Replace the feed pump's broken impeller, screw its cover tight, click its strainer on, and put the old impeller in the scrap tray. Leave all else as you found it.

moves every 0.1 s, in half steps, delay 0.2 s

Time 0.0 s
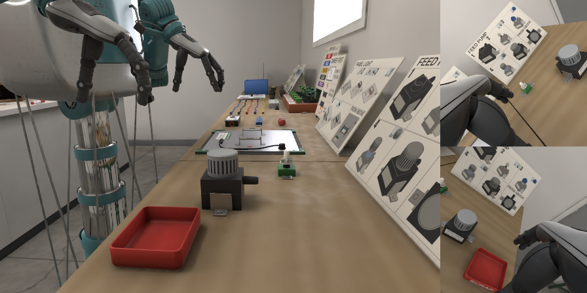C514 R459508367500600500593500463096t515488623i521606624m504606625e366479370 L485510450500600500407500537096t515512623i521394624m504394625e445501518

hold
R511504488500498500500t500506501i500494501m500494500 L505504483500506500500t500494501i500506501m500506500e520496496
R529508470500496500500t500511501i500489501m500488500 L509508457500514500500t500489501i500511501m500512500e549488490
R550514450500492500500t500511501i500487501m500488500 L517514427500524500500t500492501i500507501m500512500e575476479
R566520435500490500500t500511500i500489500m500488500 L523518405500530500500t500495500i500505500m500505500e592464469
R572522428500488500500t500506501i500497500m500499500 L524520395500534500500t500499500i500501500e594452460
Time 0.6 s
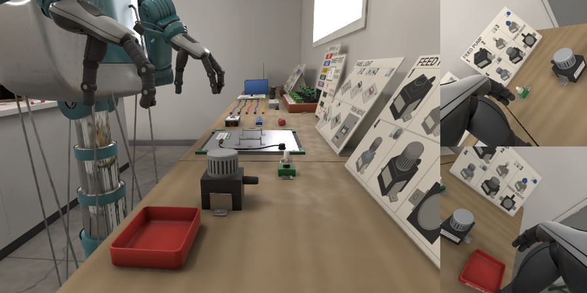C514 R463509363500600500594500465086t515496624i521596626m504598625e369478369 L486511444500600500410500543086t515504624i521403626m504402625e450500517

R574520426499488499500t501519500i500490500m500495500 L525520391499536501500t500489501i500507501m500502500e591444455
R572520425499490499500t500501500i500501500m500499500 L523520390499538501500t500497500i500501500e581434449
R572522425499490499500t500511499i500493500m500494499 L523520390497538500500t500493500i500504500m500503500e570426442
R566518435499490499500t499494500i500503500m500499500 L523518390497538500500t500484500i500510500m500507500e554418436
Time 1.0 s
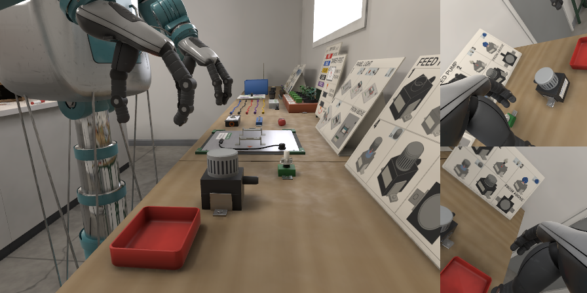C514 R478513348499600500596501473063t516511625i521586626m504591625e383478364 L492516422500600501423499564075t515497625i521408626m504406625e469491509

R552514450499492499500t500495499 L523520392497536503500t500499500i500500499m500501500e537414426
R532508470500494497500t500493500 L520516405496532502500t500507499i500496499m500498500e517420427
R512504487 L517512424497526500500e502432435
Rt500499500 L511506451497516500500e495454455
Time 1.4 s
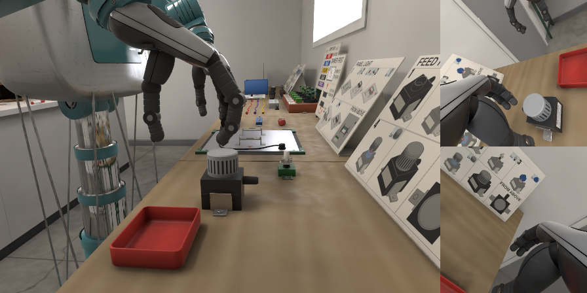C514 R491517335499600500598501479066t515507625i521588626m504589625e399476363 L497520400500600502443499582063t515490625i521412626m504410625e480474494

R500500500
Lt500501500
L500500500
hold
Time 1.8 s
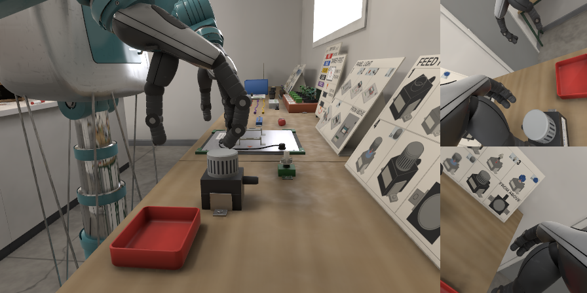C514 R491517335500600500598500480068t515505625i521588626m504589625e401475363 L499521391500600501451499587075t515498624i521408625m504408625e480464484

hold
hold
Re501506499 L500498500e504504501
Re501510496 Le507510501
R500498500e501514493 Le511514502
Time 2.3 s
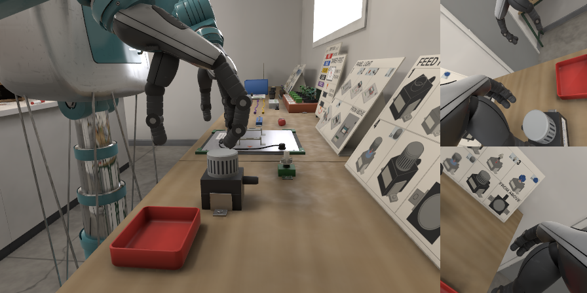C514 R491517335500600500598500480068t515505624i521588626m504589625e401475363 L499521391500600500451500587076t515499624i521408625m504408625e480464485

Re501516493 Le511516502
Re502520491 Le514520502
Re501522490 L500498500e514524502
Re502524489 Le517526502
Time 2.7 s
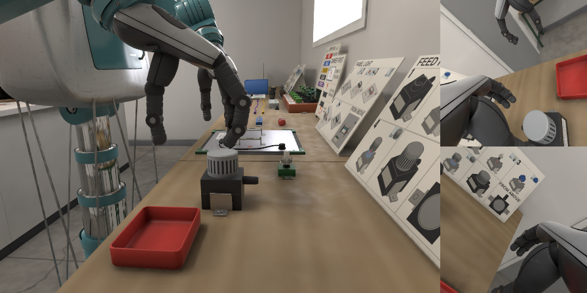C514 R491517335500600500598500480068t515505624i521588626m504589625e401478362 L499521391500600500451500587076t515499624i521408625m504408625e482467485

Re503526487 Le518526500
R500498500e503528487 Le518528500
Re506528487 Le517530499
Re506528487 Le517528499
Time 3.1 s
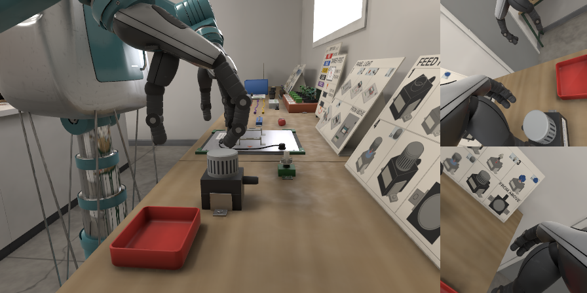C514 R491517335500600500598500480068t515505624i521588626m504589625e401483360 L499521391500600500451500587076t515499624i521408625m504408625e486472486

Re506528487 Le518528498
Re506528487 Le517528496
Re509528487 Le517528496
Re509528487 Le515528495
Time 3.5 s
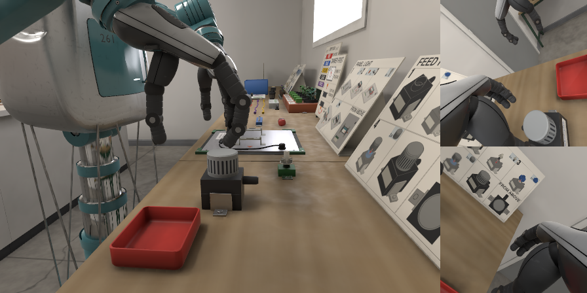C514 R491517335500600500598500480068t515505624i521588626m504589625e402490357 L499521391500600500451500587076t515499624i521408625m504408625e489478486

Re509528487 Le515528495
Re509526487 Le517526493
Re512528487 Le517526493
R500502500e512528487 Le515526492
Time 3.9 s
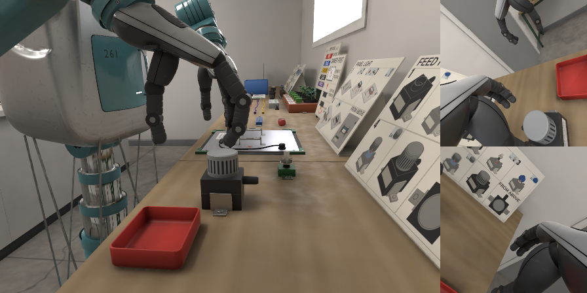C514 R491517335500600500598500480068t515505624i521588626m504589625e403496355 L499521391500600500451500587076t515499624i521408625m504408625e493484485

Re511526488 L499500499e515524492
Re511520491 L499502499e511520494
Re509514492 Le508516494
Re507510495 Le505512497
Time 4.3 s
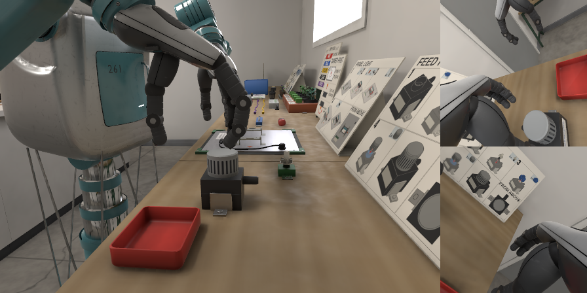C514 R491517335500600500598500480068t515505624i521588626m504589625e405502352 L499521391500600500451500587076t515499624i521408625m504408625e496490483

Re505510497 Le505510497
R500502500 L500502500
hold
hold
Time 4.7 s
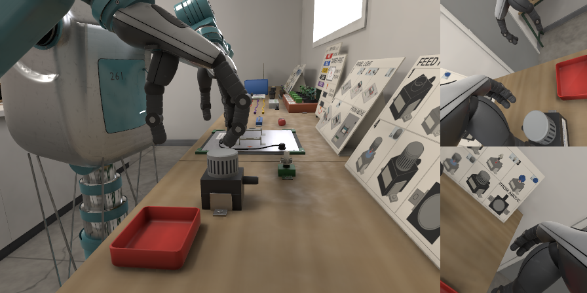C514 R491517335500600500598499480068t515505624i521588626m504589625e407504351 L499521391500600500451500587076t515499624i521408625m504408625e497492482

hold
hold
hold
hold
L501526499500502500500e507498507
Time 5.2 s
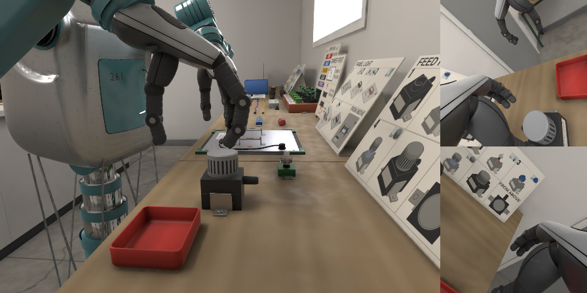C514 R491517335500600500598500480068t515505624i521588626m504589625e407505351 L499521391500600500451500587076t515499624i521408625m504408625e497492482

L502550494500504500500e512496511
L505564494500504500500e510494509
L504566493500504500500t500495500i500504500m500503500e506494505
L504564493500504500500t500494500i500506500m500505500e503496503
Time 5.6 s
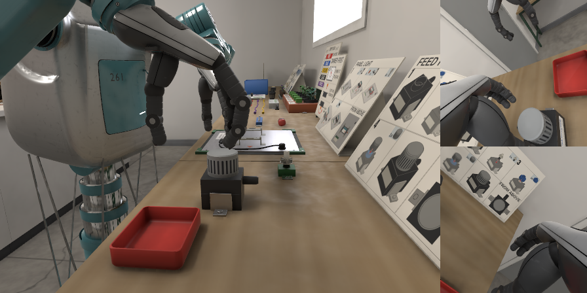C514 R491517335500600500598500480068t515505624i521588626m504589625e407505351 L499528390500600500452500588076t515499624i521408625m504408625e499492483

L502554494500504500500m500505500e500500500
L503532497t500496501m500501500
Lt500499500m500502500
L500502500
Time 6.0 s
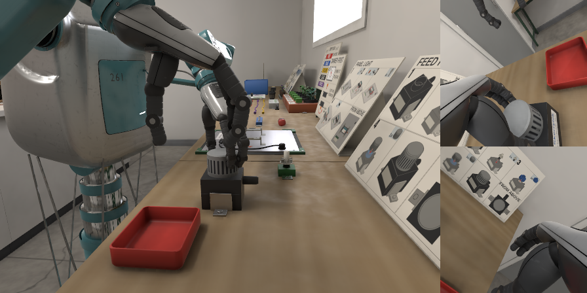C514 R491517335500600500598500480068t515505624i521588626m504589625e407505351 L500540389500600501455500589066t515493624i521413625m504412625e499491483

Lt500498500i500504500m500503500
Lt500495500i500506500m500505500
Li500506500m500505500
Lt500495500i500501500m500505500
Lt500496500m500505500
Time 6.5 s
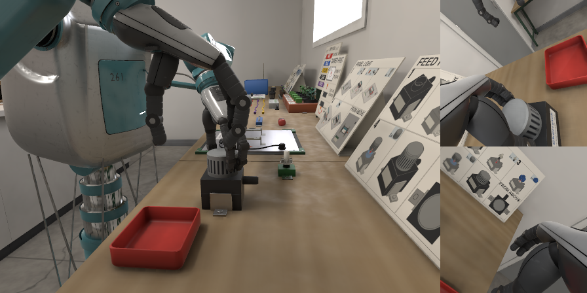C514 R491517335500600500598500480068t515505624i521588626m504589625e407505351 L500541389500600500455500589060t515491624i521417625m504415625e499492483

Lt500501500m500505500
Lt500495499i500505500m500502499
Lt501480497i500514499m500506498
Lt502467492i499522496m500510497
Lt503464491i499524496m500512498
Lt503463490i499526495m500514497
Lt503464490
hold
Lm501513497
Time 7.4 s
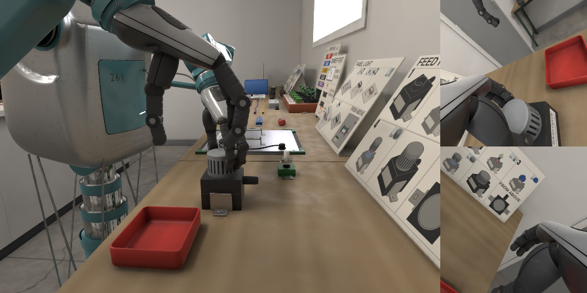C514 R491517335500600500598500480068t515505624i521588626m504589625e407505351 L500541389500600500455500589050t515485624i521419625m503421625e499492483

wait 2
R504502517500514500500 L500488500
R506504535500528503500 L500474500
R507506546500534503500 L500458500e510466501
R508504545500534500500 L499456504e516454503
R508506545500534500500 L495446514500502500500e521456513
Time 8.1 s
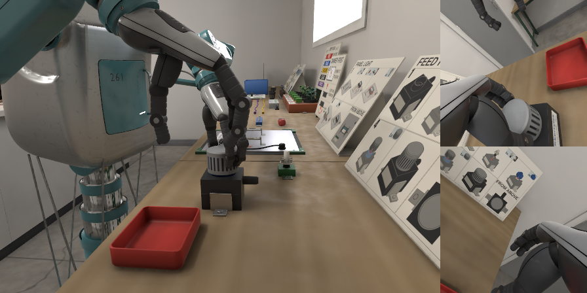C514 R492518338500600500596500470068t515505624i521588626m504589625e407506351 L500538389500600500455500589050t515485624i521419625m504421625e499490483

R507506546500536500500 L492446530e529458528
R509506550500536500500 L487464560499504501500e540472551
R509508550500536500500 L481490585500506500500
R510508552499534501500 L479514596501506501500
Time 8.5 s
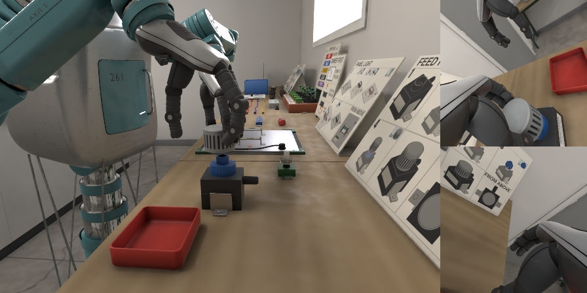C514 R493519348500600500585500447068t515505624i521588626m504589625e412509354 L499528392500600500455500590049t515485624i521420625m504422625e504481486

R509512556499534501500 L479530596501506501500
R511514560500536500500e545506521 L479542593501506501500
R512516567500534500500e536462489 L480552589501508501500
R513520570500532500500e535416464 L479556583501508501500
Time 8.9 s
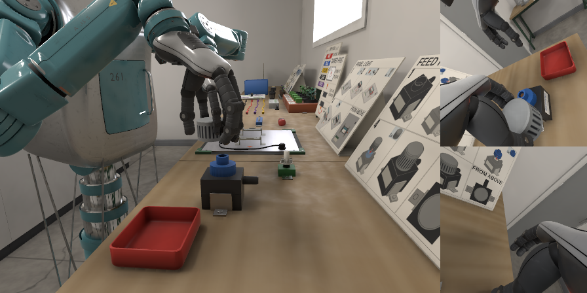C514 R495521359499600500568500427068t515505624i521588626m504589625e421513359 L495529411501600499459501591049t515485624i521420625m504422625e512483502

R511526569501534501500e543396463 L482554578501506501500
R510530573503534500500e560398484 L483554573501506501500
R510532576503534500500e573408506 L484556569
R510528567501530501500e569430521 L489554549500504500500
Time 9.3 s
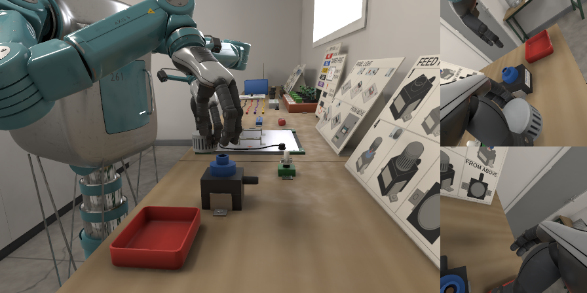C514 R498525374500600499549500413068t515505624i521588626m504589625e429500355 L490540428500600500464501593049t515485624i521420625m504422625e515489517

R509520553501526501500e558452528 L494548524
R505512531501516501500e534474519 L498530509
R501506511
L500502500
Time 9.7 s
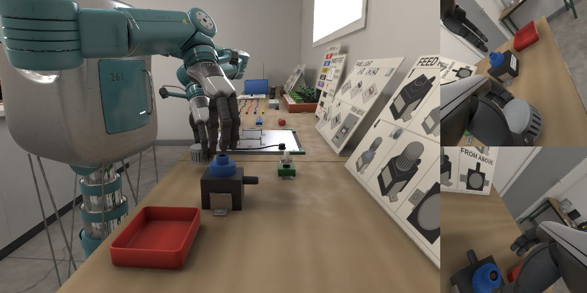C514 R500530387499600500528500404068t515505624i521589626m504589625e443485359 L488551439500600499467501594049t515485624i521420625m504422625e514496527

hold
hold
R501524501t500502500i500498500m500498500e501494499
R500550500t500506500e503490500
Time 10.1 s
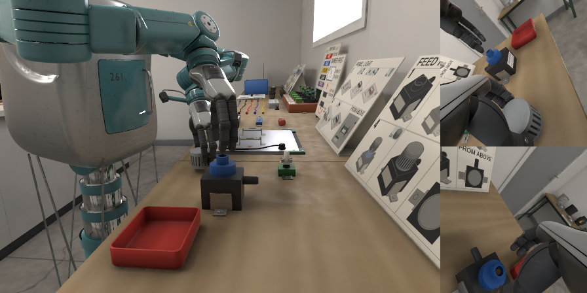C514 R500531389499600500526500403068t515505624i521589626m504589625e445484360 L488552439500600500467500594049t515485624i521420625m504422625e514497527

R500560500t500502500i500500499e504492501
R500552500t500504500i500497500m500495500e504498504
R500532500i500496500m500495500e503500503
Rt500506500i500495500m500498500
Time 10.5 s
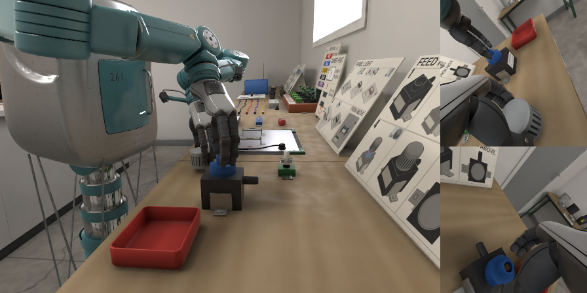C514 R500539389499600500526500403063t515509624i521587626m504587625e445482360 L488552439500600500466500594049t515485624i521420625m504422625e514497527

Rt501520498i500487499m500495499
Rt500503500i500497500m500496500
Ri500495500m500495500
Ri500501500m500495500
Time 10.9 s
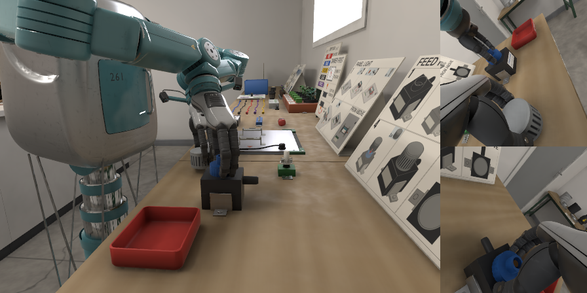C514 R500543389499600500526500403050t515516624i521580625m504582625e446482360 L488552439500600500466500594049t515485624i521420625m504422625e514497527

Rt500498500m500495500
R499500501i500501500m500495500
Rt500510499i500493500m500498500
Rt502524496i499484498m500493498
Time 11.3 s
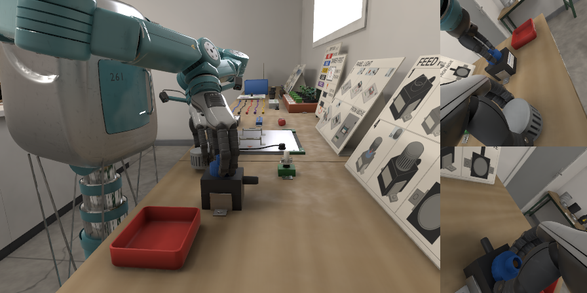C514 R500543389499600500526500403048t515514625i521579625m504576625e446482360 L488552439500600500467500594049t515485624i521420625m504422625e514497527

Rt503535490i499477495m500489497
Rt503535489i499477494m500488496
Rt504536488i499474493m500485495
hold
Rm501485496
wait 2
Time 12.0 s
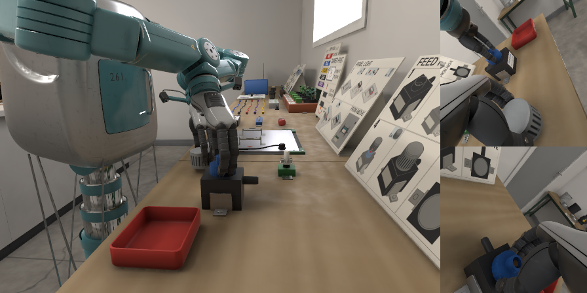C514 R500543389499600500526500404042t515519624i521576625m504576625e446482360 L488552439500600500466500594049t515485624i521420625m504422625e514497527

R500500500500456500500
R500500500501412499500e442474454
R501500501501392499500t501532490i500476494m501488496
R503500503501390499500t498535488i501474493m501488496
R503502503503390500500t497535488e414478458
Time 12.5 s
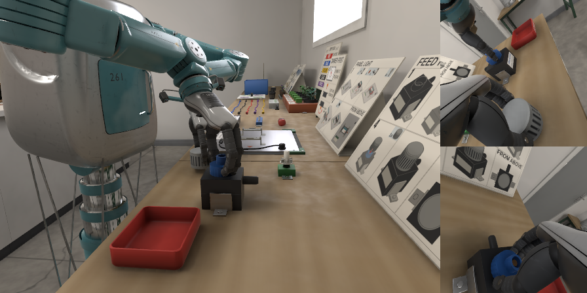C514 R499543389499600500561501421041t520519624i520576625m504574625e440480355 L487552439500600500467500594049t515485624i521420625m504422625e514497527

R501502501503390500500m501487496
R500502503500400500500t502536488i499475493
R499502501500410500500e470470489
R499502501503418500500
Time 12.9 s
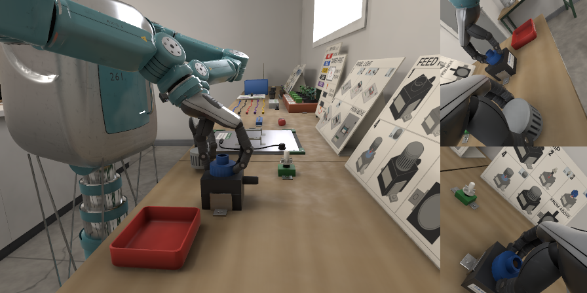C514 R500543389499600500599501488042t514518624i522575625m504575625e423475347 L488552439500600500467500594049t515485624i521420625m504422625e514497527

R500502500503428500500
R500502500501434501500
R500502500500436500500e519494506
R501502501500434500500t505536488
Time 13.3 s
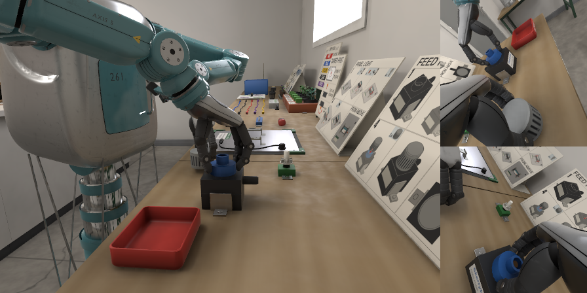C514 R500543389499600500590501543042t513518624i521575625m504575625e419469345 L488552439500600500466500594049t515485624i521420625m504422625e514497527

R501502501500430500500
R501502501501426501500
R501502501501412501500e555528522
R500502503501398501500
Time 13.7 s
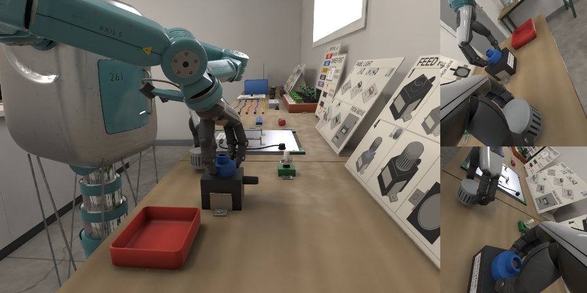C514 R500543389500600500560500580042t515518624i521575625m504574625e423471346 L488552439500600500466500594049t515485624i521420625m504422625e514497527

R500502503500390500500
R500504503500390500500e590516556
R499504501500390503500
R499502501500388503500 Lt504463489
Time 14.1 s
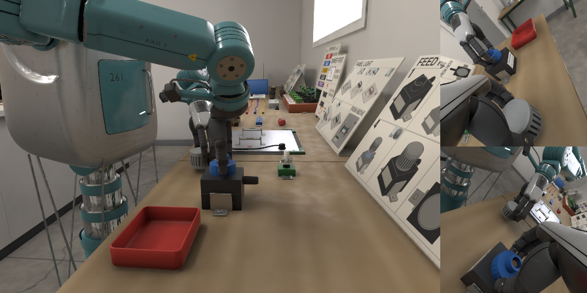C514 R500543389501600500492500600042t516518624i521575625m504574625e436477352 L488552439500600500466500594049t515485624i521420625m504422625e514497527

R499504501499388501500e578502572
R499504501499388501500
R499504501499390501500
R499504501499394501500t501530492i500480496m500490498e540490546
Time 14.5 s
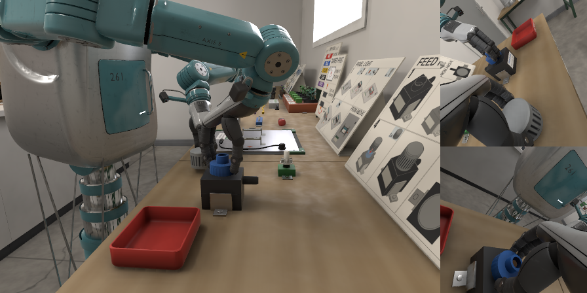C514 R500543389501600501423500564042t516518624i521575625m504574625e453478366 L488552439500600500466500594049t516485624i521419625m504422625e514497527

R499502501497428503500t500512498i500492499m500496499
R499500501t500499500i500501500m500501500
R500500500499494501500t500499500
R500500500499504501500t499499500i500502500m500502500
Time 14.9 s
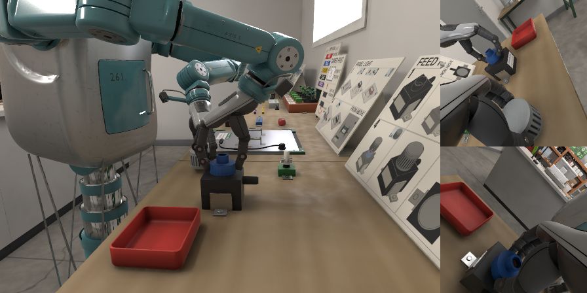C514 R500543389500600501400500509043t517517624i521576626m504575625e460476375 L488552439500600500466500594049t516485624i521419625m504422625e514497527

R500500500499538501500t499498500i500502500m500502500
R500500500497580500500t499495500i500505500m500505500
R499502499499604499500t499492500i500507500m500506500e466508454
R499500499500610500500t499495500i500505500
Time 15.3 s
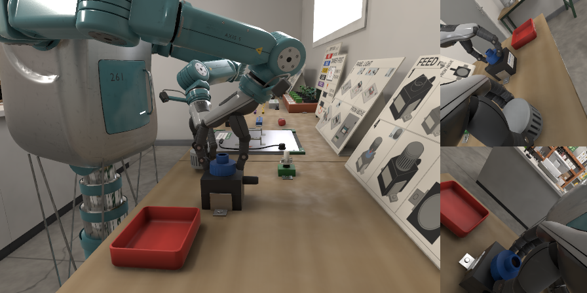C514 R500543389499600500404499527049t516515624i521579625m504577625e460476375 L488552439500600500466500594049t516485624i521419625m504422625e514497527

R499498499500610500500t500499500i500501500
R499500499500610500500t500501500i500498500e425498431
R499500499500610500500
R500498500500610500500t500501500i500499500e413488439
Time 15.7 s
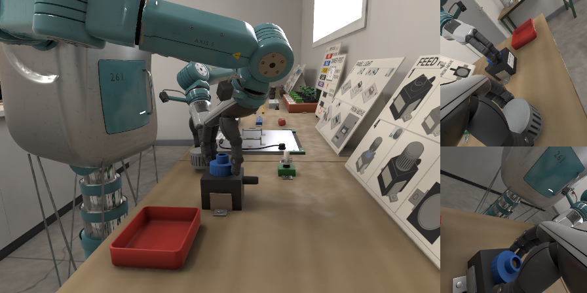C514 R500543389499600499451500587059t515510624i521584625m504583625e450478363 L488552439500600500466500594049t516485624i521419625m504422625e514497527

R500498500501608499500
R500498500501608499500e414476455
R499498501501596499500
R499498501500582497500e456458483
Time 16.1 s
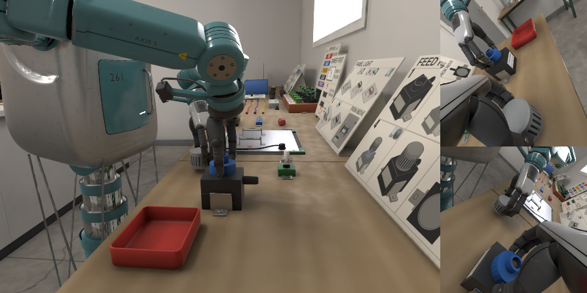C514 R500543389499600499528501596057t515510624i521583626m504583625e433476351 L488552439500600500466500594049t516485624i521419625m504422625e514497527

R499500501499574499500
R499500501500568500500
R497500503503562500500e487486497
R499500501501558499500e480518493
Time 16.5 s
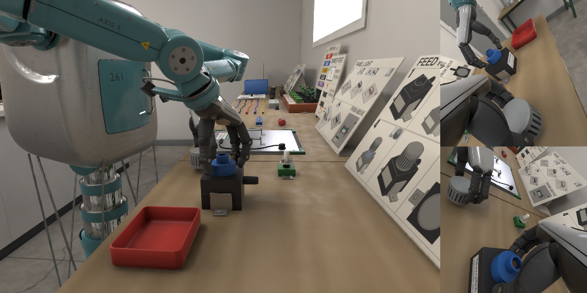C514 R500543389499600499577502563057t515510624i521583626m504583625e423468346 L488552439500600500466500594049t516485624i521419625m504422625e514497527

R499500501500562500500e484538494
R500500500500574500500e491554498
R501500499499588499500e507556504
R504498496499598499500
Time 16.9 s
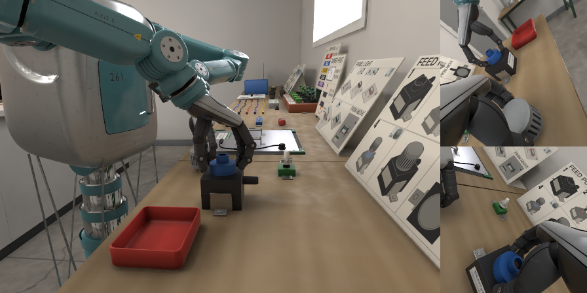C514 R499543389498600500597502524057t515510624i521583626m504583625e420469345 L488552439500600500467500594049t516485624i521419625m504422625e514497527

R504498498499606499500
R501500501499608499500
R501500501497610500500t500502500i500499500m500498500e589520544
R500500500499610501500t500505500i500495500m500495500e592512553
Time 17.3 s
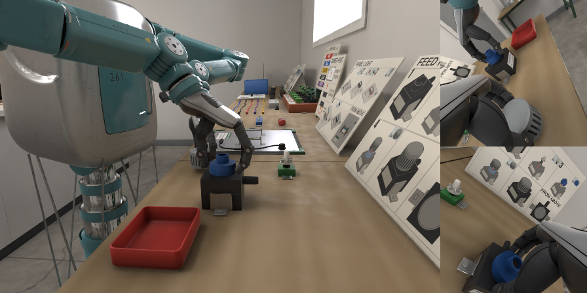C514 R500543389499600501589501454057t515510624i521583626m504583625e425478348 L488552439500600500466500594049t516485624i521419625m504422625e514497527

R501500501497606500500e586510557
R499500501496574502500t500505500i500495500m500495500
R499500501497532503500t500504500i500495500m500495500
Rt500504500i500499500m500495500
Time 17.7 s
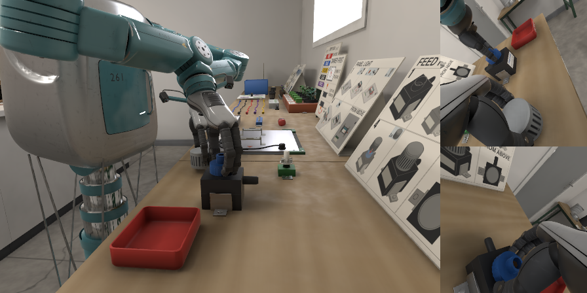C514 R500543389501600500533500406049t516515624i521579626m504578625e442482357 L488552439500600500466500594049t516485624i521419625m504422625e514497527

Rt500502500i500498500m500499500
Rt501517497i499489498m500495498
R499502501500484500500t502530492i499480495m501490497
R500502500500444500500t503535489i499476494m501487496e466478469
R500500500503408500500
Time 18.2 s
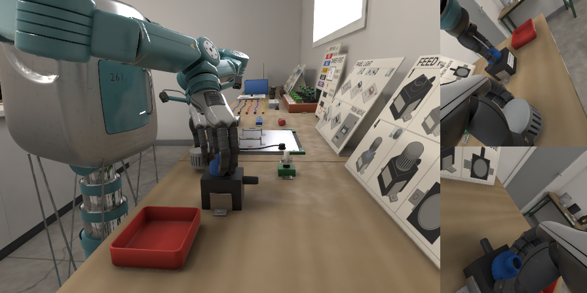C514 R500543389499600500526500404044t516517624i521577626m504576625e445483360 L488552439500600500467500594049t516485624i521419625m504422625e514497527

R500500500503392500500t503535488i499475493m500486496
R500500500500390500500e414476453
R500500500500390500500 Lt503464490i499526494m501512498
R500500500501394501500
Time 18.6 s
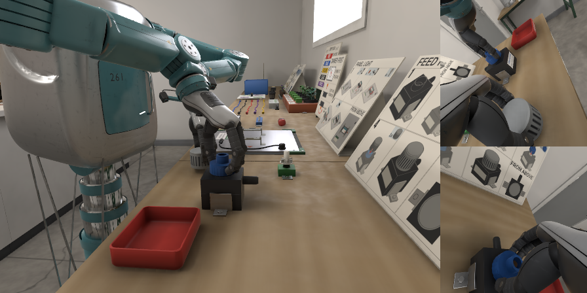C514 R500543389499600500574501432042t516519624i521576625m504575625e434479352 L488552439500600500467500594049t516485624i521419625m504422625e514497527

R500502500503404500500e454472483
R499502501503412500500
R500502500503422500500
R500502500501430501500
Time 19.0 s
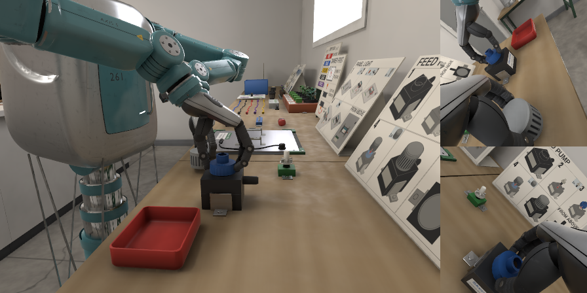C514 R500543389499600499600501501042t516519624i520576625m503575625e420473345 L488552439500600500467500594049t516485624i521420625m504422626e514497527

R500502500500434500500
R501502501500434500500e523498507
R501502501500432500500
R501502501500428500500t501536489m501488497
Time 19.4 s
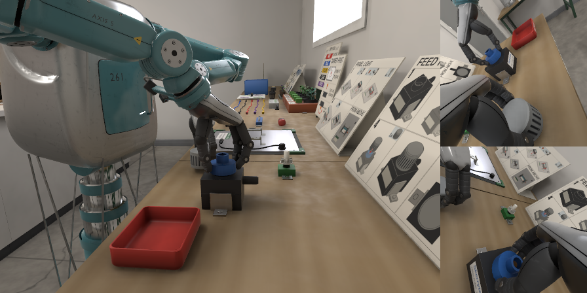C514 R500543389499600500586501551042t516519624i520576625m503575625e420469345 L488552439500600500466500594049t516485624i521420625m504422626e514497527

R501502501501420501500
R501502501501406501500e564526527
R501502501500394500500
R501502501500390500500
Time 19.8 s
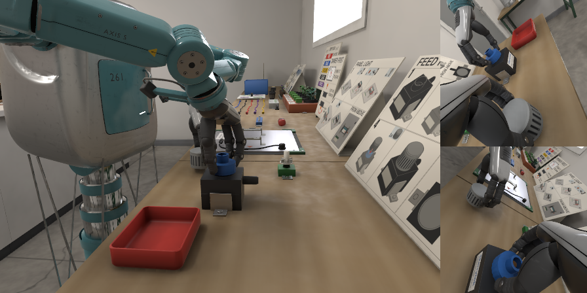C514 R500543389500600500549500587042t516518624i520575625m503574625e426474347 L488552439500600500466500594049t516485624i521420625m504422626e514497527

R500502503500390500500e594514560
R500502503499388501500
R500502503499388501500
R500504503499390501500e574500571
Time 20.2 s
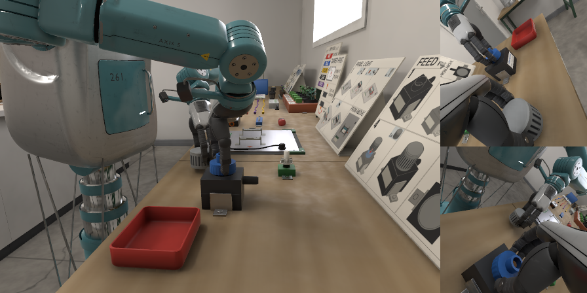C514 R500543389500600501475500597042t516518624i521575625m503574625e442477357 L488552439500600500466500594049t516485624i521420625m504422626e514497527

R500504503499390501500
R500502503499388501500
R500502503499404501500t499523495i500485497m501493498e532490539
R500500503499446501500t500504500i500497500m500499500
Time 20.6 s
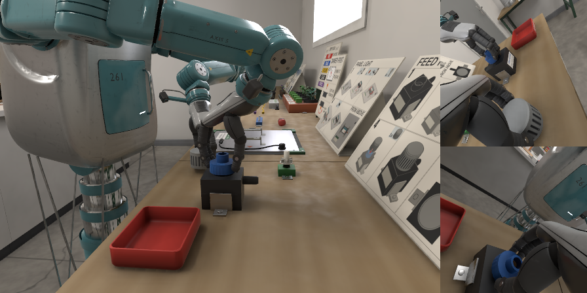C514 R500542389501600501414500550042t516518624i521576625m503574625e456477370 L488552439500600500466500594049t516485624i521420625m504422626e514497527

Rt500499500i500501500m500501500
R500500503499496501500t500499500i500501500m500501500
R500500503497514500500t499499500i500502500m500502500
R500500500497556500500t499498500i499502500m500502500
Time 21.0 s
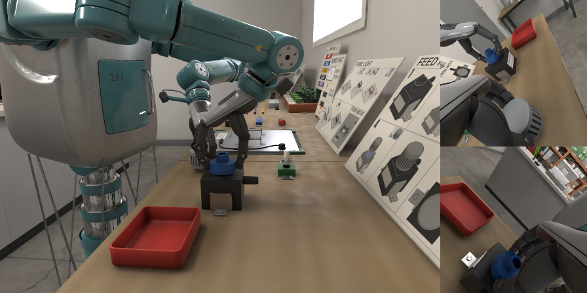C514 R500542389500600501400500509045t517516625i521577625m503575625e460476375 L488552439500600500467500594049t516485624i521420625m504422626e514497527

R499500499499592501500t499492500i499507500m500507500
R500500497499608501500t499493500i500507500e462508453
R499500499500610500500t499497500i501504500
R500498500500610500500i501499500m501501500e434498433
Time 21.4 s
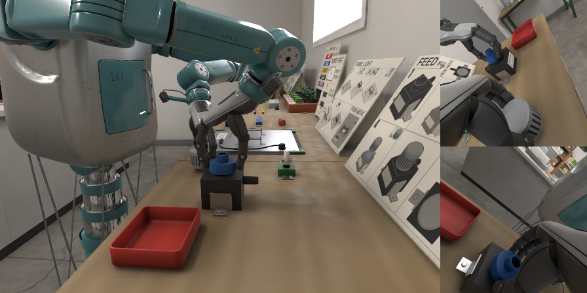C514 R500542389500600500410500543052t516513625i520580625m503579625e458478372 L488552439500600500466500594049t516485624i521420625m504422626e514497527

R499500499500608500500
R499500499500608500500t500501500e415492436
R499500499501610499500
R500498500501610499500e411480450
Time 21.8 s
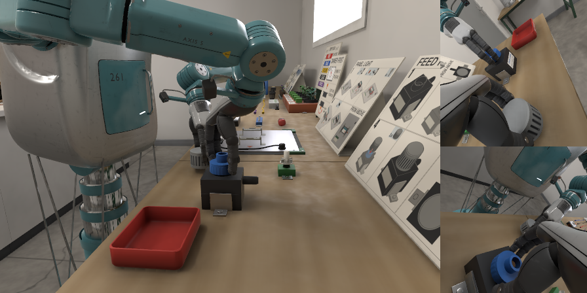C514 R500542389499600499468501595058t515510624i521583625m504583625e445477358 L488552439500600500467500594049t516485624i521420625m504422626e514497527

R499498501501604499500
R499498501500590497500e442466475
R499500501499578499500
R499500501500570500500e477456493
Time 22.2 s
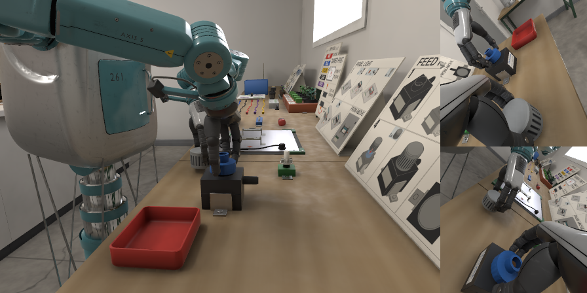C514 R500542389499600500544501590058t515510624i521583625m504583625e427474348 L488552439500600500467500594049t516485624i521420625m504422626e514497527

R499500501501564499500e483468495
R499500501501562499500e481496494
R499500501500562500500e486526495
R499500501500570500500e486550495
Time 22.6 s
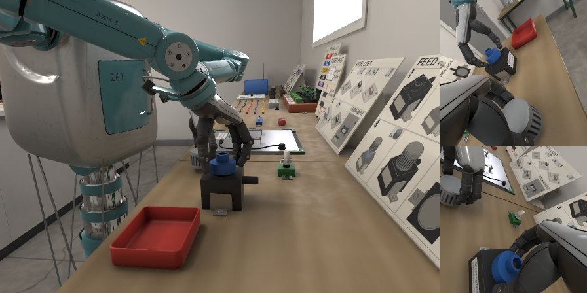C514 R500542389499600499583501556058t515510624i521583625m504583625e421466346 L488552439500600500466500594049t516485624i521420625m504422626e514497527

R501500499500582500500e497560500
R503498497499592499500
R504498498499602499500
R503498500499608499500
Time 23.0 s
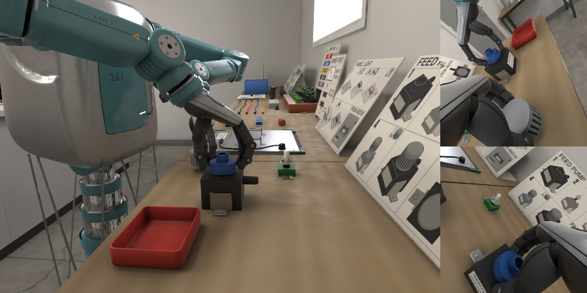C514 R499543389498600500600502508058t515510624i521583625m504583625e419474345 L488552439500600500466500594049t516485624i521420625m504422626e514497527

R501500501499610499500 L500500500
R501502501497610500500t500504500i500495500m500496500e592514550
R500502500499610501500t500505500m500495500
R500500500497592503500i500495500m500495500e574502550
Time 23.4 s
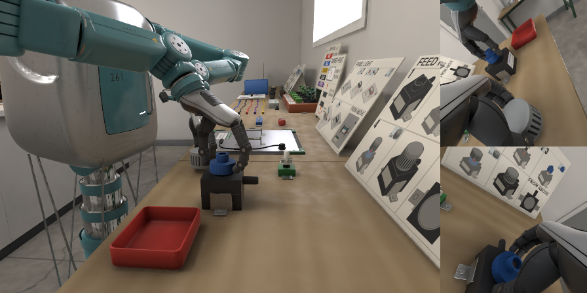C514 R500542389500600501578501437058t515510624i521583625m504583625e431481350 L488552439500600500466500594049t516485624i521420625m504422626e514497527

R499502501497552503500t500504500i500495500m500495500
Rt500504500i499500500m500495500
Rt500504500i500501500m500498500
Rt500509499i500493499m500497499
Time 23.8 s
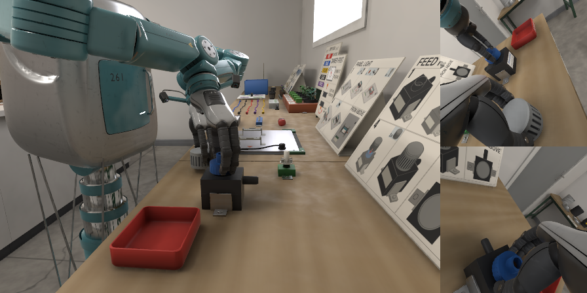C514 R500542389500600500527500404047t515515625i521578625m504577625e445482360 L488552439500600500466500594049t516485624i521420625m504422626e514497527

R499500501500498500500t501523495i500483497m500492498
R500500500500464500500t503534489i499476494m500487496
R500500500501420501500t503534489i499476494m500487496
R500500500501394501500t503535489i499474494m500485496e422474447
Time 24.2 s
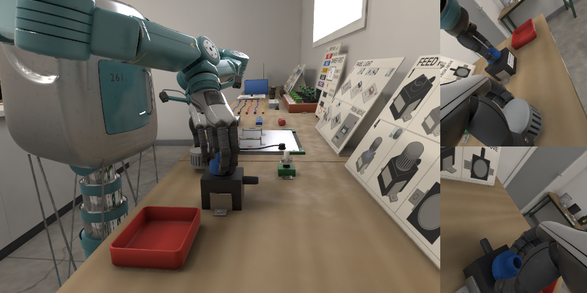C514 R500542389500600500527500404044t516518624i521577625m504576625e445482360 L488552439500600500466500594049t516485624i521420625m504422626e514497527

R500500500501388499500
R500500500501386499500e409474454
R499500501501386501500
R499502501501398501500
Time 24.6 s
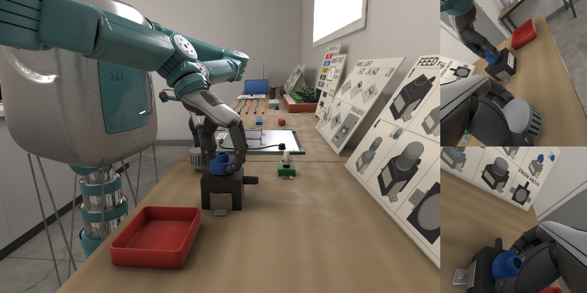C514 R500542389499600500581501441042t516518624i521575625m503574625e432478350 L488552439500600500467500594049t516485624i521420625m504422626e514497527

R499502501503412500500e465470488
R499502501503420500500
R500502500501426501500
R500502500500432500500
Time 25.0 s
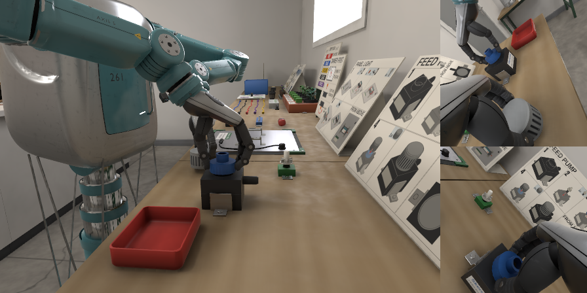C514 R500542389499600499599501511042t515518624i521575626m503574625e419473345 L488552439500600500466500594049t516485624i521420625m504422626e514497527

R500502500500434500500
R501502499500430500500e523510507
R500502500501422501500t502537488i499476493m501487496
R500502500500416500500
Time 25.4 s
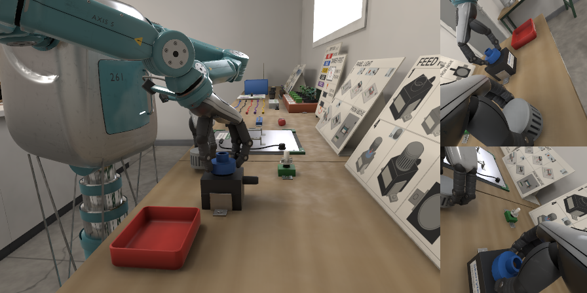C514 R500542389500600500581501558042t516518625i521575626m503574625e420470345 L488552439500600500466500594049t516485624i521420625m504422626e514497527

R500502500500406500500
R501502501500394500500e579522538
R501502501501386501500
R501502501499384501500
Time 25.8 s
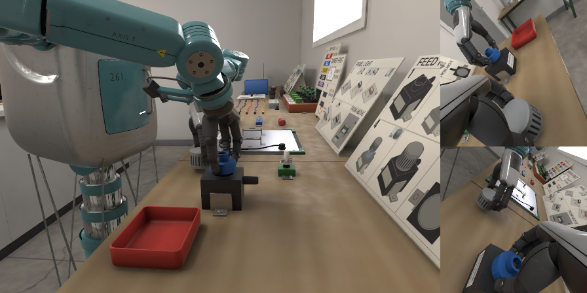C514 R500542389500600500534500594042t516518625i520575625m504574625e428475349 L488552439500600500466500594049t516485624i521420625m504422626e514497527

R501502501499386501500e593506570
R501502501499386501500
R501502501499386501500e574496574
R500502503499388501500
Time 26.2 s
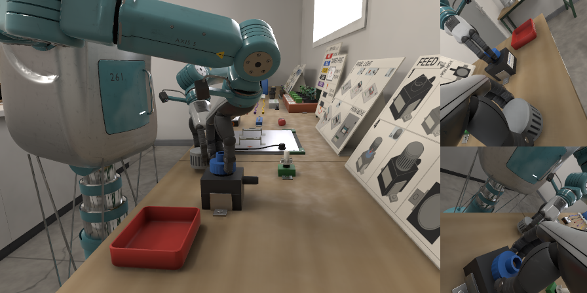C514 R500542389500600500455500589042t516518625i520575625m504574625e447478360 L488552439500600500466500594049t516485624i521420625m504422626e514497527

R500496503499422501500
R500488503499464501500
R501486501
hold
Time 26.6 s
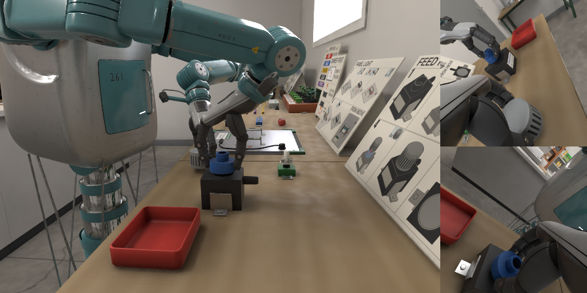C514 R500542389500600501407499538042t517518625i521575625m504574625e458477372 L488552439500600500466500594049t516485624i521420625m504422626e514497527

Rt500537488m501488496
hold
hold
R500476500
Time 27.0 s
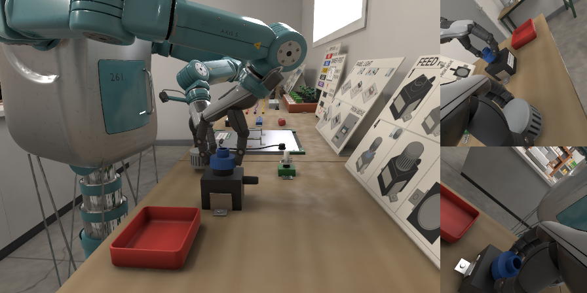C514 R500540389500600500406499534042t516518625i521575625m504574625e459476373 L488552439500600500466500594049t516485624i521420625m504422626e514497527

R500452497500504500500
R505448483500518500500e494470489
R509462465500536500500
R518482444500560500500
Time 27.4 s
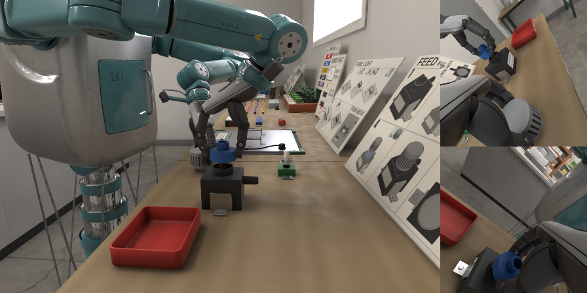C514 R500535389500600500406500535042t513518624i521575625m504575625e458474372 L488552439500600500466500594049t516485624i521420625m504422626e514497527

R524498425500578500500
R526508413499590501500
R525512412499594501500t505536488m501486496
R524520422499596499500 Lt502464490m501512496
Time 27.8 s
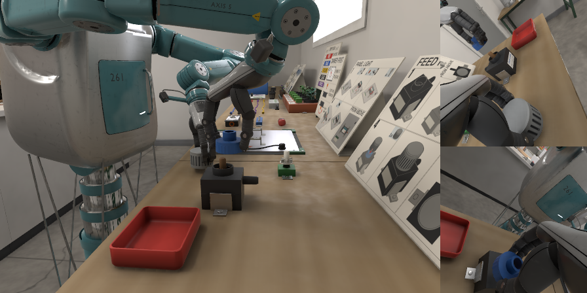C514 R503530378500600500427499568042t513518624i521575625m504575625e456473369 L488552439500600500466500594049t516485624i521420625m504422626e514497527

R520532432499596499500e468514466
R515548447499596499500
R509564465497594500500
R505576486499592499500
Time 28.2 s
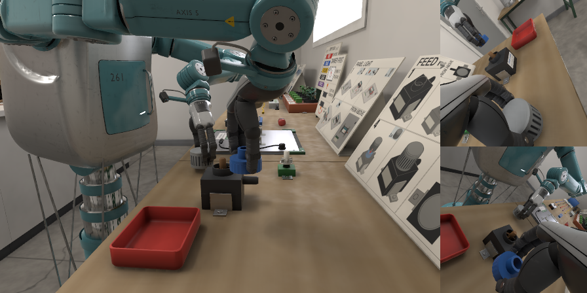C514 R508534362499600500488499599042t514518624i521575625m505575625e453477366 L488552439500600500466500594049t515485624i521420625m504422625e514497527

R501578496500584497500
R499564501500566497500e436514464
R499550504500546497500e459506480
R499536504500526497500
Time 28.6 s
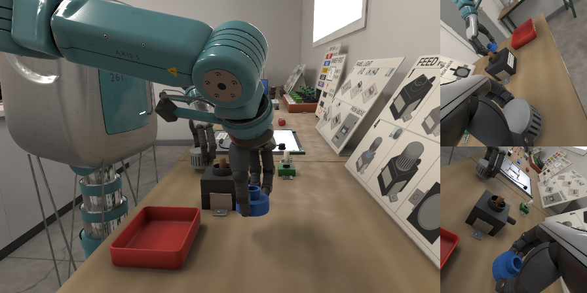C514 R510549357498600500551501586042t514518624i521575625m505575625e436482353 L488552439500600500467500594049t515485624i521420625m505422625e514497527

R499528501t504528493i500482496m500490498
R500518500t501510498i500494499m500496499
Rt500499500i500501500m500501500
Rt499499500i499501500
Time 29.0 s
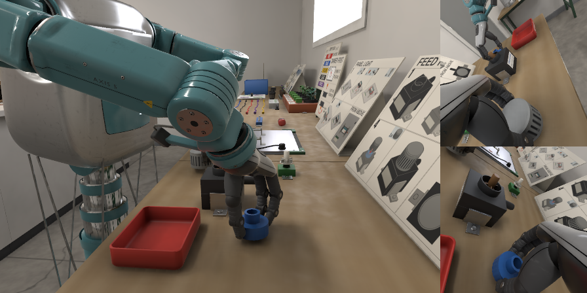C514 R510558357499600500569500572042t514518624i521575625m504575625e431484351 L488552439500600500466500594049t515485624i521420625m505422625e514497527

Rt499499500i499502500m500502500
Rt500499500i500502500m500502500
Rt500495500i500505500m500506500
Rt501490500i500510500m500510500
Rt501493500i500507500m500507500
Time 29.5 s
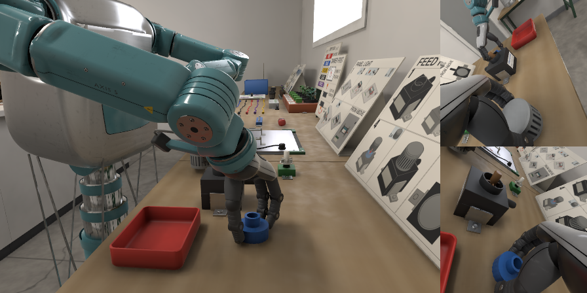C514 R510559357500600500569500572048t514515624i521578626m504577626e431485351 L488552439500600500466500594049t515485624i521420625m505422625e514497527

Rt501497500i500503500
hold
Rt500501500
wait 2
R500474500
R500448500
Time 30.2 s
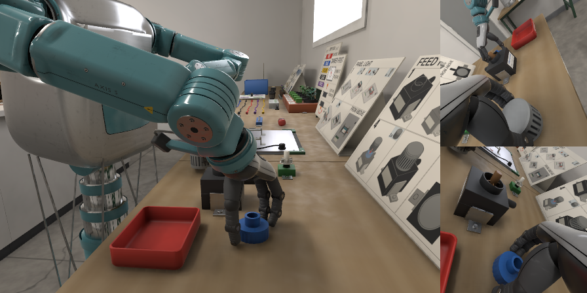C514 R510559357500600500569500572063t515508624i521586626m504586626e431485351 L488552439500600500466500594049t515485624i521420625m505422625e514497527

R501422501500506500500
R500410503500510500500t500503500i500498500m500497500
R498404511500514500500t500508500i500493500m500491500e469444483 Lt504463490m500512497
R492410525501518501500t500512500i500489500m500488500e468442485
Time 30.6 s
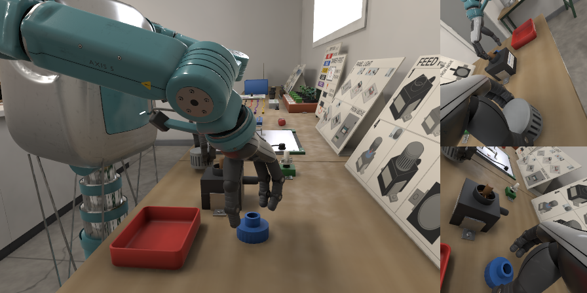C514 R510549357500600500570500571063t515508624i521586626m504586626e429480349 L488552439500600500467500594049t515485624i521420625m505422625e514497527

R483434552501520501500t500511500i500489500m500488500
R476462578500520500500t500510500i500488500m500488500
R471484592500518500500t500509500i500494500m500494500
R472496595501516501500t500503500i500494500m500495500
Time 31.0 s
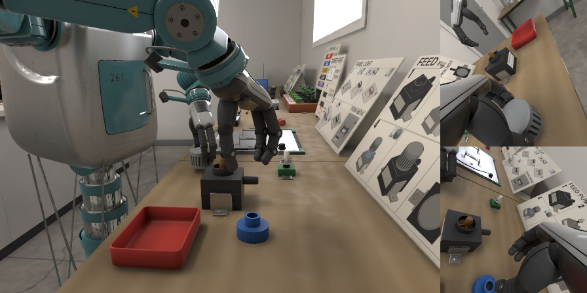C514 R508531363499600500578501562041t515519625i521575626m504574626e422469346 L488552439500600500466500594049t516485624i521420625m504422625e514497527

R473506588501514501500t500504500
R477514574503512500500t500502499i500496499m500497499e503484503
R485528550503508500500t500502500i500499500m500500499
R492540530t500503499i500497499m500498499
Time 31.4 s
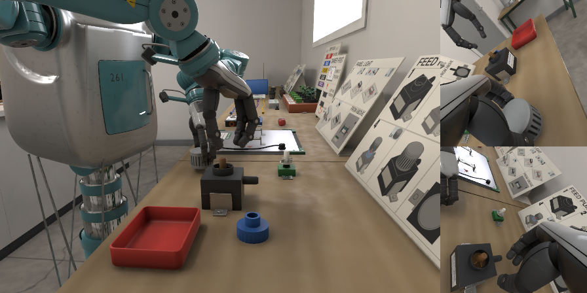C514 R502530382499600499585501552026t515526625i521567626m504566626e417464345 L488552439500600500466500594049t516485624i521420625m504422625e514497527

R497546513500502500500t500506499i500495499m500498500
R499542501500502500500t500499500i501500500m500501500
R499526499t500503500i500499500m500501500
Rt500499501i500501501m500500501
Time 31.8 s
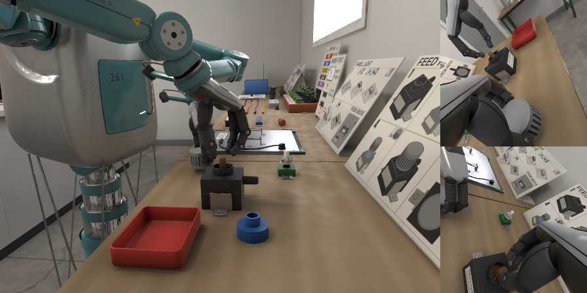C514 R500537389500600500587500549019t515530624i521563625m504564625e419465345 L488552439500600500466500594049t516485624i521420625m504422625e514497527

Rt500502500i500499500m500499500
Rm500499500
Rt500504500i500495500m500495500
Ri500496500
Rt500503500i500496500m500495500
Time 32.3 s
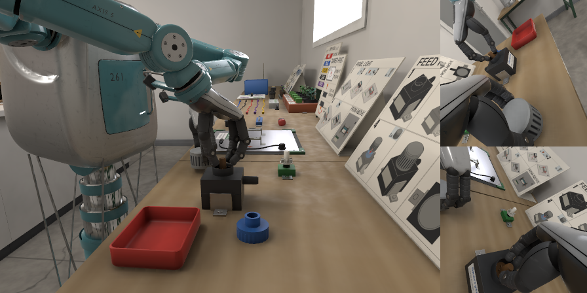C514 R500540389499600500587501549018t515531624i521563625m504564625e420466345 L488552439500600500467500594049t516485624i521420625m504422625e514497527

Rt500504500i500495500m500495500
Rt500504500m500495500
Rt500499500i500499500m500495500
Ri500501500m500494500
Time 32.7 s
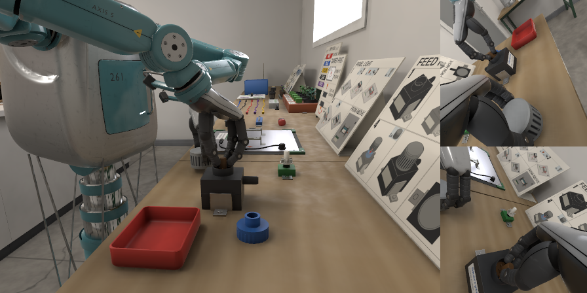C514 R500540389499600500587501549009t515534624i521558626m504558625e420466345 L488552439500600500466500594049t516485624i521420625m504422625e514497527

Rt500505499i500496499m500499499
Rt500508498i500495499
Rt500507499i500496499m500502499
Rm500499500
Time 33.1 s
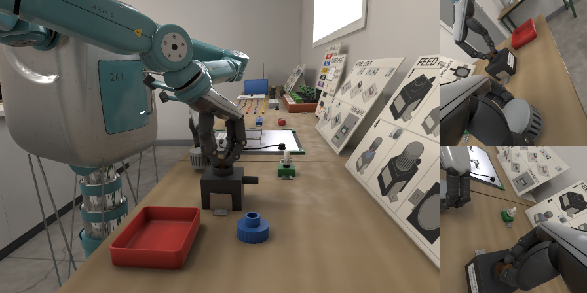C514 R500540389499600500587501549007t515533625i521557626m504554626e420466345 L488552439500600500466500594049t516485624i521420625m504422625e514497527

Rm500498499
hold
Rt501506498i499496499
hold
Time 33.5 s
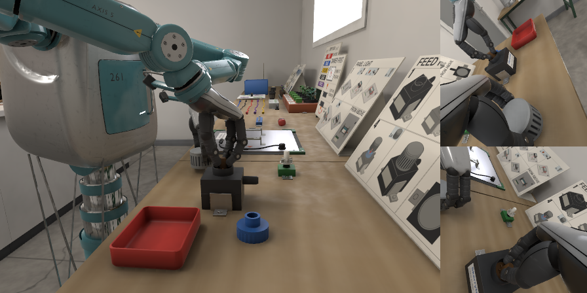C514 R500540389499600500587501549006t515535625i522556626m504556626e420466345 L488552439500600500466500594049t516485624i521420625m504422625e514497527

R500488500i499495498
R500466500
R501446501
R500436500e487470499
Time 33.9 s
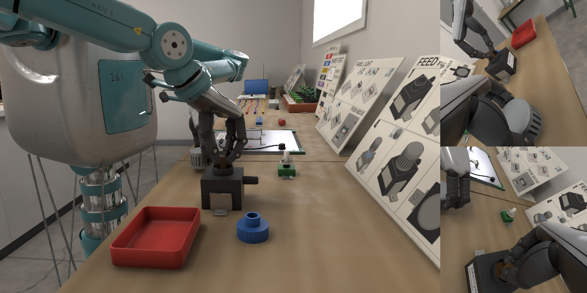C514 R500539389499600500587501549006t515535624i521556626m504556625e420466345 L488552439500600500466500594049t516485624i521420625m504422625e514497527

R492440491500504500500t501507498
R480452471500510500500
R464470447500518500500 Lt502463490m501511498
R451488429500526500500
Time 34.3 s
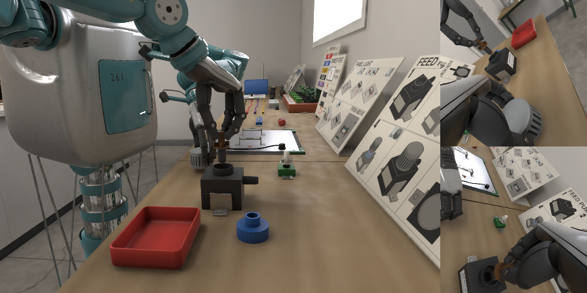C514 R499526388500600500588500547006t515535624i521556626m504556625e416461345 L488552439500600500466500594049t516485624i521420625m504422625e514497527

R443498420500530500500
R440502417499532501500
R441504416499532501500i500494498
R443508417500532500500
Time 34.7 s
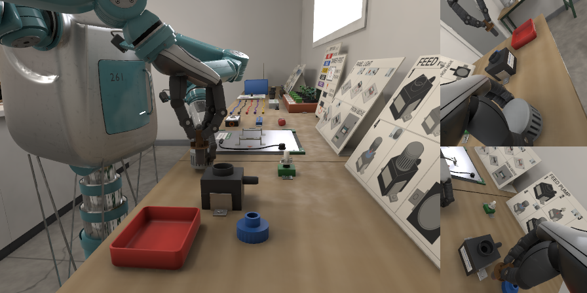C514 R488524373500600500596500529006t515536624i521556626m504556625e400463342 L488552439500600500467500594050t515485624i521420625m504421625e514497527

R449520428500532500500
R460542446500534503500
R475556465499530501500
R489556482499522501500
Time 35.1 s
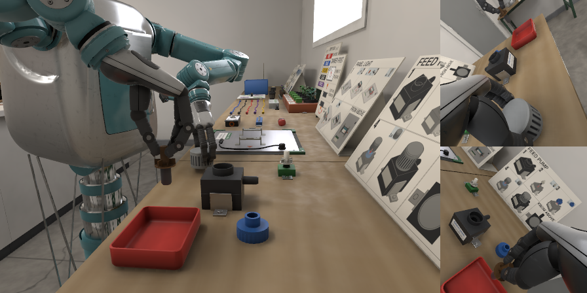C514 R477527356500600500600500506005t515536624i521556626m504556625e383469344 L488552439500600500467500594050t514485624i521420625m504421625e514497527

R496540496500514500500
R500518500
Lt504463490m501512497
hold
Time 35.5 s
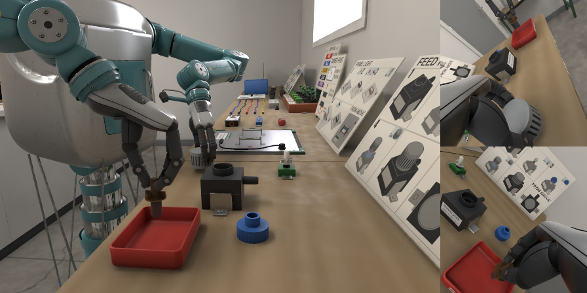C514 R475537353499600501600501491005t515536624i521556626m504556625e381471344 L488552439500600500466500594050t514485624i521420625m504421625e514497527

hold
R500516500
R500534500
R500540500
R500536500
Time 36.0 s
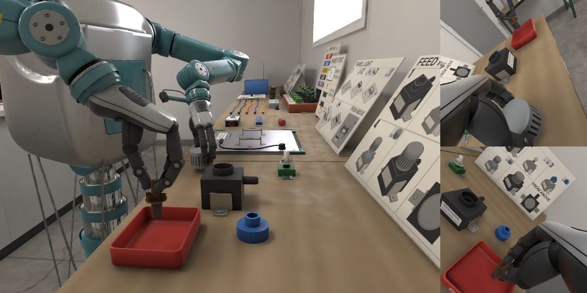C514 R475538353499600500600501491005t515536624i521556626m504556625e381472344 L488552439500600500466500594050t515485624i521420625m505421625e514497527

R500530500
R500522500t501506499i499496499
R500512500t500502500i500499500m500499500 Lt505463490
Rt500499500i500501500m500501500
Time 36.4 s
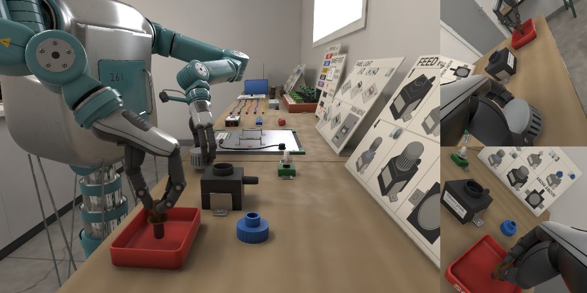C514 R475546353499600500600501491005t515536624i521556626m504556625e384472343 L488552439500600500466500594050t515485624i521420625m505421625e514497527

Rt500499500m500502500
Rt500498500i500502500m500502500
Rt500497500i500502500m500503500
Rt500494500i500506500m500506500
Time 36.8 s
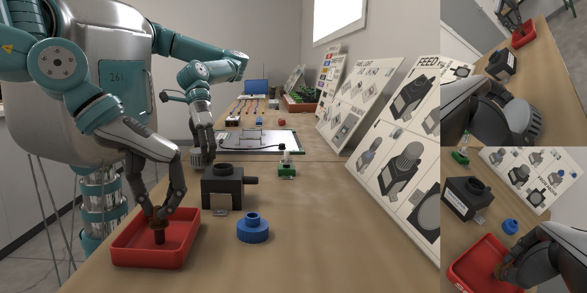C514 R475547353499600500600501491008t515534625i521558626m504557625e384472343 L488552439500600500467500594050t516485624i521420625m505422625e514497527

Rt500494500i500508500m500508500
hold
hold
hold
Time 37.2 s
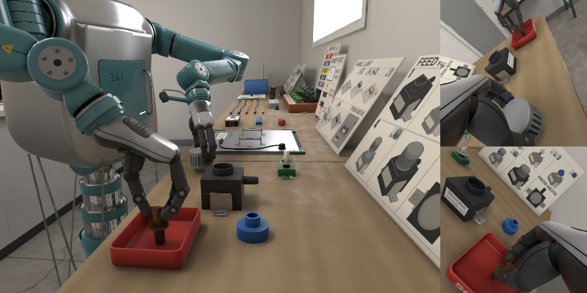C514 R475547353499600500600501491019t515529625i521563626m504563625e384472343 L488552439500600500466500594050t516485624i521420625m505422625e514497527

hold
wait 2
R500474500
R503446503
R515426516500496500500
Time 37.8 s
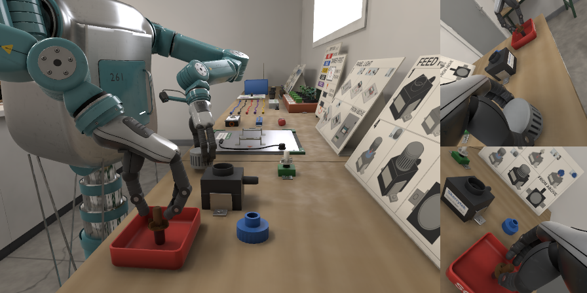C514 R475547353499600500600501491024t515527625i521567626m504566625e384472343 L488552439500600500466500594050t516485624i521420625m505422625e514497527

R529424534500492500500
R550446555500486500500
R565476571500482500500e582470490
R573496581500480500500
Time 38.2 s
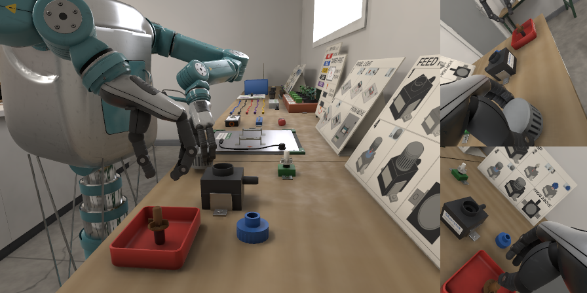C514 R479532358500600500600500495024t515527625i521567626m504566625e384471343 L488552439500600500466500594050t516485624i521420625m505422625e514497527

R574498582500480500500
R573500581500480500500
R573500581500480500500
R573500581501480499500e598484523
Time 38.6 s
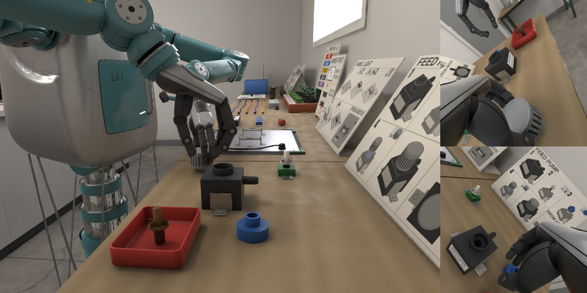C514 R494531375499600500600501510024t515527625i521567626m504566625e403465342 L488552439500600500466500594050t516485624i521420625m505422625e514497527

R571502582501480499500
R573500581500480497500 Lt502463490
R573500581500480500500
R573500581500480500500
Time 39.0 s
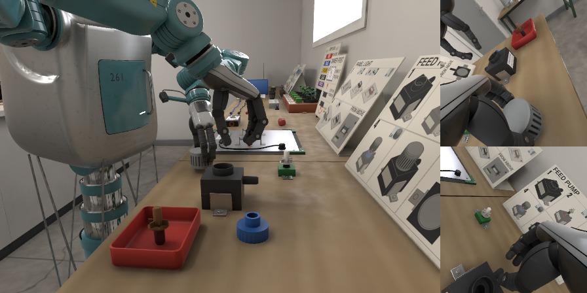C514 R509531392499600500597501524024t515527625i521567626m504566625e424462347 L488552439500600500466500594050t516485624i521420625m505422625e514497527

R571500582501482499500e583498555
R571500582501482499500
R571502579500480497500
R570514575500478497500
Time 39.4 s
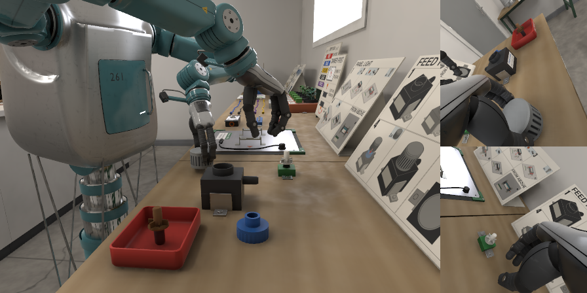C514 R524531409499600500593501537024t515527625i521567626m504566625e443463358 L488552439500600500466500594050t516485624i521420625m505422625e514497527

R562526566501478499500
R539538543500482500500
R517544520499488499500
R504532504500494497500
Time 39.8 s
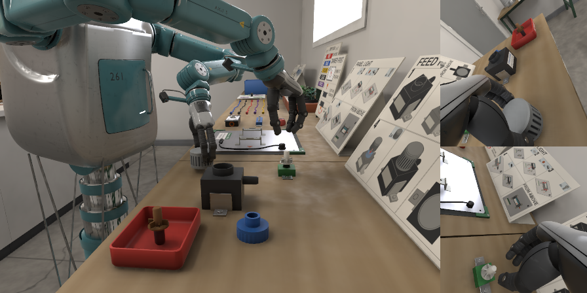C514 R538535425499600500586501551024t515527625i521567626m504566625e458468372 L488552439500600500466500594050t516485624i521420625m505422625e514497527

hold
hold
hold
R499518499
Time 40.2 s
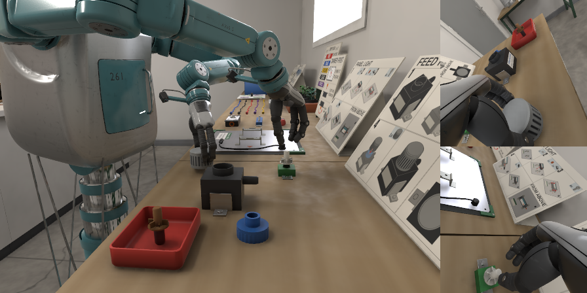C514 R539540426500600500584500555024t515527625i521567626m504566625e460473375 L488552439500600500467500594050t516485624i521420625m505422625e514497527

R497538497t500503500i500498500e503514503
R496544499i500497500m500498500
R500534500
R500520500
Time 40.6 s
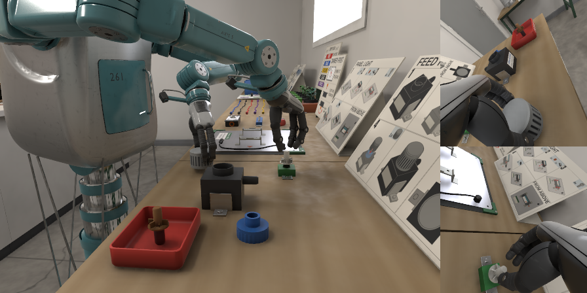C514 R538545426500600500584500555023t515528625i521566626m504566625e461475375 L488552439500600500466500594050t516485624i521420625m505422625e514497527

hold
hold
Rt500504500i500495500m500497500
Rt500506500i500493500m500495500
Rt500506500i500493500m500495500
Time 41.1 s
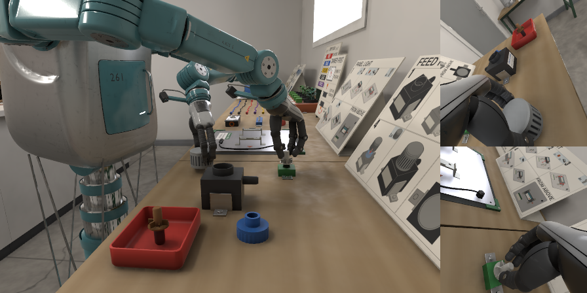C514 R538548426500600500584500555019t515530625i521564626m504564625e461477376 L488552439500600500466500594050t516485624i521420625m505422625e514497527

Rt500506500i500493500m500495500
Rt500501499i500497499m500495500
Rm500495500
Rm500494500
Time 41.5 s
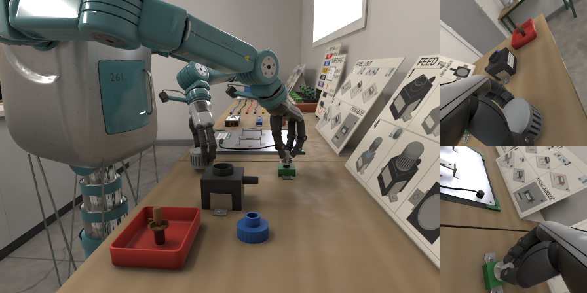C514 R538548426500600500584500555008t515535625i522557627m504559626e461477376 L488552439500600500466500594050t516485624i521420625m505422625e514497527

Rt501504499i499496499m500500499
Rt501509498i499494499m500500499
Rt501508498i499495499
hold
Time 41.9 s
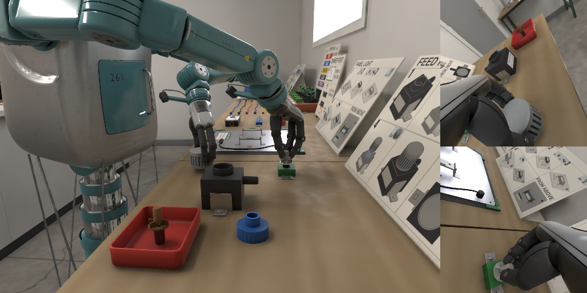C514 R538548426500600500584500555007t515534625i521556626m504554626e461477376 L488552439500600500466500594050t516485624i521420625m505422625e514497527

hold
R500476500i500494498m500498499
R500450500
R501424499500502500500
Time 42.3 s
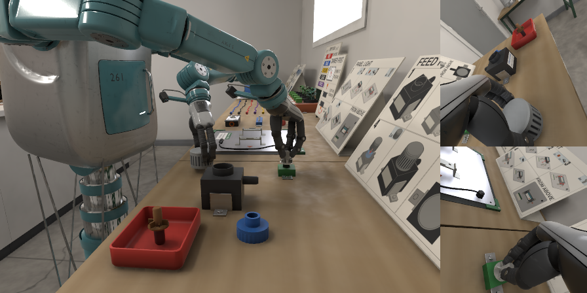C514 R538548426500600500584500555006t515535624i521556626m504555625e461477376 L488552439500600500466500594050t516485624i521420625m505422625e514497527

R497412497e494450489
R479412481500502500500e479442473
R458424463500504500500
R439452443t501507498
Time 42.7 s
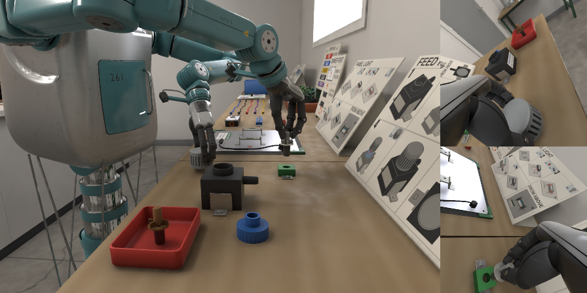C514 R538534425500600500584500554005t515535624i522556626m504555625e460470374 L488552439500600500467500594050t516485624i521420625m505422625e514497527

R426480429500504503500t501508498i499494497
R422496425
R419500425501502501500i499494498e413492439
R419502425500502500500
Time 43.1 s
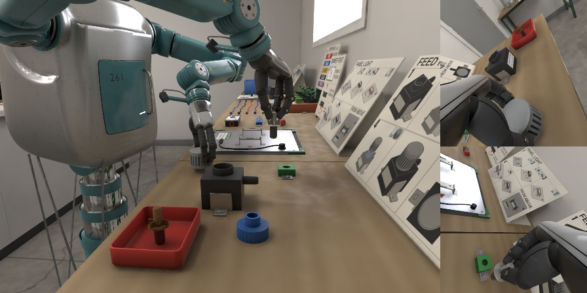C514 R527523414500600500586500552005t514535624i522555626m504555625e448462361 L488552439500600500467500594050t516485624i521420625m505422625e514497527

R419502425499504501500
R424504429
R434506439500502503500
R454520459
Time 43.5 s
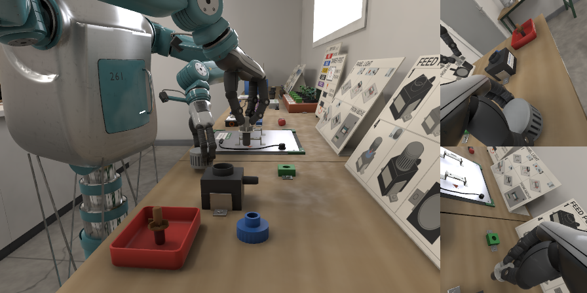C514 R510523399500600500587500550005t514536624i521556626m504555625e429461349 L488552439500600500467500594050t516485624i521420625m505422625e514497527

R475532477
R491526492
hold
hold
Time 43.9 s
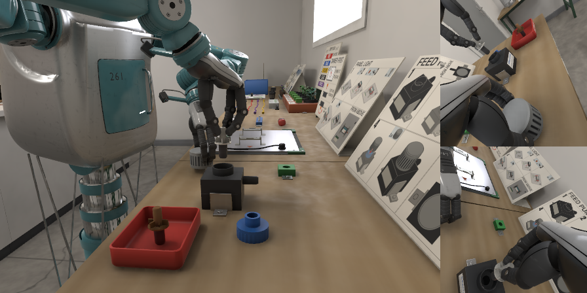C514 R500527389499600500587501549005t514536624i521556626m504555625e417465345 L488552439500600500466500594050t516485624i521420625m505422625e514497527

hold
R501512501
R503526503
R501530501
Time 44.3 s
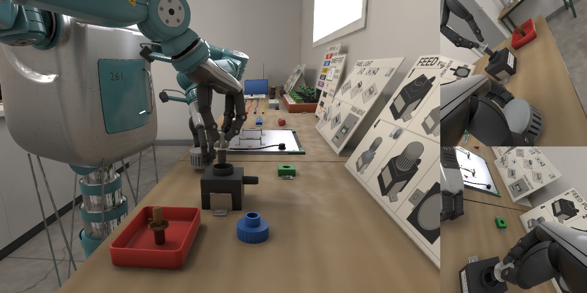C514 R500528389499600500587501549005t514536624i521556626m504555625e417465345 L488552439500600500466500594050t516485624i521420625m505422625e514497527

R500526500
R500524500e503502500
R499528499
R499530499
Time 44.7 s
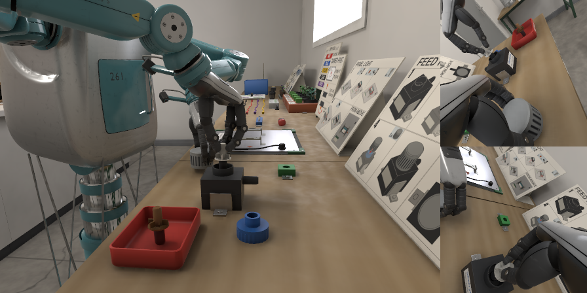C514 R500534389499600500587501549005t514536624i521556626m504555625e418467345 L488552439500600500466500594050t516485624i521420625m505422625e514497527

R499530499
R500520500
hold
hold
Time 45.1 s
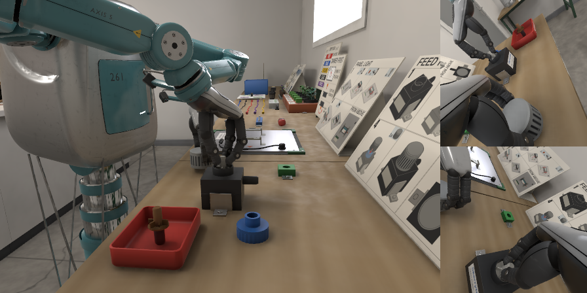C514 R500540389499600500587501549005t514536624i521556626m504555625e419469345 L488552439500600500466500594050t516485624i521420625m505422625e514497527

Rt500505498i500495498
Rt500502500i500498500m500499500
Rt500499500i500501500m500501500
Ri500502500m500502500
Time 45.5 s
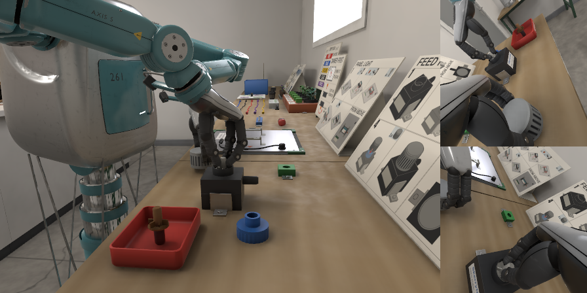C514 R500541389499600500587501549005t514535624i522555626m504555625e419469345 L488552439500600500466500594050t516485624i521420625m505422625e514497527

Rt500498500i500502500m500503500
Rt500498500i500503500m500503500
Rt501495500i500507500m500506500
Rt501492500i500510500m500508500
Rt501491500i499510499
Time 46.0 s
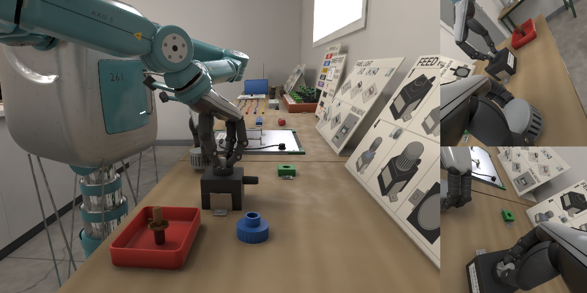C514 R500541389499600500587501549010t514533625i522558626m504558625e419469345 L488552439500600500466500594050t516485624i521420625m505422625e514497527

Rt501493500i499510500
Rt501500500
Rt500502500i501500500
R500498500t500499500i501501500m501505500 Lt504463490m500511498
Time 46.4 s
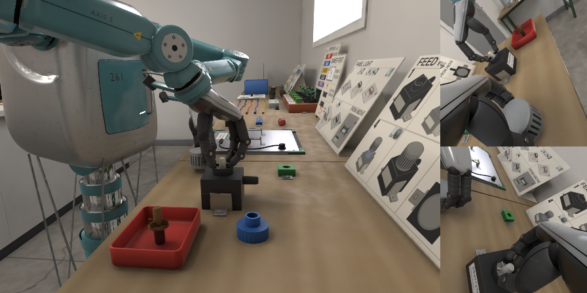C514 R500541389499600500587501549027t515525624i521568625m504565625e419469345 L488552439500600500466500594050t516485624i521420625m505422625e514497527

R500478500t500492500i500506500m501513500
R502458494t500486500i500512500m501517500
R509452468500494500500t500483500i500516500m500517500
R518462438500488500500t500486500i500513500m500512500
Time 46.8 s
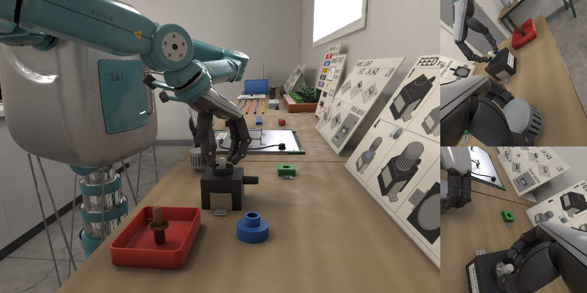C514 R500539389499600500587501549032t515524624i521571625m504571625e419469345 L488552439500600500466500594050t516485624i521420625m504422626e514497527

R525480418501486499500
R529496410500484500500
R529508408500482500500
R529516410500480500500
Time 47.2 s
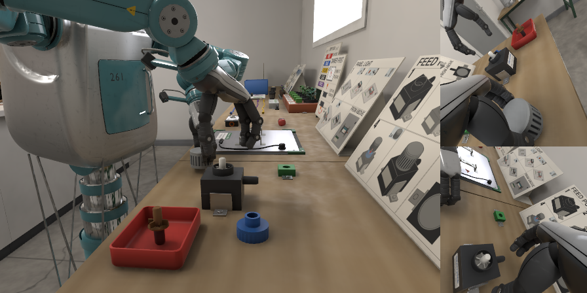C514 R503531378499600500584500555066t515506625i521587625m505588625e417468344 L488552439500600500466500594050t516485624i521420625m504422626e514497527

R523540426499478499500e542526513
R515560450499480499500
R508562473497484500500
R502550489497488500500
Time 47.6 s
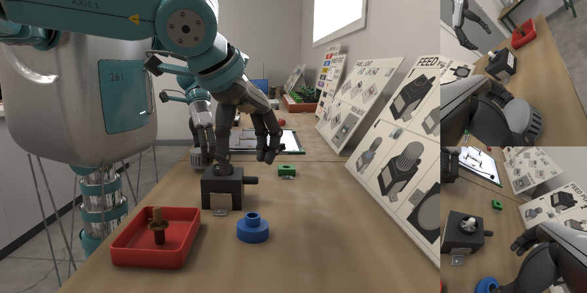C514 R509535361499600501575500566068t515505625i521588625m505589625e423473346 L488552439500600500466500594050t516485624i521420625m504422626e514497527

R499530499
hold
hold
hold
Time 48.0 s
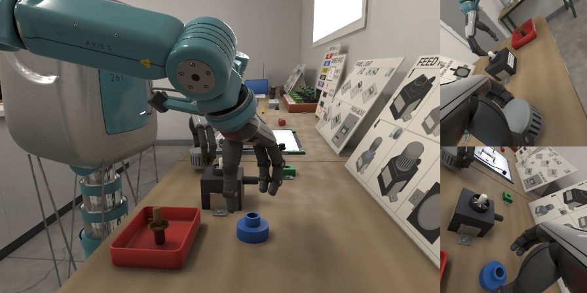C514 R510546357499600500569501573068t515505625i521588625m505589625e428479349 L488552439500600500466500594050t516485624i521420625m504422626e514497527

R501524499t500502500i500499500m500499500
R501550499t500507500i500495500m500498500
R499562499t500504500m500495500
R500554500t500504500i500496500m500495500 Lt502463490
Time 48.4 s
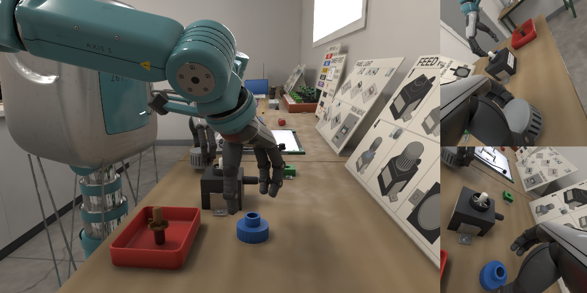C514 R510547357499600499569501572068t515505625i521588625m505589625e429480349 L488552439500600500467500594050t516485624i521420625m504422626e514497527

R500534500m500499500
Rt500510500i500494500m500498500
Rt500501500i500498500
Rt500506500i500495500m500496500
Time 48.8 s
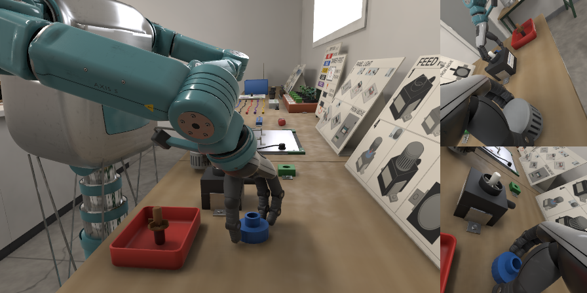C514 R510558357499600500569501572058t515511625i521583625m505584625e431486351 L488552439500600500466500594050t516485624i521420625m504422626e514497527

Rt500501500i500498500m500498500
Rt500504500i500495500m500495500
Rt500499500i500499500m500495500
Rm499495500
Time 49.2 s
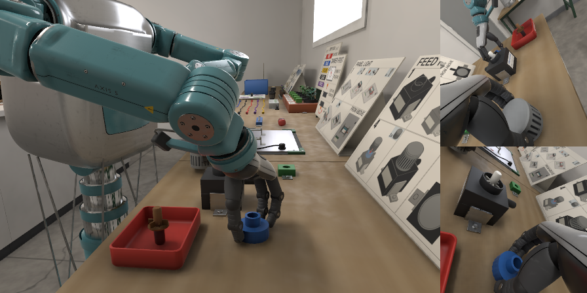C514 R510558357499600500569501572049t515516625i521578625m505581625e431486351 L488552439500600500466500594050t515485624i521420625m504422626e514497527

Ri500501500m499495500
Rm500495500
Rt500502500i500498500m500499500
Rt500511498i500493499m500499499
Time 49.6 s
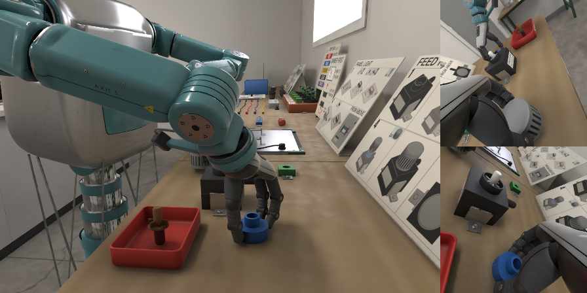C514 R510558357499600500569501572047t515514625i521578625m504575625e431486351 L488552439500600500466500594050t515485624i521420625m504422626e514497527

Rt501519497i500489499m500496499
Rt501521496i500488498m500494498
Rt501518497m500493498
Rt501520496i499486497m501491498
hold
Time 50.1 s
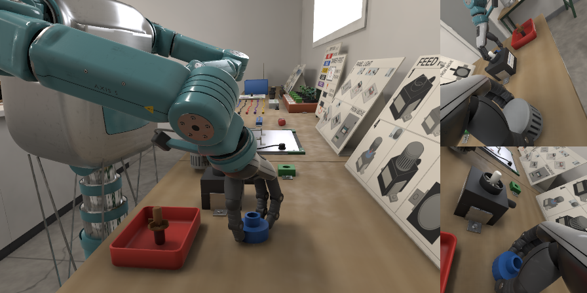C514 R510558357499600500569501572043t515518624i521576625m504576625e431486351 L488552439500600500466500594050t515485624i521420625m504422626e514497527

hold
R496474502500490500500e503482497
R493446505500480500500
R489418506501472499500
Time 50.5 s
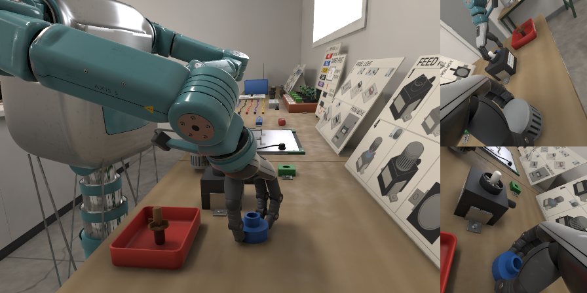C514 R510558357499600500569501572043t515517624i521575625m504575625e431486351 L488552439500600500466500594050t515485624i521420625m504422626e514497527

R484408512501460501500
R483410522501438501500
R484422539501418501500e551468524
R485446550501406501500e567476536
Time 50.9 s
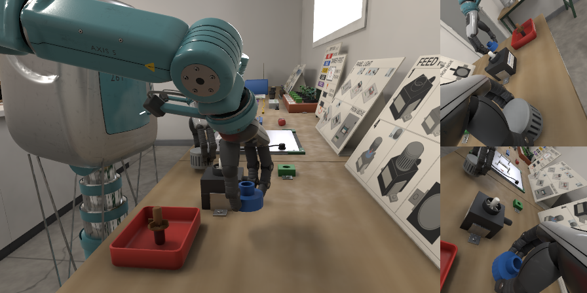C514 R507543358500600500553500585043t515517624i521575625m504575625e430479350 L488552439500600500467500594050t515485624i521420625m504422626e514497527

R486470555500400500500e573486544
R489488557500398500500e574494552
R489496560500398503500e570496557
R488498562500398503500e561496554
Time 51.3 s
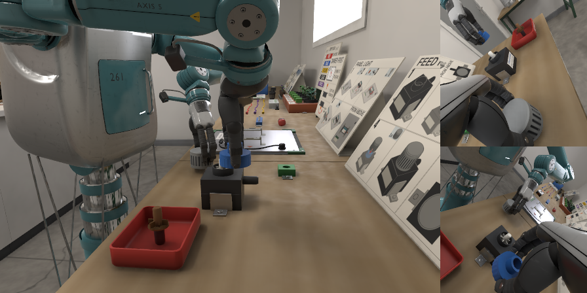C514 R504531368500600500491500600043t515517624i521575625m504575625e442475356 L488552439500600500466500594050t515485624i521420625m504422626e514497527

R489500560499398501500e550496550
R491502559500398500500e541494544
R491506556501402501500e532492539
R492516539501418501500e526494531
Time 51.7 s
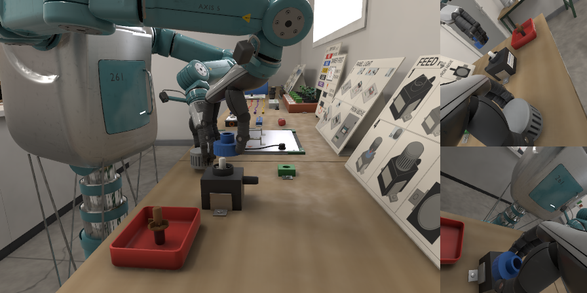C514 R502531380500600500426500568043t515517624i521575625m504575625e454473367 L488552439500600500466500594050t515485624i521420625m504422626e514497527

R496524520499438501500e518492524
R498518509500466500500e514492515
R500506503500488500500
R500500500
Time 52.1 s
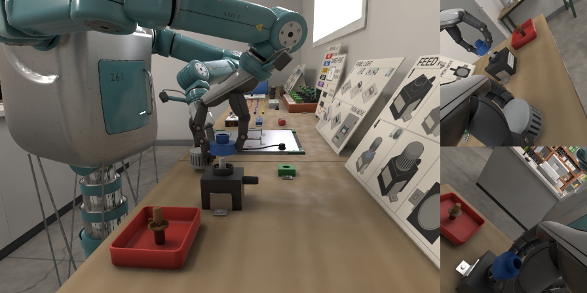C514 R500534388499600500401499514043t515517624i521575625m504575625e459472373 L488552439500600500466500594050t515485624i521420625m504422626e514497527

hold
hold
R499516499
R496528499
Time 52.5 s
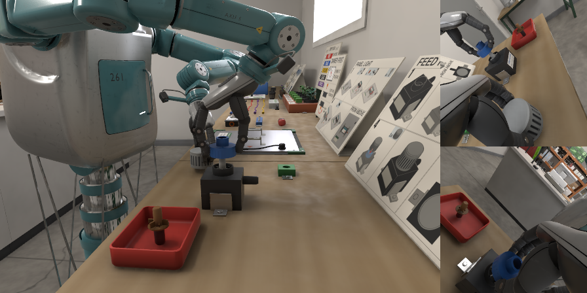C514 R500534389499600500400499508043t515517624i521575625m504575625e460471374 L488552439500600500467500594050t515485624i521420625m504422626e514497527

R497530500
R500524500
R500520500
R500518500t502520496m500492498
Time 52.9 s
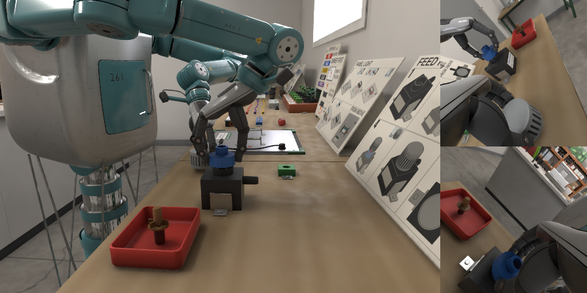C514 R499539388499600500400499509043t515517624i521575625m504575625e460474374 L488552439500600500466500594050t515485624i521420625m504422626e514497527

R500512500
hold
hold
R500504500500544500500
R500504500500588500500e477510472
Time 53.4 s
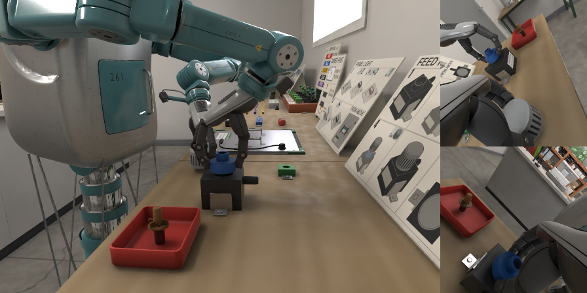C514 R500542388499600500400500509043t515517624i521575625m504574625e460476375 L488552439500600500466500594050t515485624i521420625m504422626e514497527

R499504499500608500500
R499504499500610500500
R500504500500612500500e435502434
R500504497500612500500
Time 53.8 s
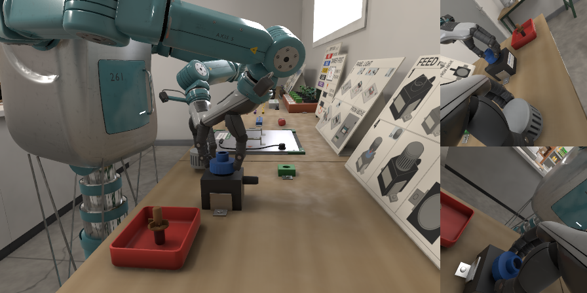C514 R499542389500600500416500555043t515517624i521575625m504574625e456477370 L488552439500600500467500594050t515485624i521420625m504422626e514497527

R500504497500612500500
R500504497500612500500e410490439
R500504497501612499500
R500504497501608499500
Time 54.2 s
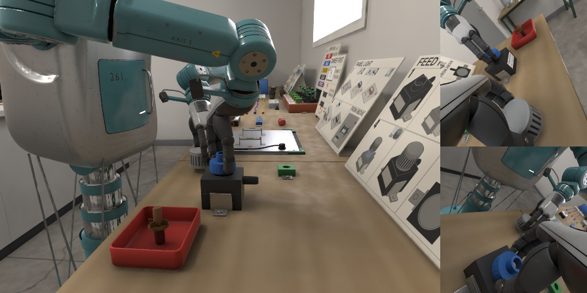C514 R499542389499600499480501598043t515517624i521575625m504574625e441477356 L488552439500600500466500594050t515485624i521420625m504422626e514497527

R498504496501596499500e435470471
R498504496500584500500
R498504496500576500500e477454493
R498504496500568500500
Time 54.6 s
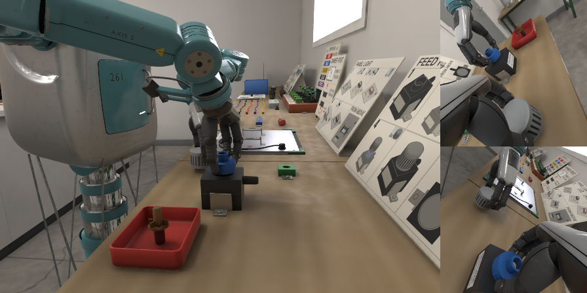C514 R500542389499600499553501585043t515517624i521575625m504575625e425472347 L488552439500600500466500594050t515485624i521420625m504422626e514497527

R497504497500564500500e483482495
R497504497500562500500
R497504497500566500500
R497504497500572500500
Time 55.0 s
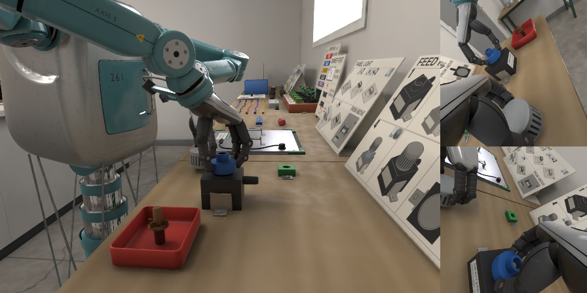C514 R500542389499600499587501549043t516517624i521576625m504575625e421465346 L488552439500600500466500594050t515485624i521420625m504422626e514497527

R497502497500580500500
R497502497500592500500e535524512
R497502497500602500500
R497502497500608500500e577518534
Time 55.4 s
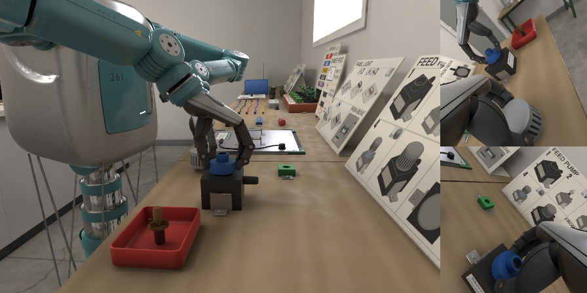C514 R500542389499600500600501501043t516518624i521576625m504575625e421469346 L488552439500600500466500594050t515485624i521420625m504422626e514497527

R499502499499612501500
R499502499499612501500e590520553
R499502499497610500500t499518497i500488498m500493498
R499500499497578500500t500508499i500494499m500497499
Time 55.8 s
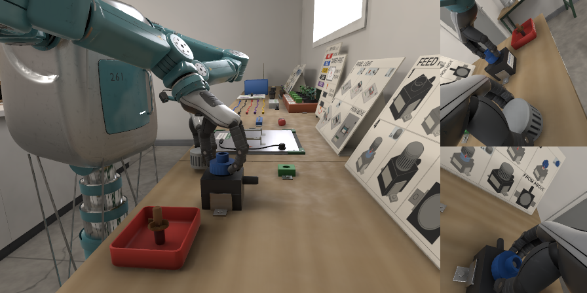C514 R500542389500600501573501432043t517517624i521576625m504574625e435473352 L488552439500600500466500594050t515485624i521420625m504422626e514497527

R499500501499536501500t501500500i500501500m500501500
Rt500499500m500501500
R499500501499498501500t500499500i500502500m500502500
R501502501500466500500t500498500i500502500m500502500e484486485
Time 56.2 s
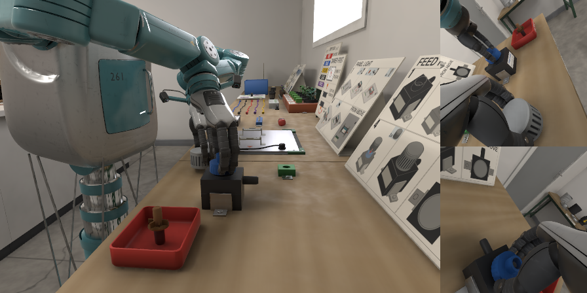C514 R500542389500600500526500403045t516516624i522576625m504575625e446477360 L488552439500600500467500594050t515485624i521420625m504422626e514497527

R501500501500426500500t500496500i499504500m500504500
R500498500501400499500t499495500i499506500m500506500
R499498499503390500500t499497500i500503500e415478448
R500500500501388501500
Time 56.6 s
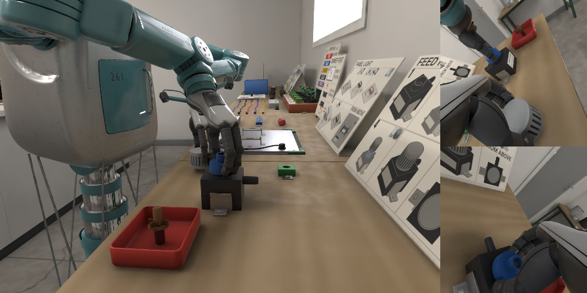C514 R500543389499600500549500413050t517514625i522579625m504578625e443475357 L488552439500600500466500594050t515485624i521420625m504422626e514497527

R500500500501390499500e417480464
R500498500501398499500t499500500
R500498500501410499500e461470487
R500500500503418500500
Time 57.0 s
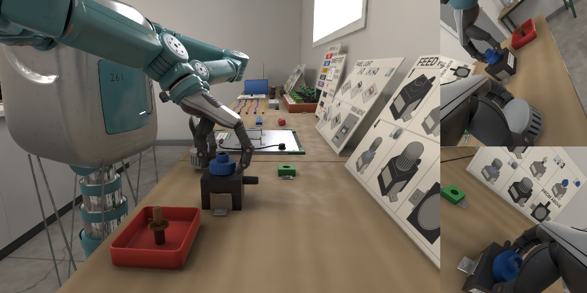C514 R500543389498600500596502473057t516511625i521583625m504583625e426471347 L488552439500600500466500594050t515485624i521420625m504422626e514497527

R501498499503428500500
R503496497501438499500
R503498497501444499500
R503500500500444500500e506524500
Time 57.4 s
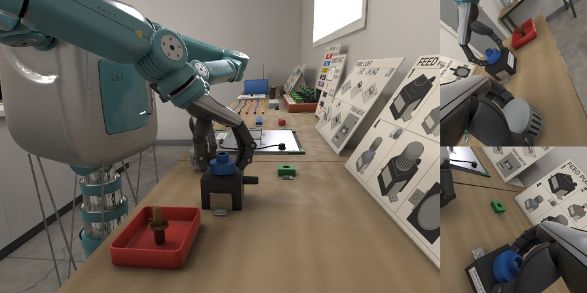C514 R499543389498600500594502533057t515511625i522582625m504583625e421465346 L488552439500600500466500594050t515485624i521420625m504422626e514497527

R501500501500436500500
R500500500501430501500
R500498500503424500500
R499500501501410499500e552528522
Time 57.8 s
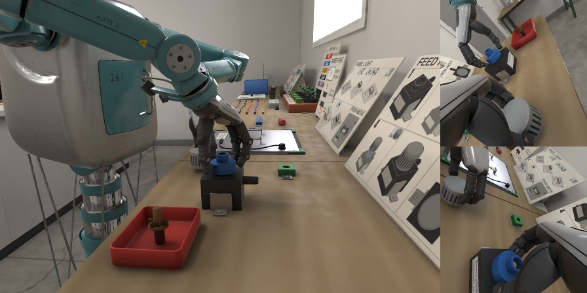C514 R500543389499600499573501569057t515511625i522582625m504583625e423468346 L488552439500600500466500594050t515485624i521420625m504422626e514497527

R499502501501398499500 Lm501512497
R501500501500392500500
R501502501500390500500e591512557
R501500501500390500500
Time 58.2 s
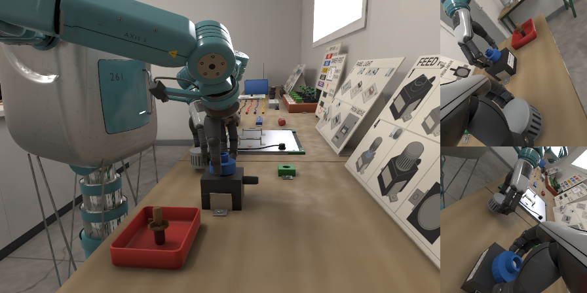C514 R500542389500600500518500598057t515511625i522582625m504583625e432475350 L488552439500600500466500594050t515485624i521420625m504422626e514497527

R500500500499390501500
R500500500497390500500e574498571
R500502500497390500500t500503500i500496500m500497500
R501500499496390499500t500505500i500495500m500495500
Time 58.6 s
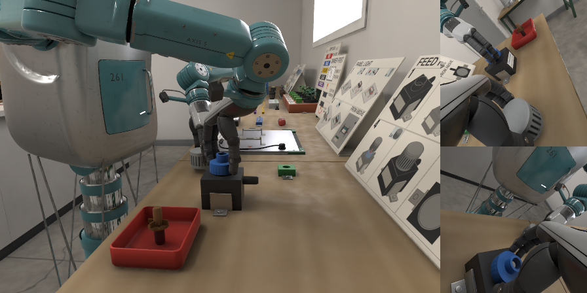C514 R500542389500600502442499582057t515511625i522582625m504583625e450478363 L488552439500600500466500594050t515485624i521420625m504422626e514497527

R500500497497400500500i500495500m500495500e532486539
R501500496497438500500t500504500i500495500m500495500
R501500499497476500500t500499500i500495500m500495500
R501500499i500499500m500495500
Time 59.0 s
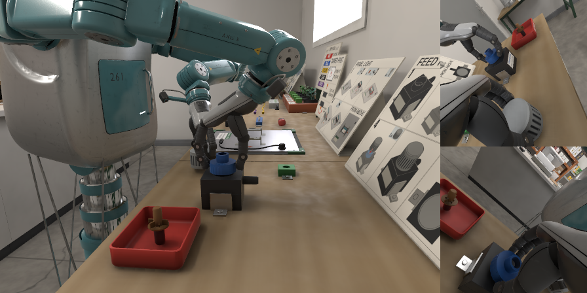C514 R500543389499600501402499519049t515514625i522578625m504579625e460476374 L488552439500600500467500594050t515485624i521420625m504422626e514497527

Ri500501500m500495500
Rt500501500i500499500m500499500
R501500499499528499500t501514498i499491499m500496499
R501500499499570499500t502527494i499483496m500492497
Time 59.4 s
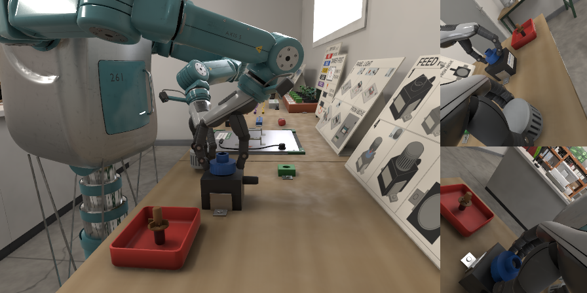C514 R499542389499600500400499508047t515513625i521577625m504574626e461475375 L488552439500600500467500594050t515485624i521420625m504422626e514497527

R501500499500600500500t503536490i499476494m500487496e468508461
R500500500500610500500
R500500500500610500500t503536489i499475493m501486496
R499500499500610500500t504536489e425498431
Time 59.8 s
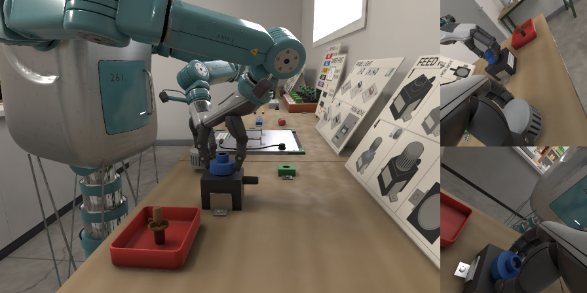C514 R500543389499600500418500557042t515518624i521575625m504574625e457477371 L488552439500600500466500594050t515485624i521420625m504422626e514497527

R500500497500610500500
R499500499500610500500e410488436
R499500499501610499500
R499500499500610500500e411476453
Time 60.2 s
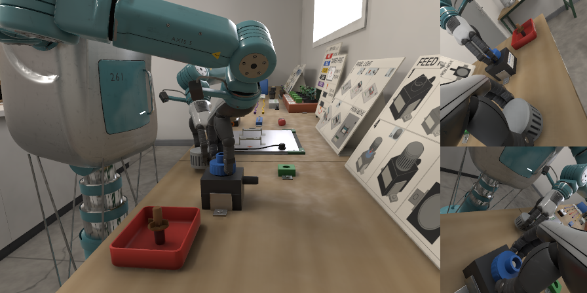C514 R500543389499600499482501598041t514518624i521575625m504573625e444477358 L488552439500600500466500594050t515485624i521420625m504422626e514497527

R499498499500602500500
R499498499500588500500e449462479
R499500499500578497500
R497500500499570499500e484450497
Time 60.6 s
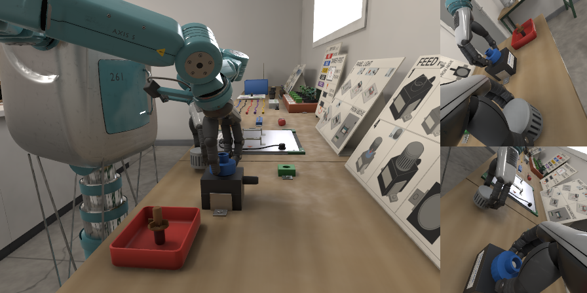C514 R500543389499600499555501584042t514518624i521575625m504573625e427472348 L488552439500600500467500594050t515485624i521420625m504422626e514497527

R497498500500562500500e490464499
R497498500500558500500
R496500502500558500500
R496500502500564500500
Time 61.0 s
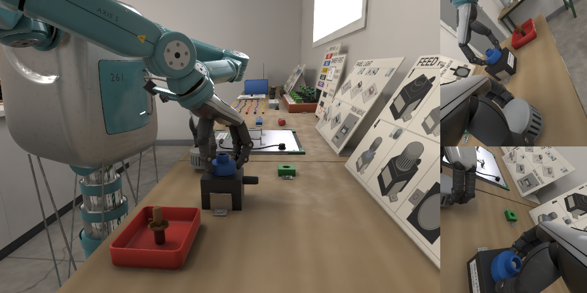C514 R500543389499600500587501548042t515518624i521575625m504573625e422464346 L488552439500600500466500594050t515485624i521420625m504422626e514497527

R496500502500574500500
R499498501500584500500
R499498501497594500500
R499498501497604500500e570514527
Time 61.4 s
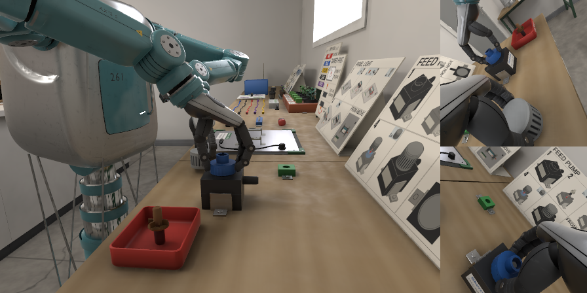C514 R500543389499600500600501501042t514518624i521575625m504573625e421467346 L488552439500600500466500594050t515485624i521420625m504422626e514497527

R499498501499610499500
R499498501499610499500
R500498503499610501500t506536488e585520554
R500498503499600501500t504526493i499482496m500490497
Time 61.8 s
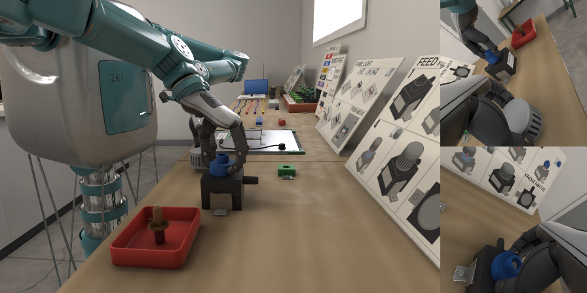C514 R500543388500600501574501433042t514517624i521574625m504573625e433471351 L488552439500600500466500594050t515485624i521420625m504422626e514497527

R500498503497562500500t501508499i500495499m500497499
R500500503t499499500i500501500m500501500
Ri500501500m500501500
R500500503500490500500t500499500i500501500m500502500
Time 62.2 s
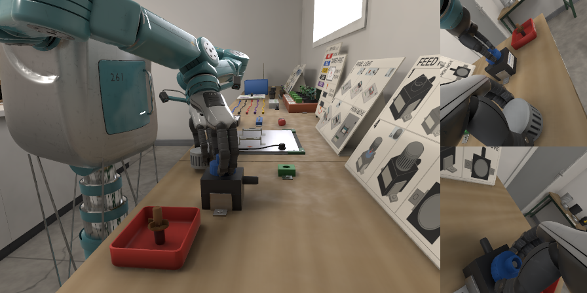C514 R500543388500600500526500404043t515516624i521575625m504574625e447475360 L488552439500600500467500594050t515485624i521420625m504422626e514497527

R500500503501452501500t500498500i500502500m500502500
R500500500501414501500t500494500i500505500m501506500e444476458
R499500499500394500500t501494500i500508500m501508500
R499500499501390499500t501496500i500506500e415478451
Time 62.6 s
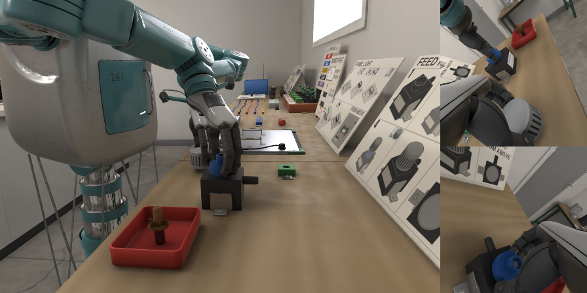C514 R500543389499600500547501412049t514514624i521578625m504577626e445475358 L488552439500600500466500594050t515485624i521420625m504422626e514497527

R499500501501390499500t501499500i500501500m500502500
R500500500501392499500t500501500i500498500
R499500499501402501500e444478479
R499500499501410501500e476460494
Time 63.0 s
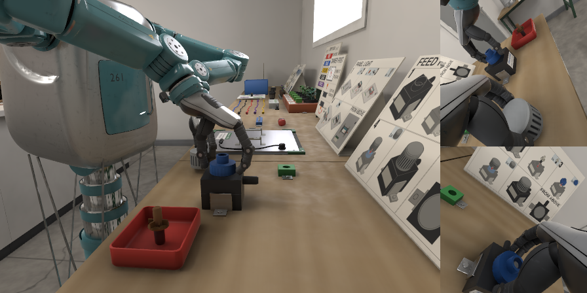C514 R500543389499600500596501471059t515510624i521584625m505584626e429470349 L488552439500600500466500594050t515485624i521420625m504422626e514497527

R500498500503422500500
R501498499501436499500
R503500497501446499500
R503500497501448499500e503508500
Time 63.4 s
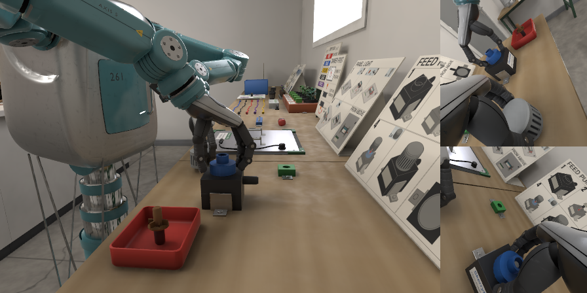C514 R499543389499600500595501532058t515511624i521583625m504583626e422464346 L488552439500600500466500594050t515485624i521420625m504422626e514497527

R501500499500444500500e497546495
R500500500500434500500e503570497
R500500500500426500500e513566503
R499500501501414501500
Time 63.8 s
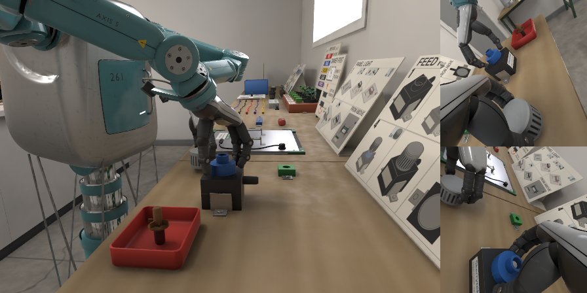C514 R500543389499600499575501566058t515511624i521583625m504583626e423465346 L488552439500600500467500594050t515485624i521420625m504422626e514497527

R499500501501402501500
R501500501501394499500
R501502501501390499500e588512552
R500502500500390500500
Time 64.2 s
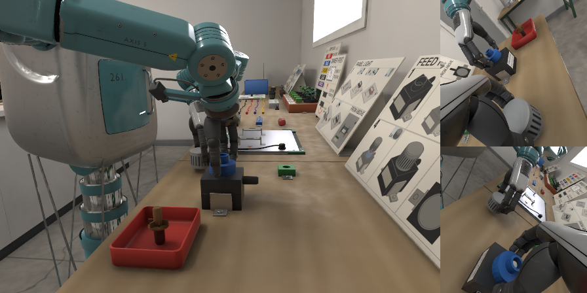C514 R500543389499600500520500598058t515511624i521583625m504583626e430477349 L488552439500600500466500594050t515485624i521420625m504422626e514497527

R500500500497390500500
R500500500497390500500e582492570
R501500499497390500500
R503498497497390500500t500505500i500495500m500495500e556486563
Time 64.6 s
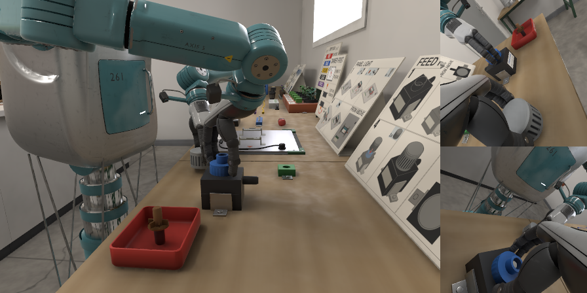C514 R499543389500600502444499583058t515511624i521583625m504583626e447479361 L488552439500600500466500594050t515485624i521420625m504422626e514497527

R501500499496390499500
R500498497496414499500i500495500m500495500
R500500497497456500500t500499500i500495500m500494500 Lt504463490
R501500496497486500500t500499500i500495500m500494500
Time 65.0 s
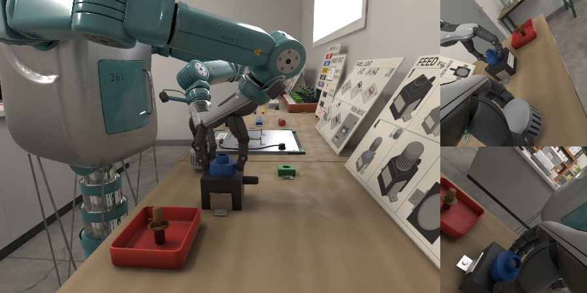C514 R500543389500600501402499520050t515514624i521579625m504579626e459477373 L488552439500600500466500594050t515485624i521420625m504422626e514497527

R501500499i500495500m500494500
Ri500501500m500497500
R503500500499508499500t501514498i500492498m500496498
R503500500499544499500t502527495i499483496m500491497e495500490
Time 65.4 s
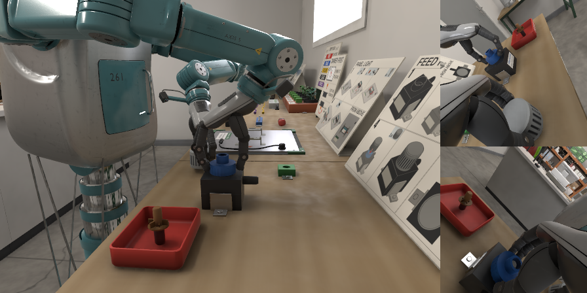C514 R499543389499600500400499508046t515513625i521575626m504574626e460477375 L488552439500600500467500594050t516485624i521420625m504422626e514497527

R501500499499582499500t503536489i499476493m500487495
R501500499500602500500t503535490
R501500499500606500500t503535489i499474493m500485495e452504446
R500498497500606500500
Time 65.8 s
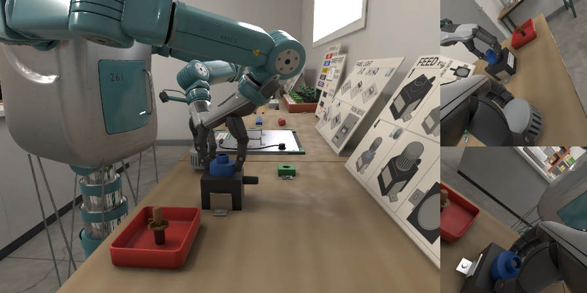C514 R500543389500600500411500545042t515517624i521575625m504573625e458477372 L488552439500600500466500594050t516485624i521420625m504422626e514497527

R499498499500606500500
R499498499500608500500e418494433
R500498497500608500500
R500498497499606499500e412482446
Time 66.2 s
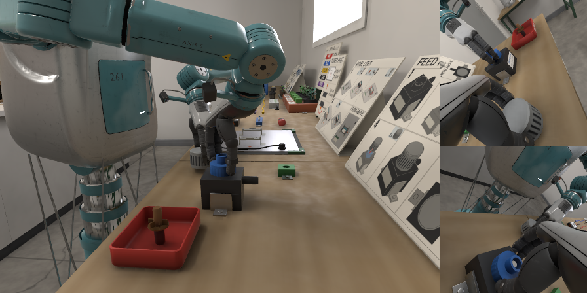C514 R500543389499600500467500594041t514517624i521574625m504573625e447478360 L488552439500600500466500594050t516485624i521420625m504422626e514497527

R499498499499604499500
R499498499500598497500e430472467
R499498499501588499500e449458479
R497498497500580500500
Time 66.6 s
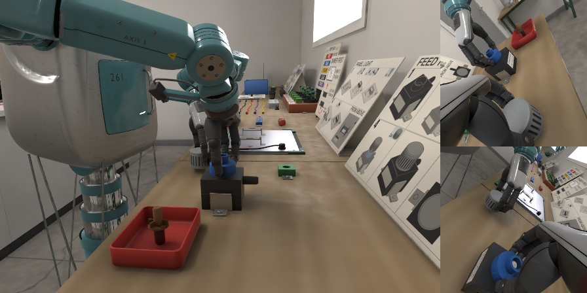C514 R500543389499600499541501591041t514517624i521574625m503573625e430475349 L488552439500600500466500594050t516485624i521420625m504422626e514497527

R499498499500570500500
R497498500499562499500
R496498502499558499500e487492497
R496498502499562501500
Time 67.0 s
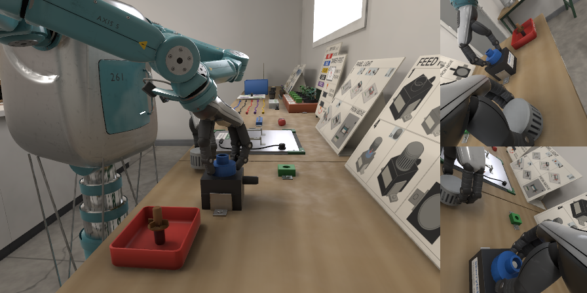C514 R500543389499600500583501556041t514517624i521574625m503573625e422467346 L488552439500600500466500594050t516485624i521420625m504422626e514497527

R497498500499568501500
R497498500500572500500
R497498500499582499500
R496498502497596500500e549518517
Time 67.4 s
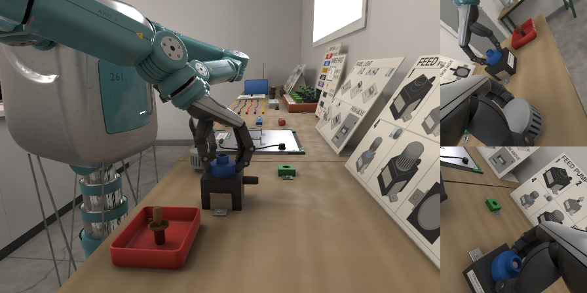C514 R500543389499600500599501513041t514517624i521574625m503573625e421468346 L488552439500600500466500594050t516485624i521420625m504422626e514497527

R497496503497604500500
R499496501499606501500
R499496501499606501500e585516546
R497496503497604500500t506536489m501486496 Lt502463490
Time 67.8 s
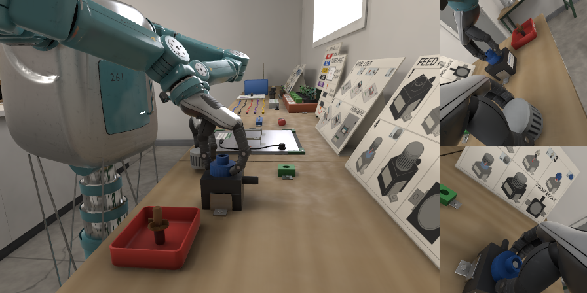C514 R500543389499600500585501447041t513517624i521574625m504573625e429472349 L488552439500600500466500594050t516485624i521420625m505422626e514497527

R497496503497572500500
R496496502499532501500t511536489i499476493m500484495
Rt516535490
hold
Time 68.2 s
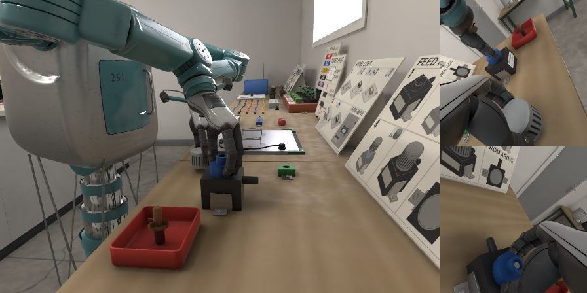C514 R500544389500600500542500409041t505518623i523573625m505575626e444476357 L488552439500600500466500594050t516485624i521420625m504422626e514497527

Rt517535490
Rt511522496i497485496m500490497
Rt502504500i499497500m500498500
R496494502t500499500i500501500m500501500
Rt500499500i500502500m500502500
R499488501t500498500i500501500m500502500
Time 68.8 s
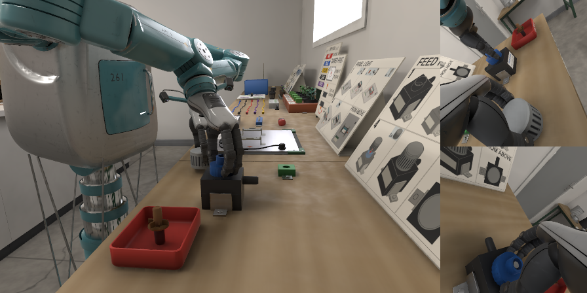C514 R500543389500600500541500409042t506517624i524574626m504574626e444477358 L488552439500600500466500594050t515485624i521420625m504422626e514497527

R500468500t500498500i500501500m500502500
R498444496t502494500i499506500m500506500e493466493 L500490497
R495428482500492500500t505490500i497512499m500511499e475454480 L502468491
R492430464500482500500t506492500i497509499m500509499 L506448476500498500500
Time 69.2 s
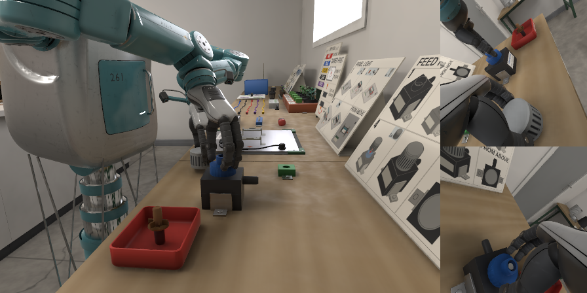C514 R500539389500600500540500408047t506515624i525577626m504577626e444475358 L488552439500600500466500594050t515485624i521420625m504422626e514497527

R488452444500474500500t506495501i498505500 L511438448500496500500e507460447
R485472433500468500500t504499501m500501500 L515432425500494500500
R483484429500466500500 L518432417500494500500
R484488427500466500500 L519436415500494500500
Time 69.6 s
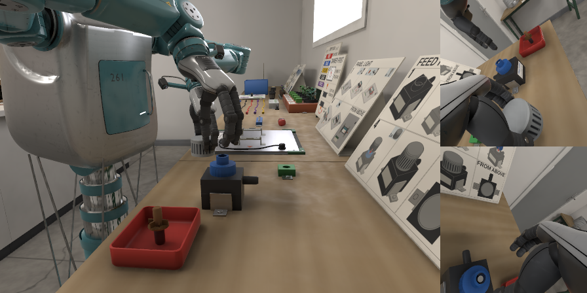C514 R498526380500600500552500415066t513506624i522587625m504587625e435467352 L490541432500600500465500594050t515485624i521420625m504422626e515491522

R483488429500464500500 L522442412500492500500
R483486429500464500500 L521452407500492500500
R484486427500466500500 L521464401499494499500
R484486427500466500500 L521480401499494499500e463478419
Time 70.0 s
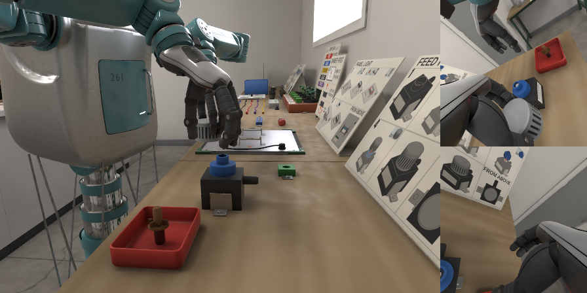C514 R494524365499600500572500431066t515506625i522587626m504587625e416467344 L494528413500600500460500592050t515485624i521420625m504422626e514483506

R483486429500466500500 L521498407499494499500
R483488432500466500500 L518514422499494499500
R487490440500470500500 L513532453
R490492457499478499500 L507536480
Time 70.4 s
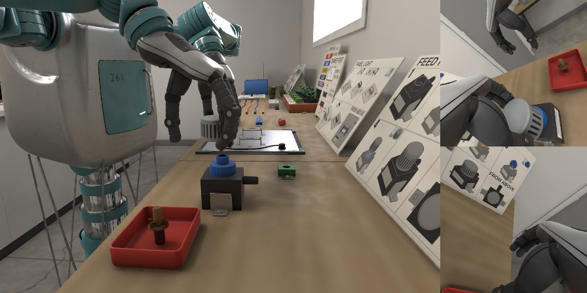C514 R491521350499600500587501451066t515506625i522587626m504587625e401468342 L498525393499600501456499590050t515485624i521420625m504422626e506479488

R495494479 L504524496
R500498494500498500500
L500502500
R500502500
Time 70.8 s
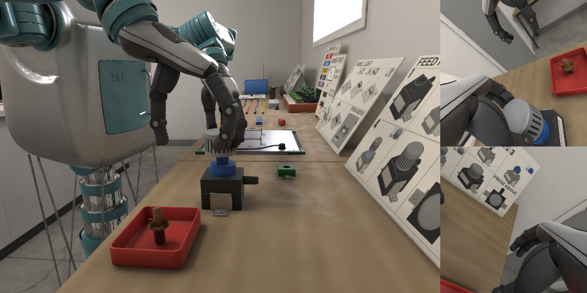C514 R490519342500600500593500463066t515506625i522587626m504587625e394469342 L500531389500600500455500589050t515485624i521420625m504422626e502482483

hold
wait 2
R499502501
hold
hold
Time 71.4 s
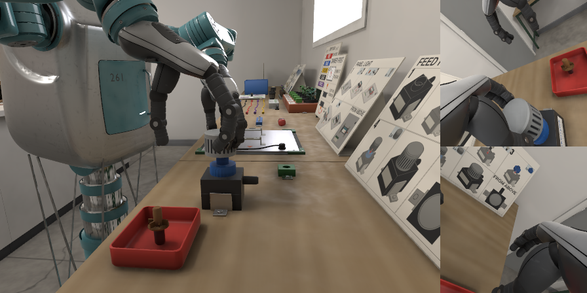C514 R490519342500600500593500462066t515506625i522587626m504587625e395469342 L500531389500600500455500589050t515485624i521420625m504422626e502482483

hold
L504518501
L506534502
L506542502
L503538500
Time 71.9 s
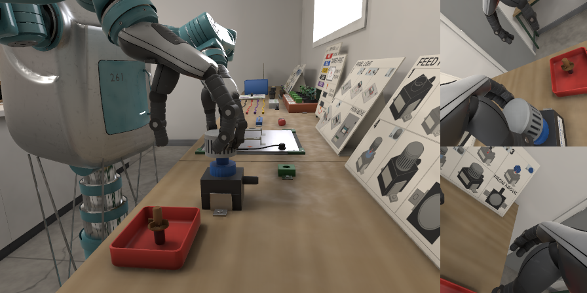C514 R489520342500600500593500462066t515506625i522587626m504587625e394469342 L500532389500600500455500589050t515485624i521420625m504422626e502483483

L500532500
L499526499
L500524500
L501526501
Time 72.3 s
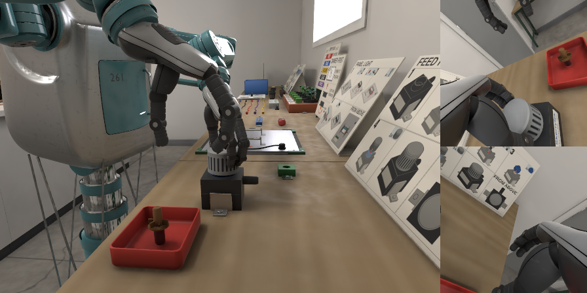C514 R489520342500600500593500462066t515506625i522587626m504587625e394469342 L500540389500600500455500589050t515485624i521420625m505422626e501487484

L501528501
L501522501
L501506501t503462489i499524495m500511497e501494499
L501492501e503486500
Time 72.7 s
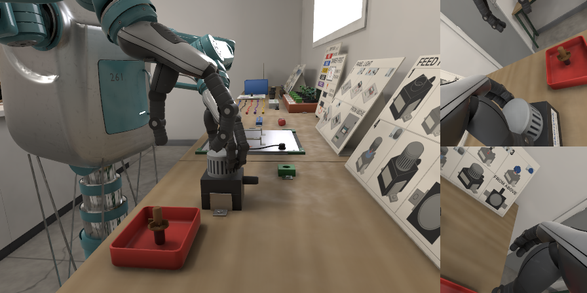C514 R489519343500600500593500462066t515506625i522587626m504587625e394469342 L500541389500600499455501589049t515486624i521421625m505423625e500488484

L501490501
L501490501
hold
hold
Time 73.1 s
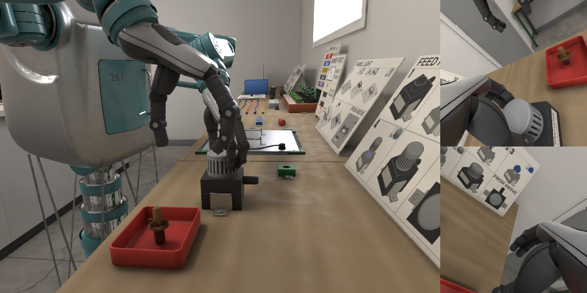C514 R489520342500600500593500462066t515506625i522587626m504587625e394468342 L500541389500600500455500589049t515486624i521420625m504422625e501487483

L500496500t501481497i500513499m500506499
L501500501t500499500i500501500m500501500
L501500501t500501500i500499500m500499500
Lt500501500i500499500m500499500
Lt500501500i500498500m500498500
L500496500t500502500i499498500m500497500
L500474500t500509500i499491500m500492500
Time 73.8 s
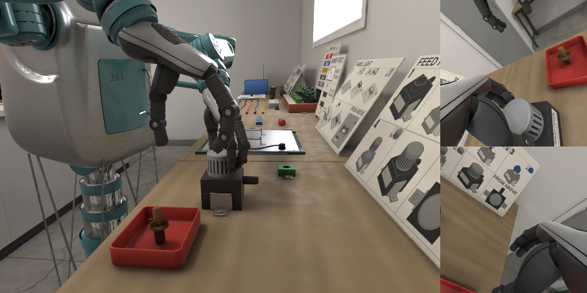C514 R489520342500600500593500462066t515506625i522587626m504587625e394468342 L500541389500600500455500589054t516488625i522418625m504420625e501487484

L499448501t500512500i500487500m500487500
L498422509t500509500i500491500m500491500
L494410522t500504500i500498500
L489420549i500502500e533452538
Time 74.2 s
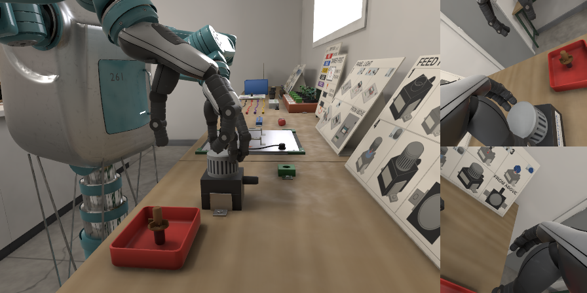C514 R489520342500600500593500462066t515506625i522587626m504587625e394468342 L501535389500600500455500589070t515496625i521409626m504412626e502484484

L482442572t500499500e542442556
L482462572e536452553
L485474556
L492488530
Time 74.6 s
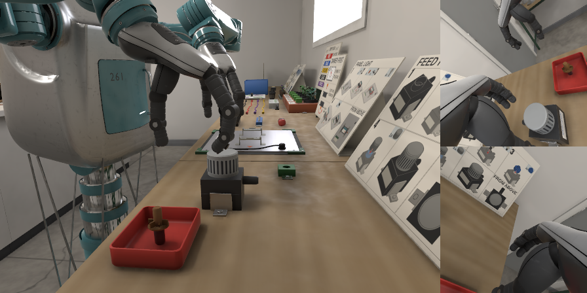C514 R489520342500600500593500462066t515506625i522587626m504587625e394468342 L498519398501600499455501589077t515500625i521407625m504408625e508474491

L498496511
hold
hold
hold
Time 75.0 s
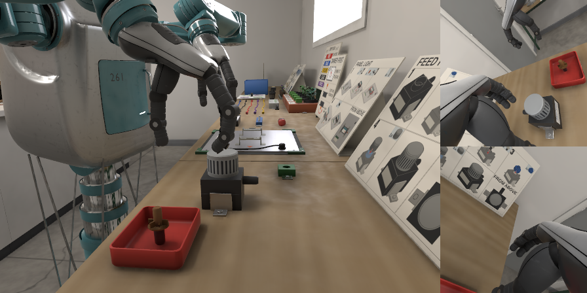C514 R489520342500600500593500462066t515506625i522587626m504587625e394469342 L496515406500600499455501589076t515499625i521407625m504408625e511471497

hold
hold
hold
hold
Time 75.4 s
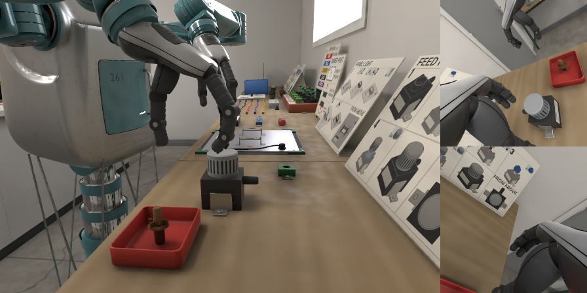C514 R489520342500600500593500462066t515506625i522587626m504587625e394469342 L496515406500600500455500589076t515499625i521407625m504408625e511471497

hold
hold
hold
hold
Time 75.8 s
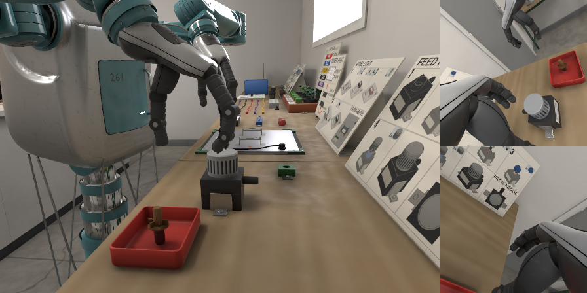C514 R489520342500600500593500462066t515506625i522587626m504587625e394469342 L496516406500600500455500589076t515499625i521407625m504408625e511471497

done
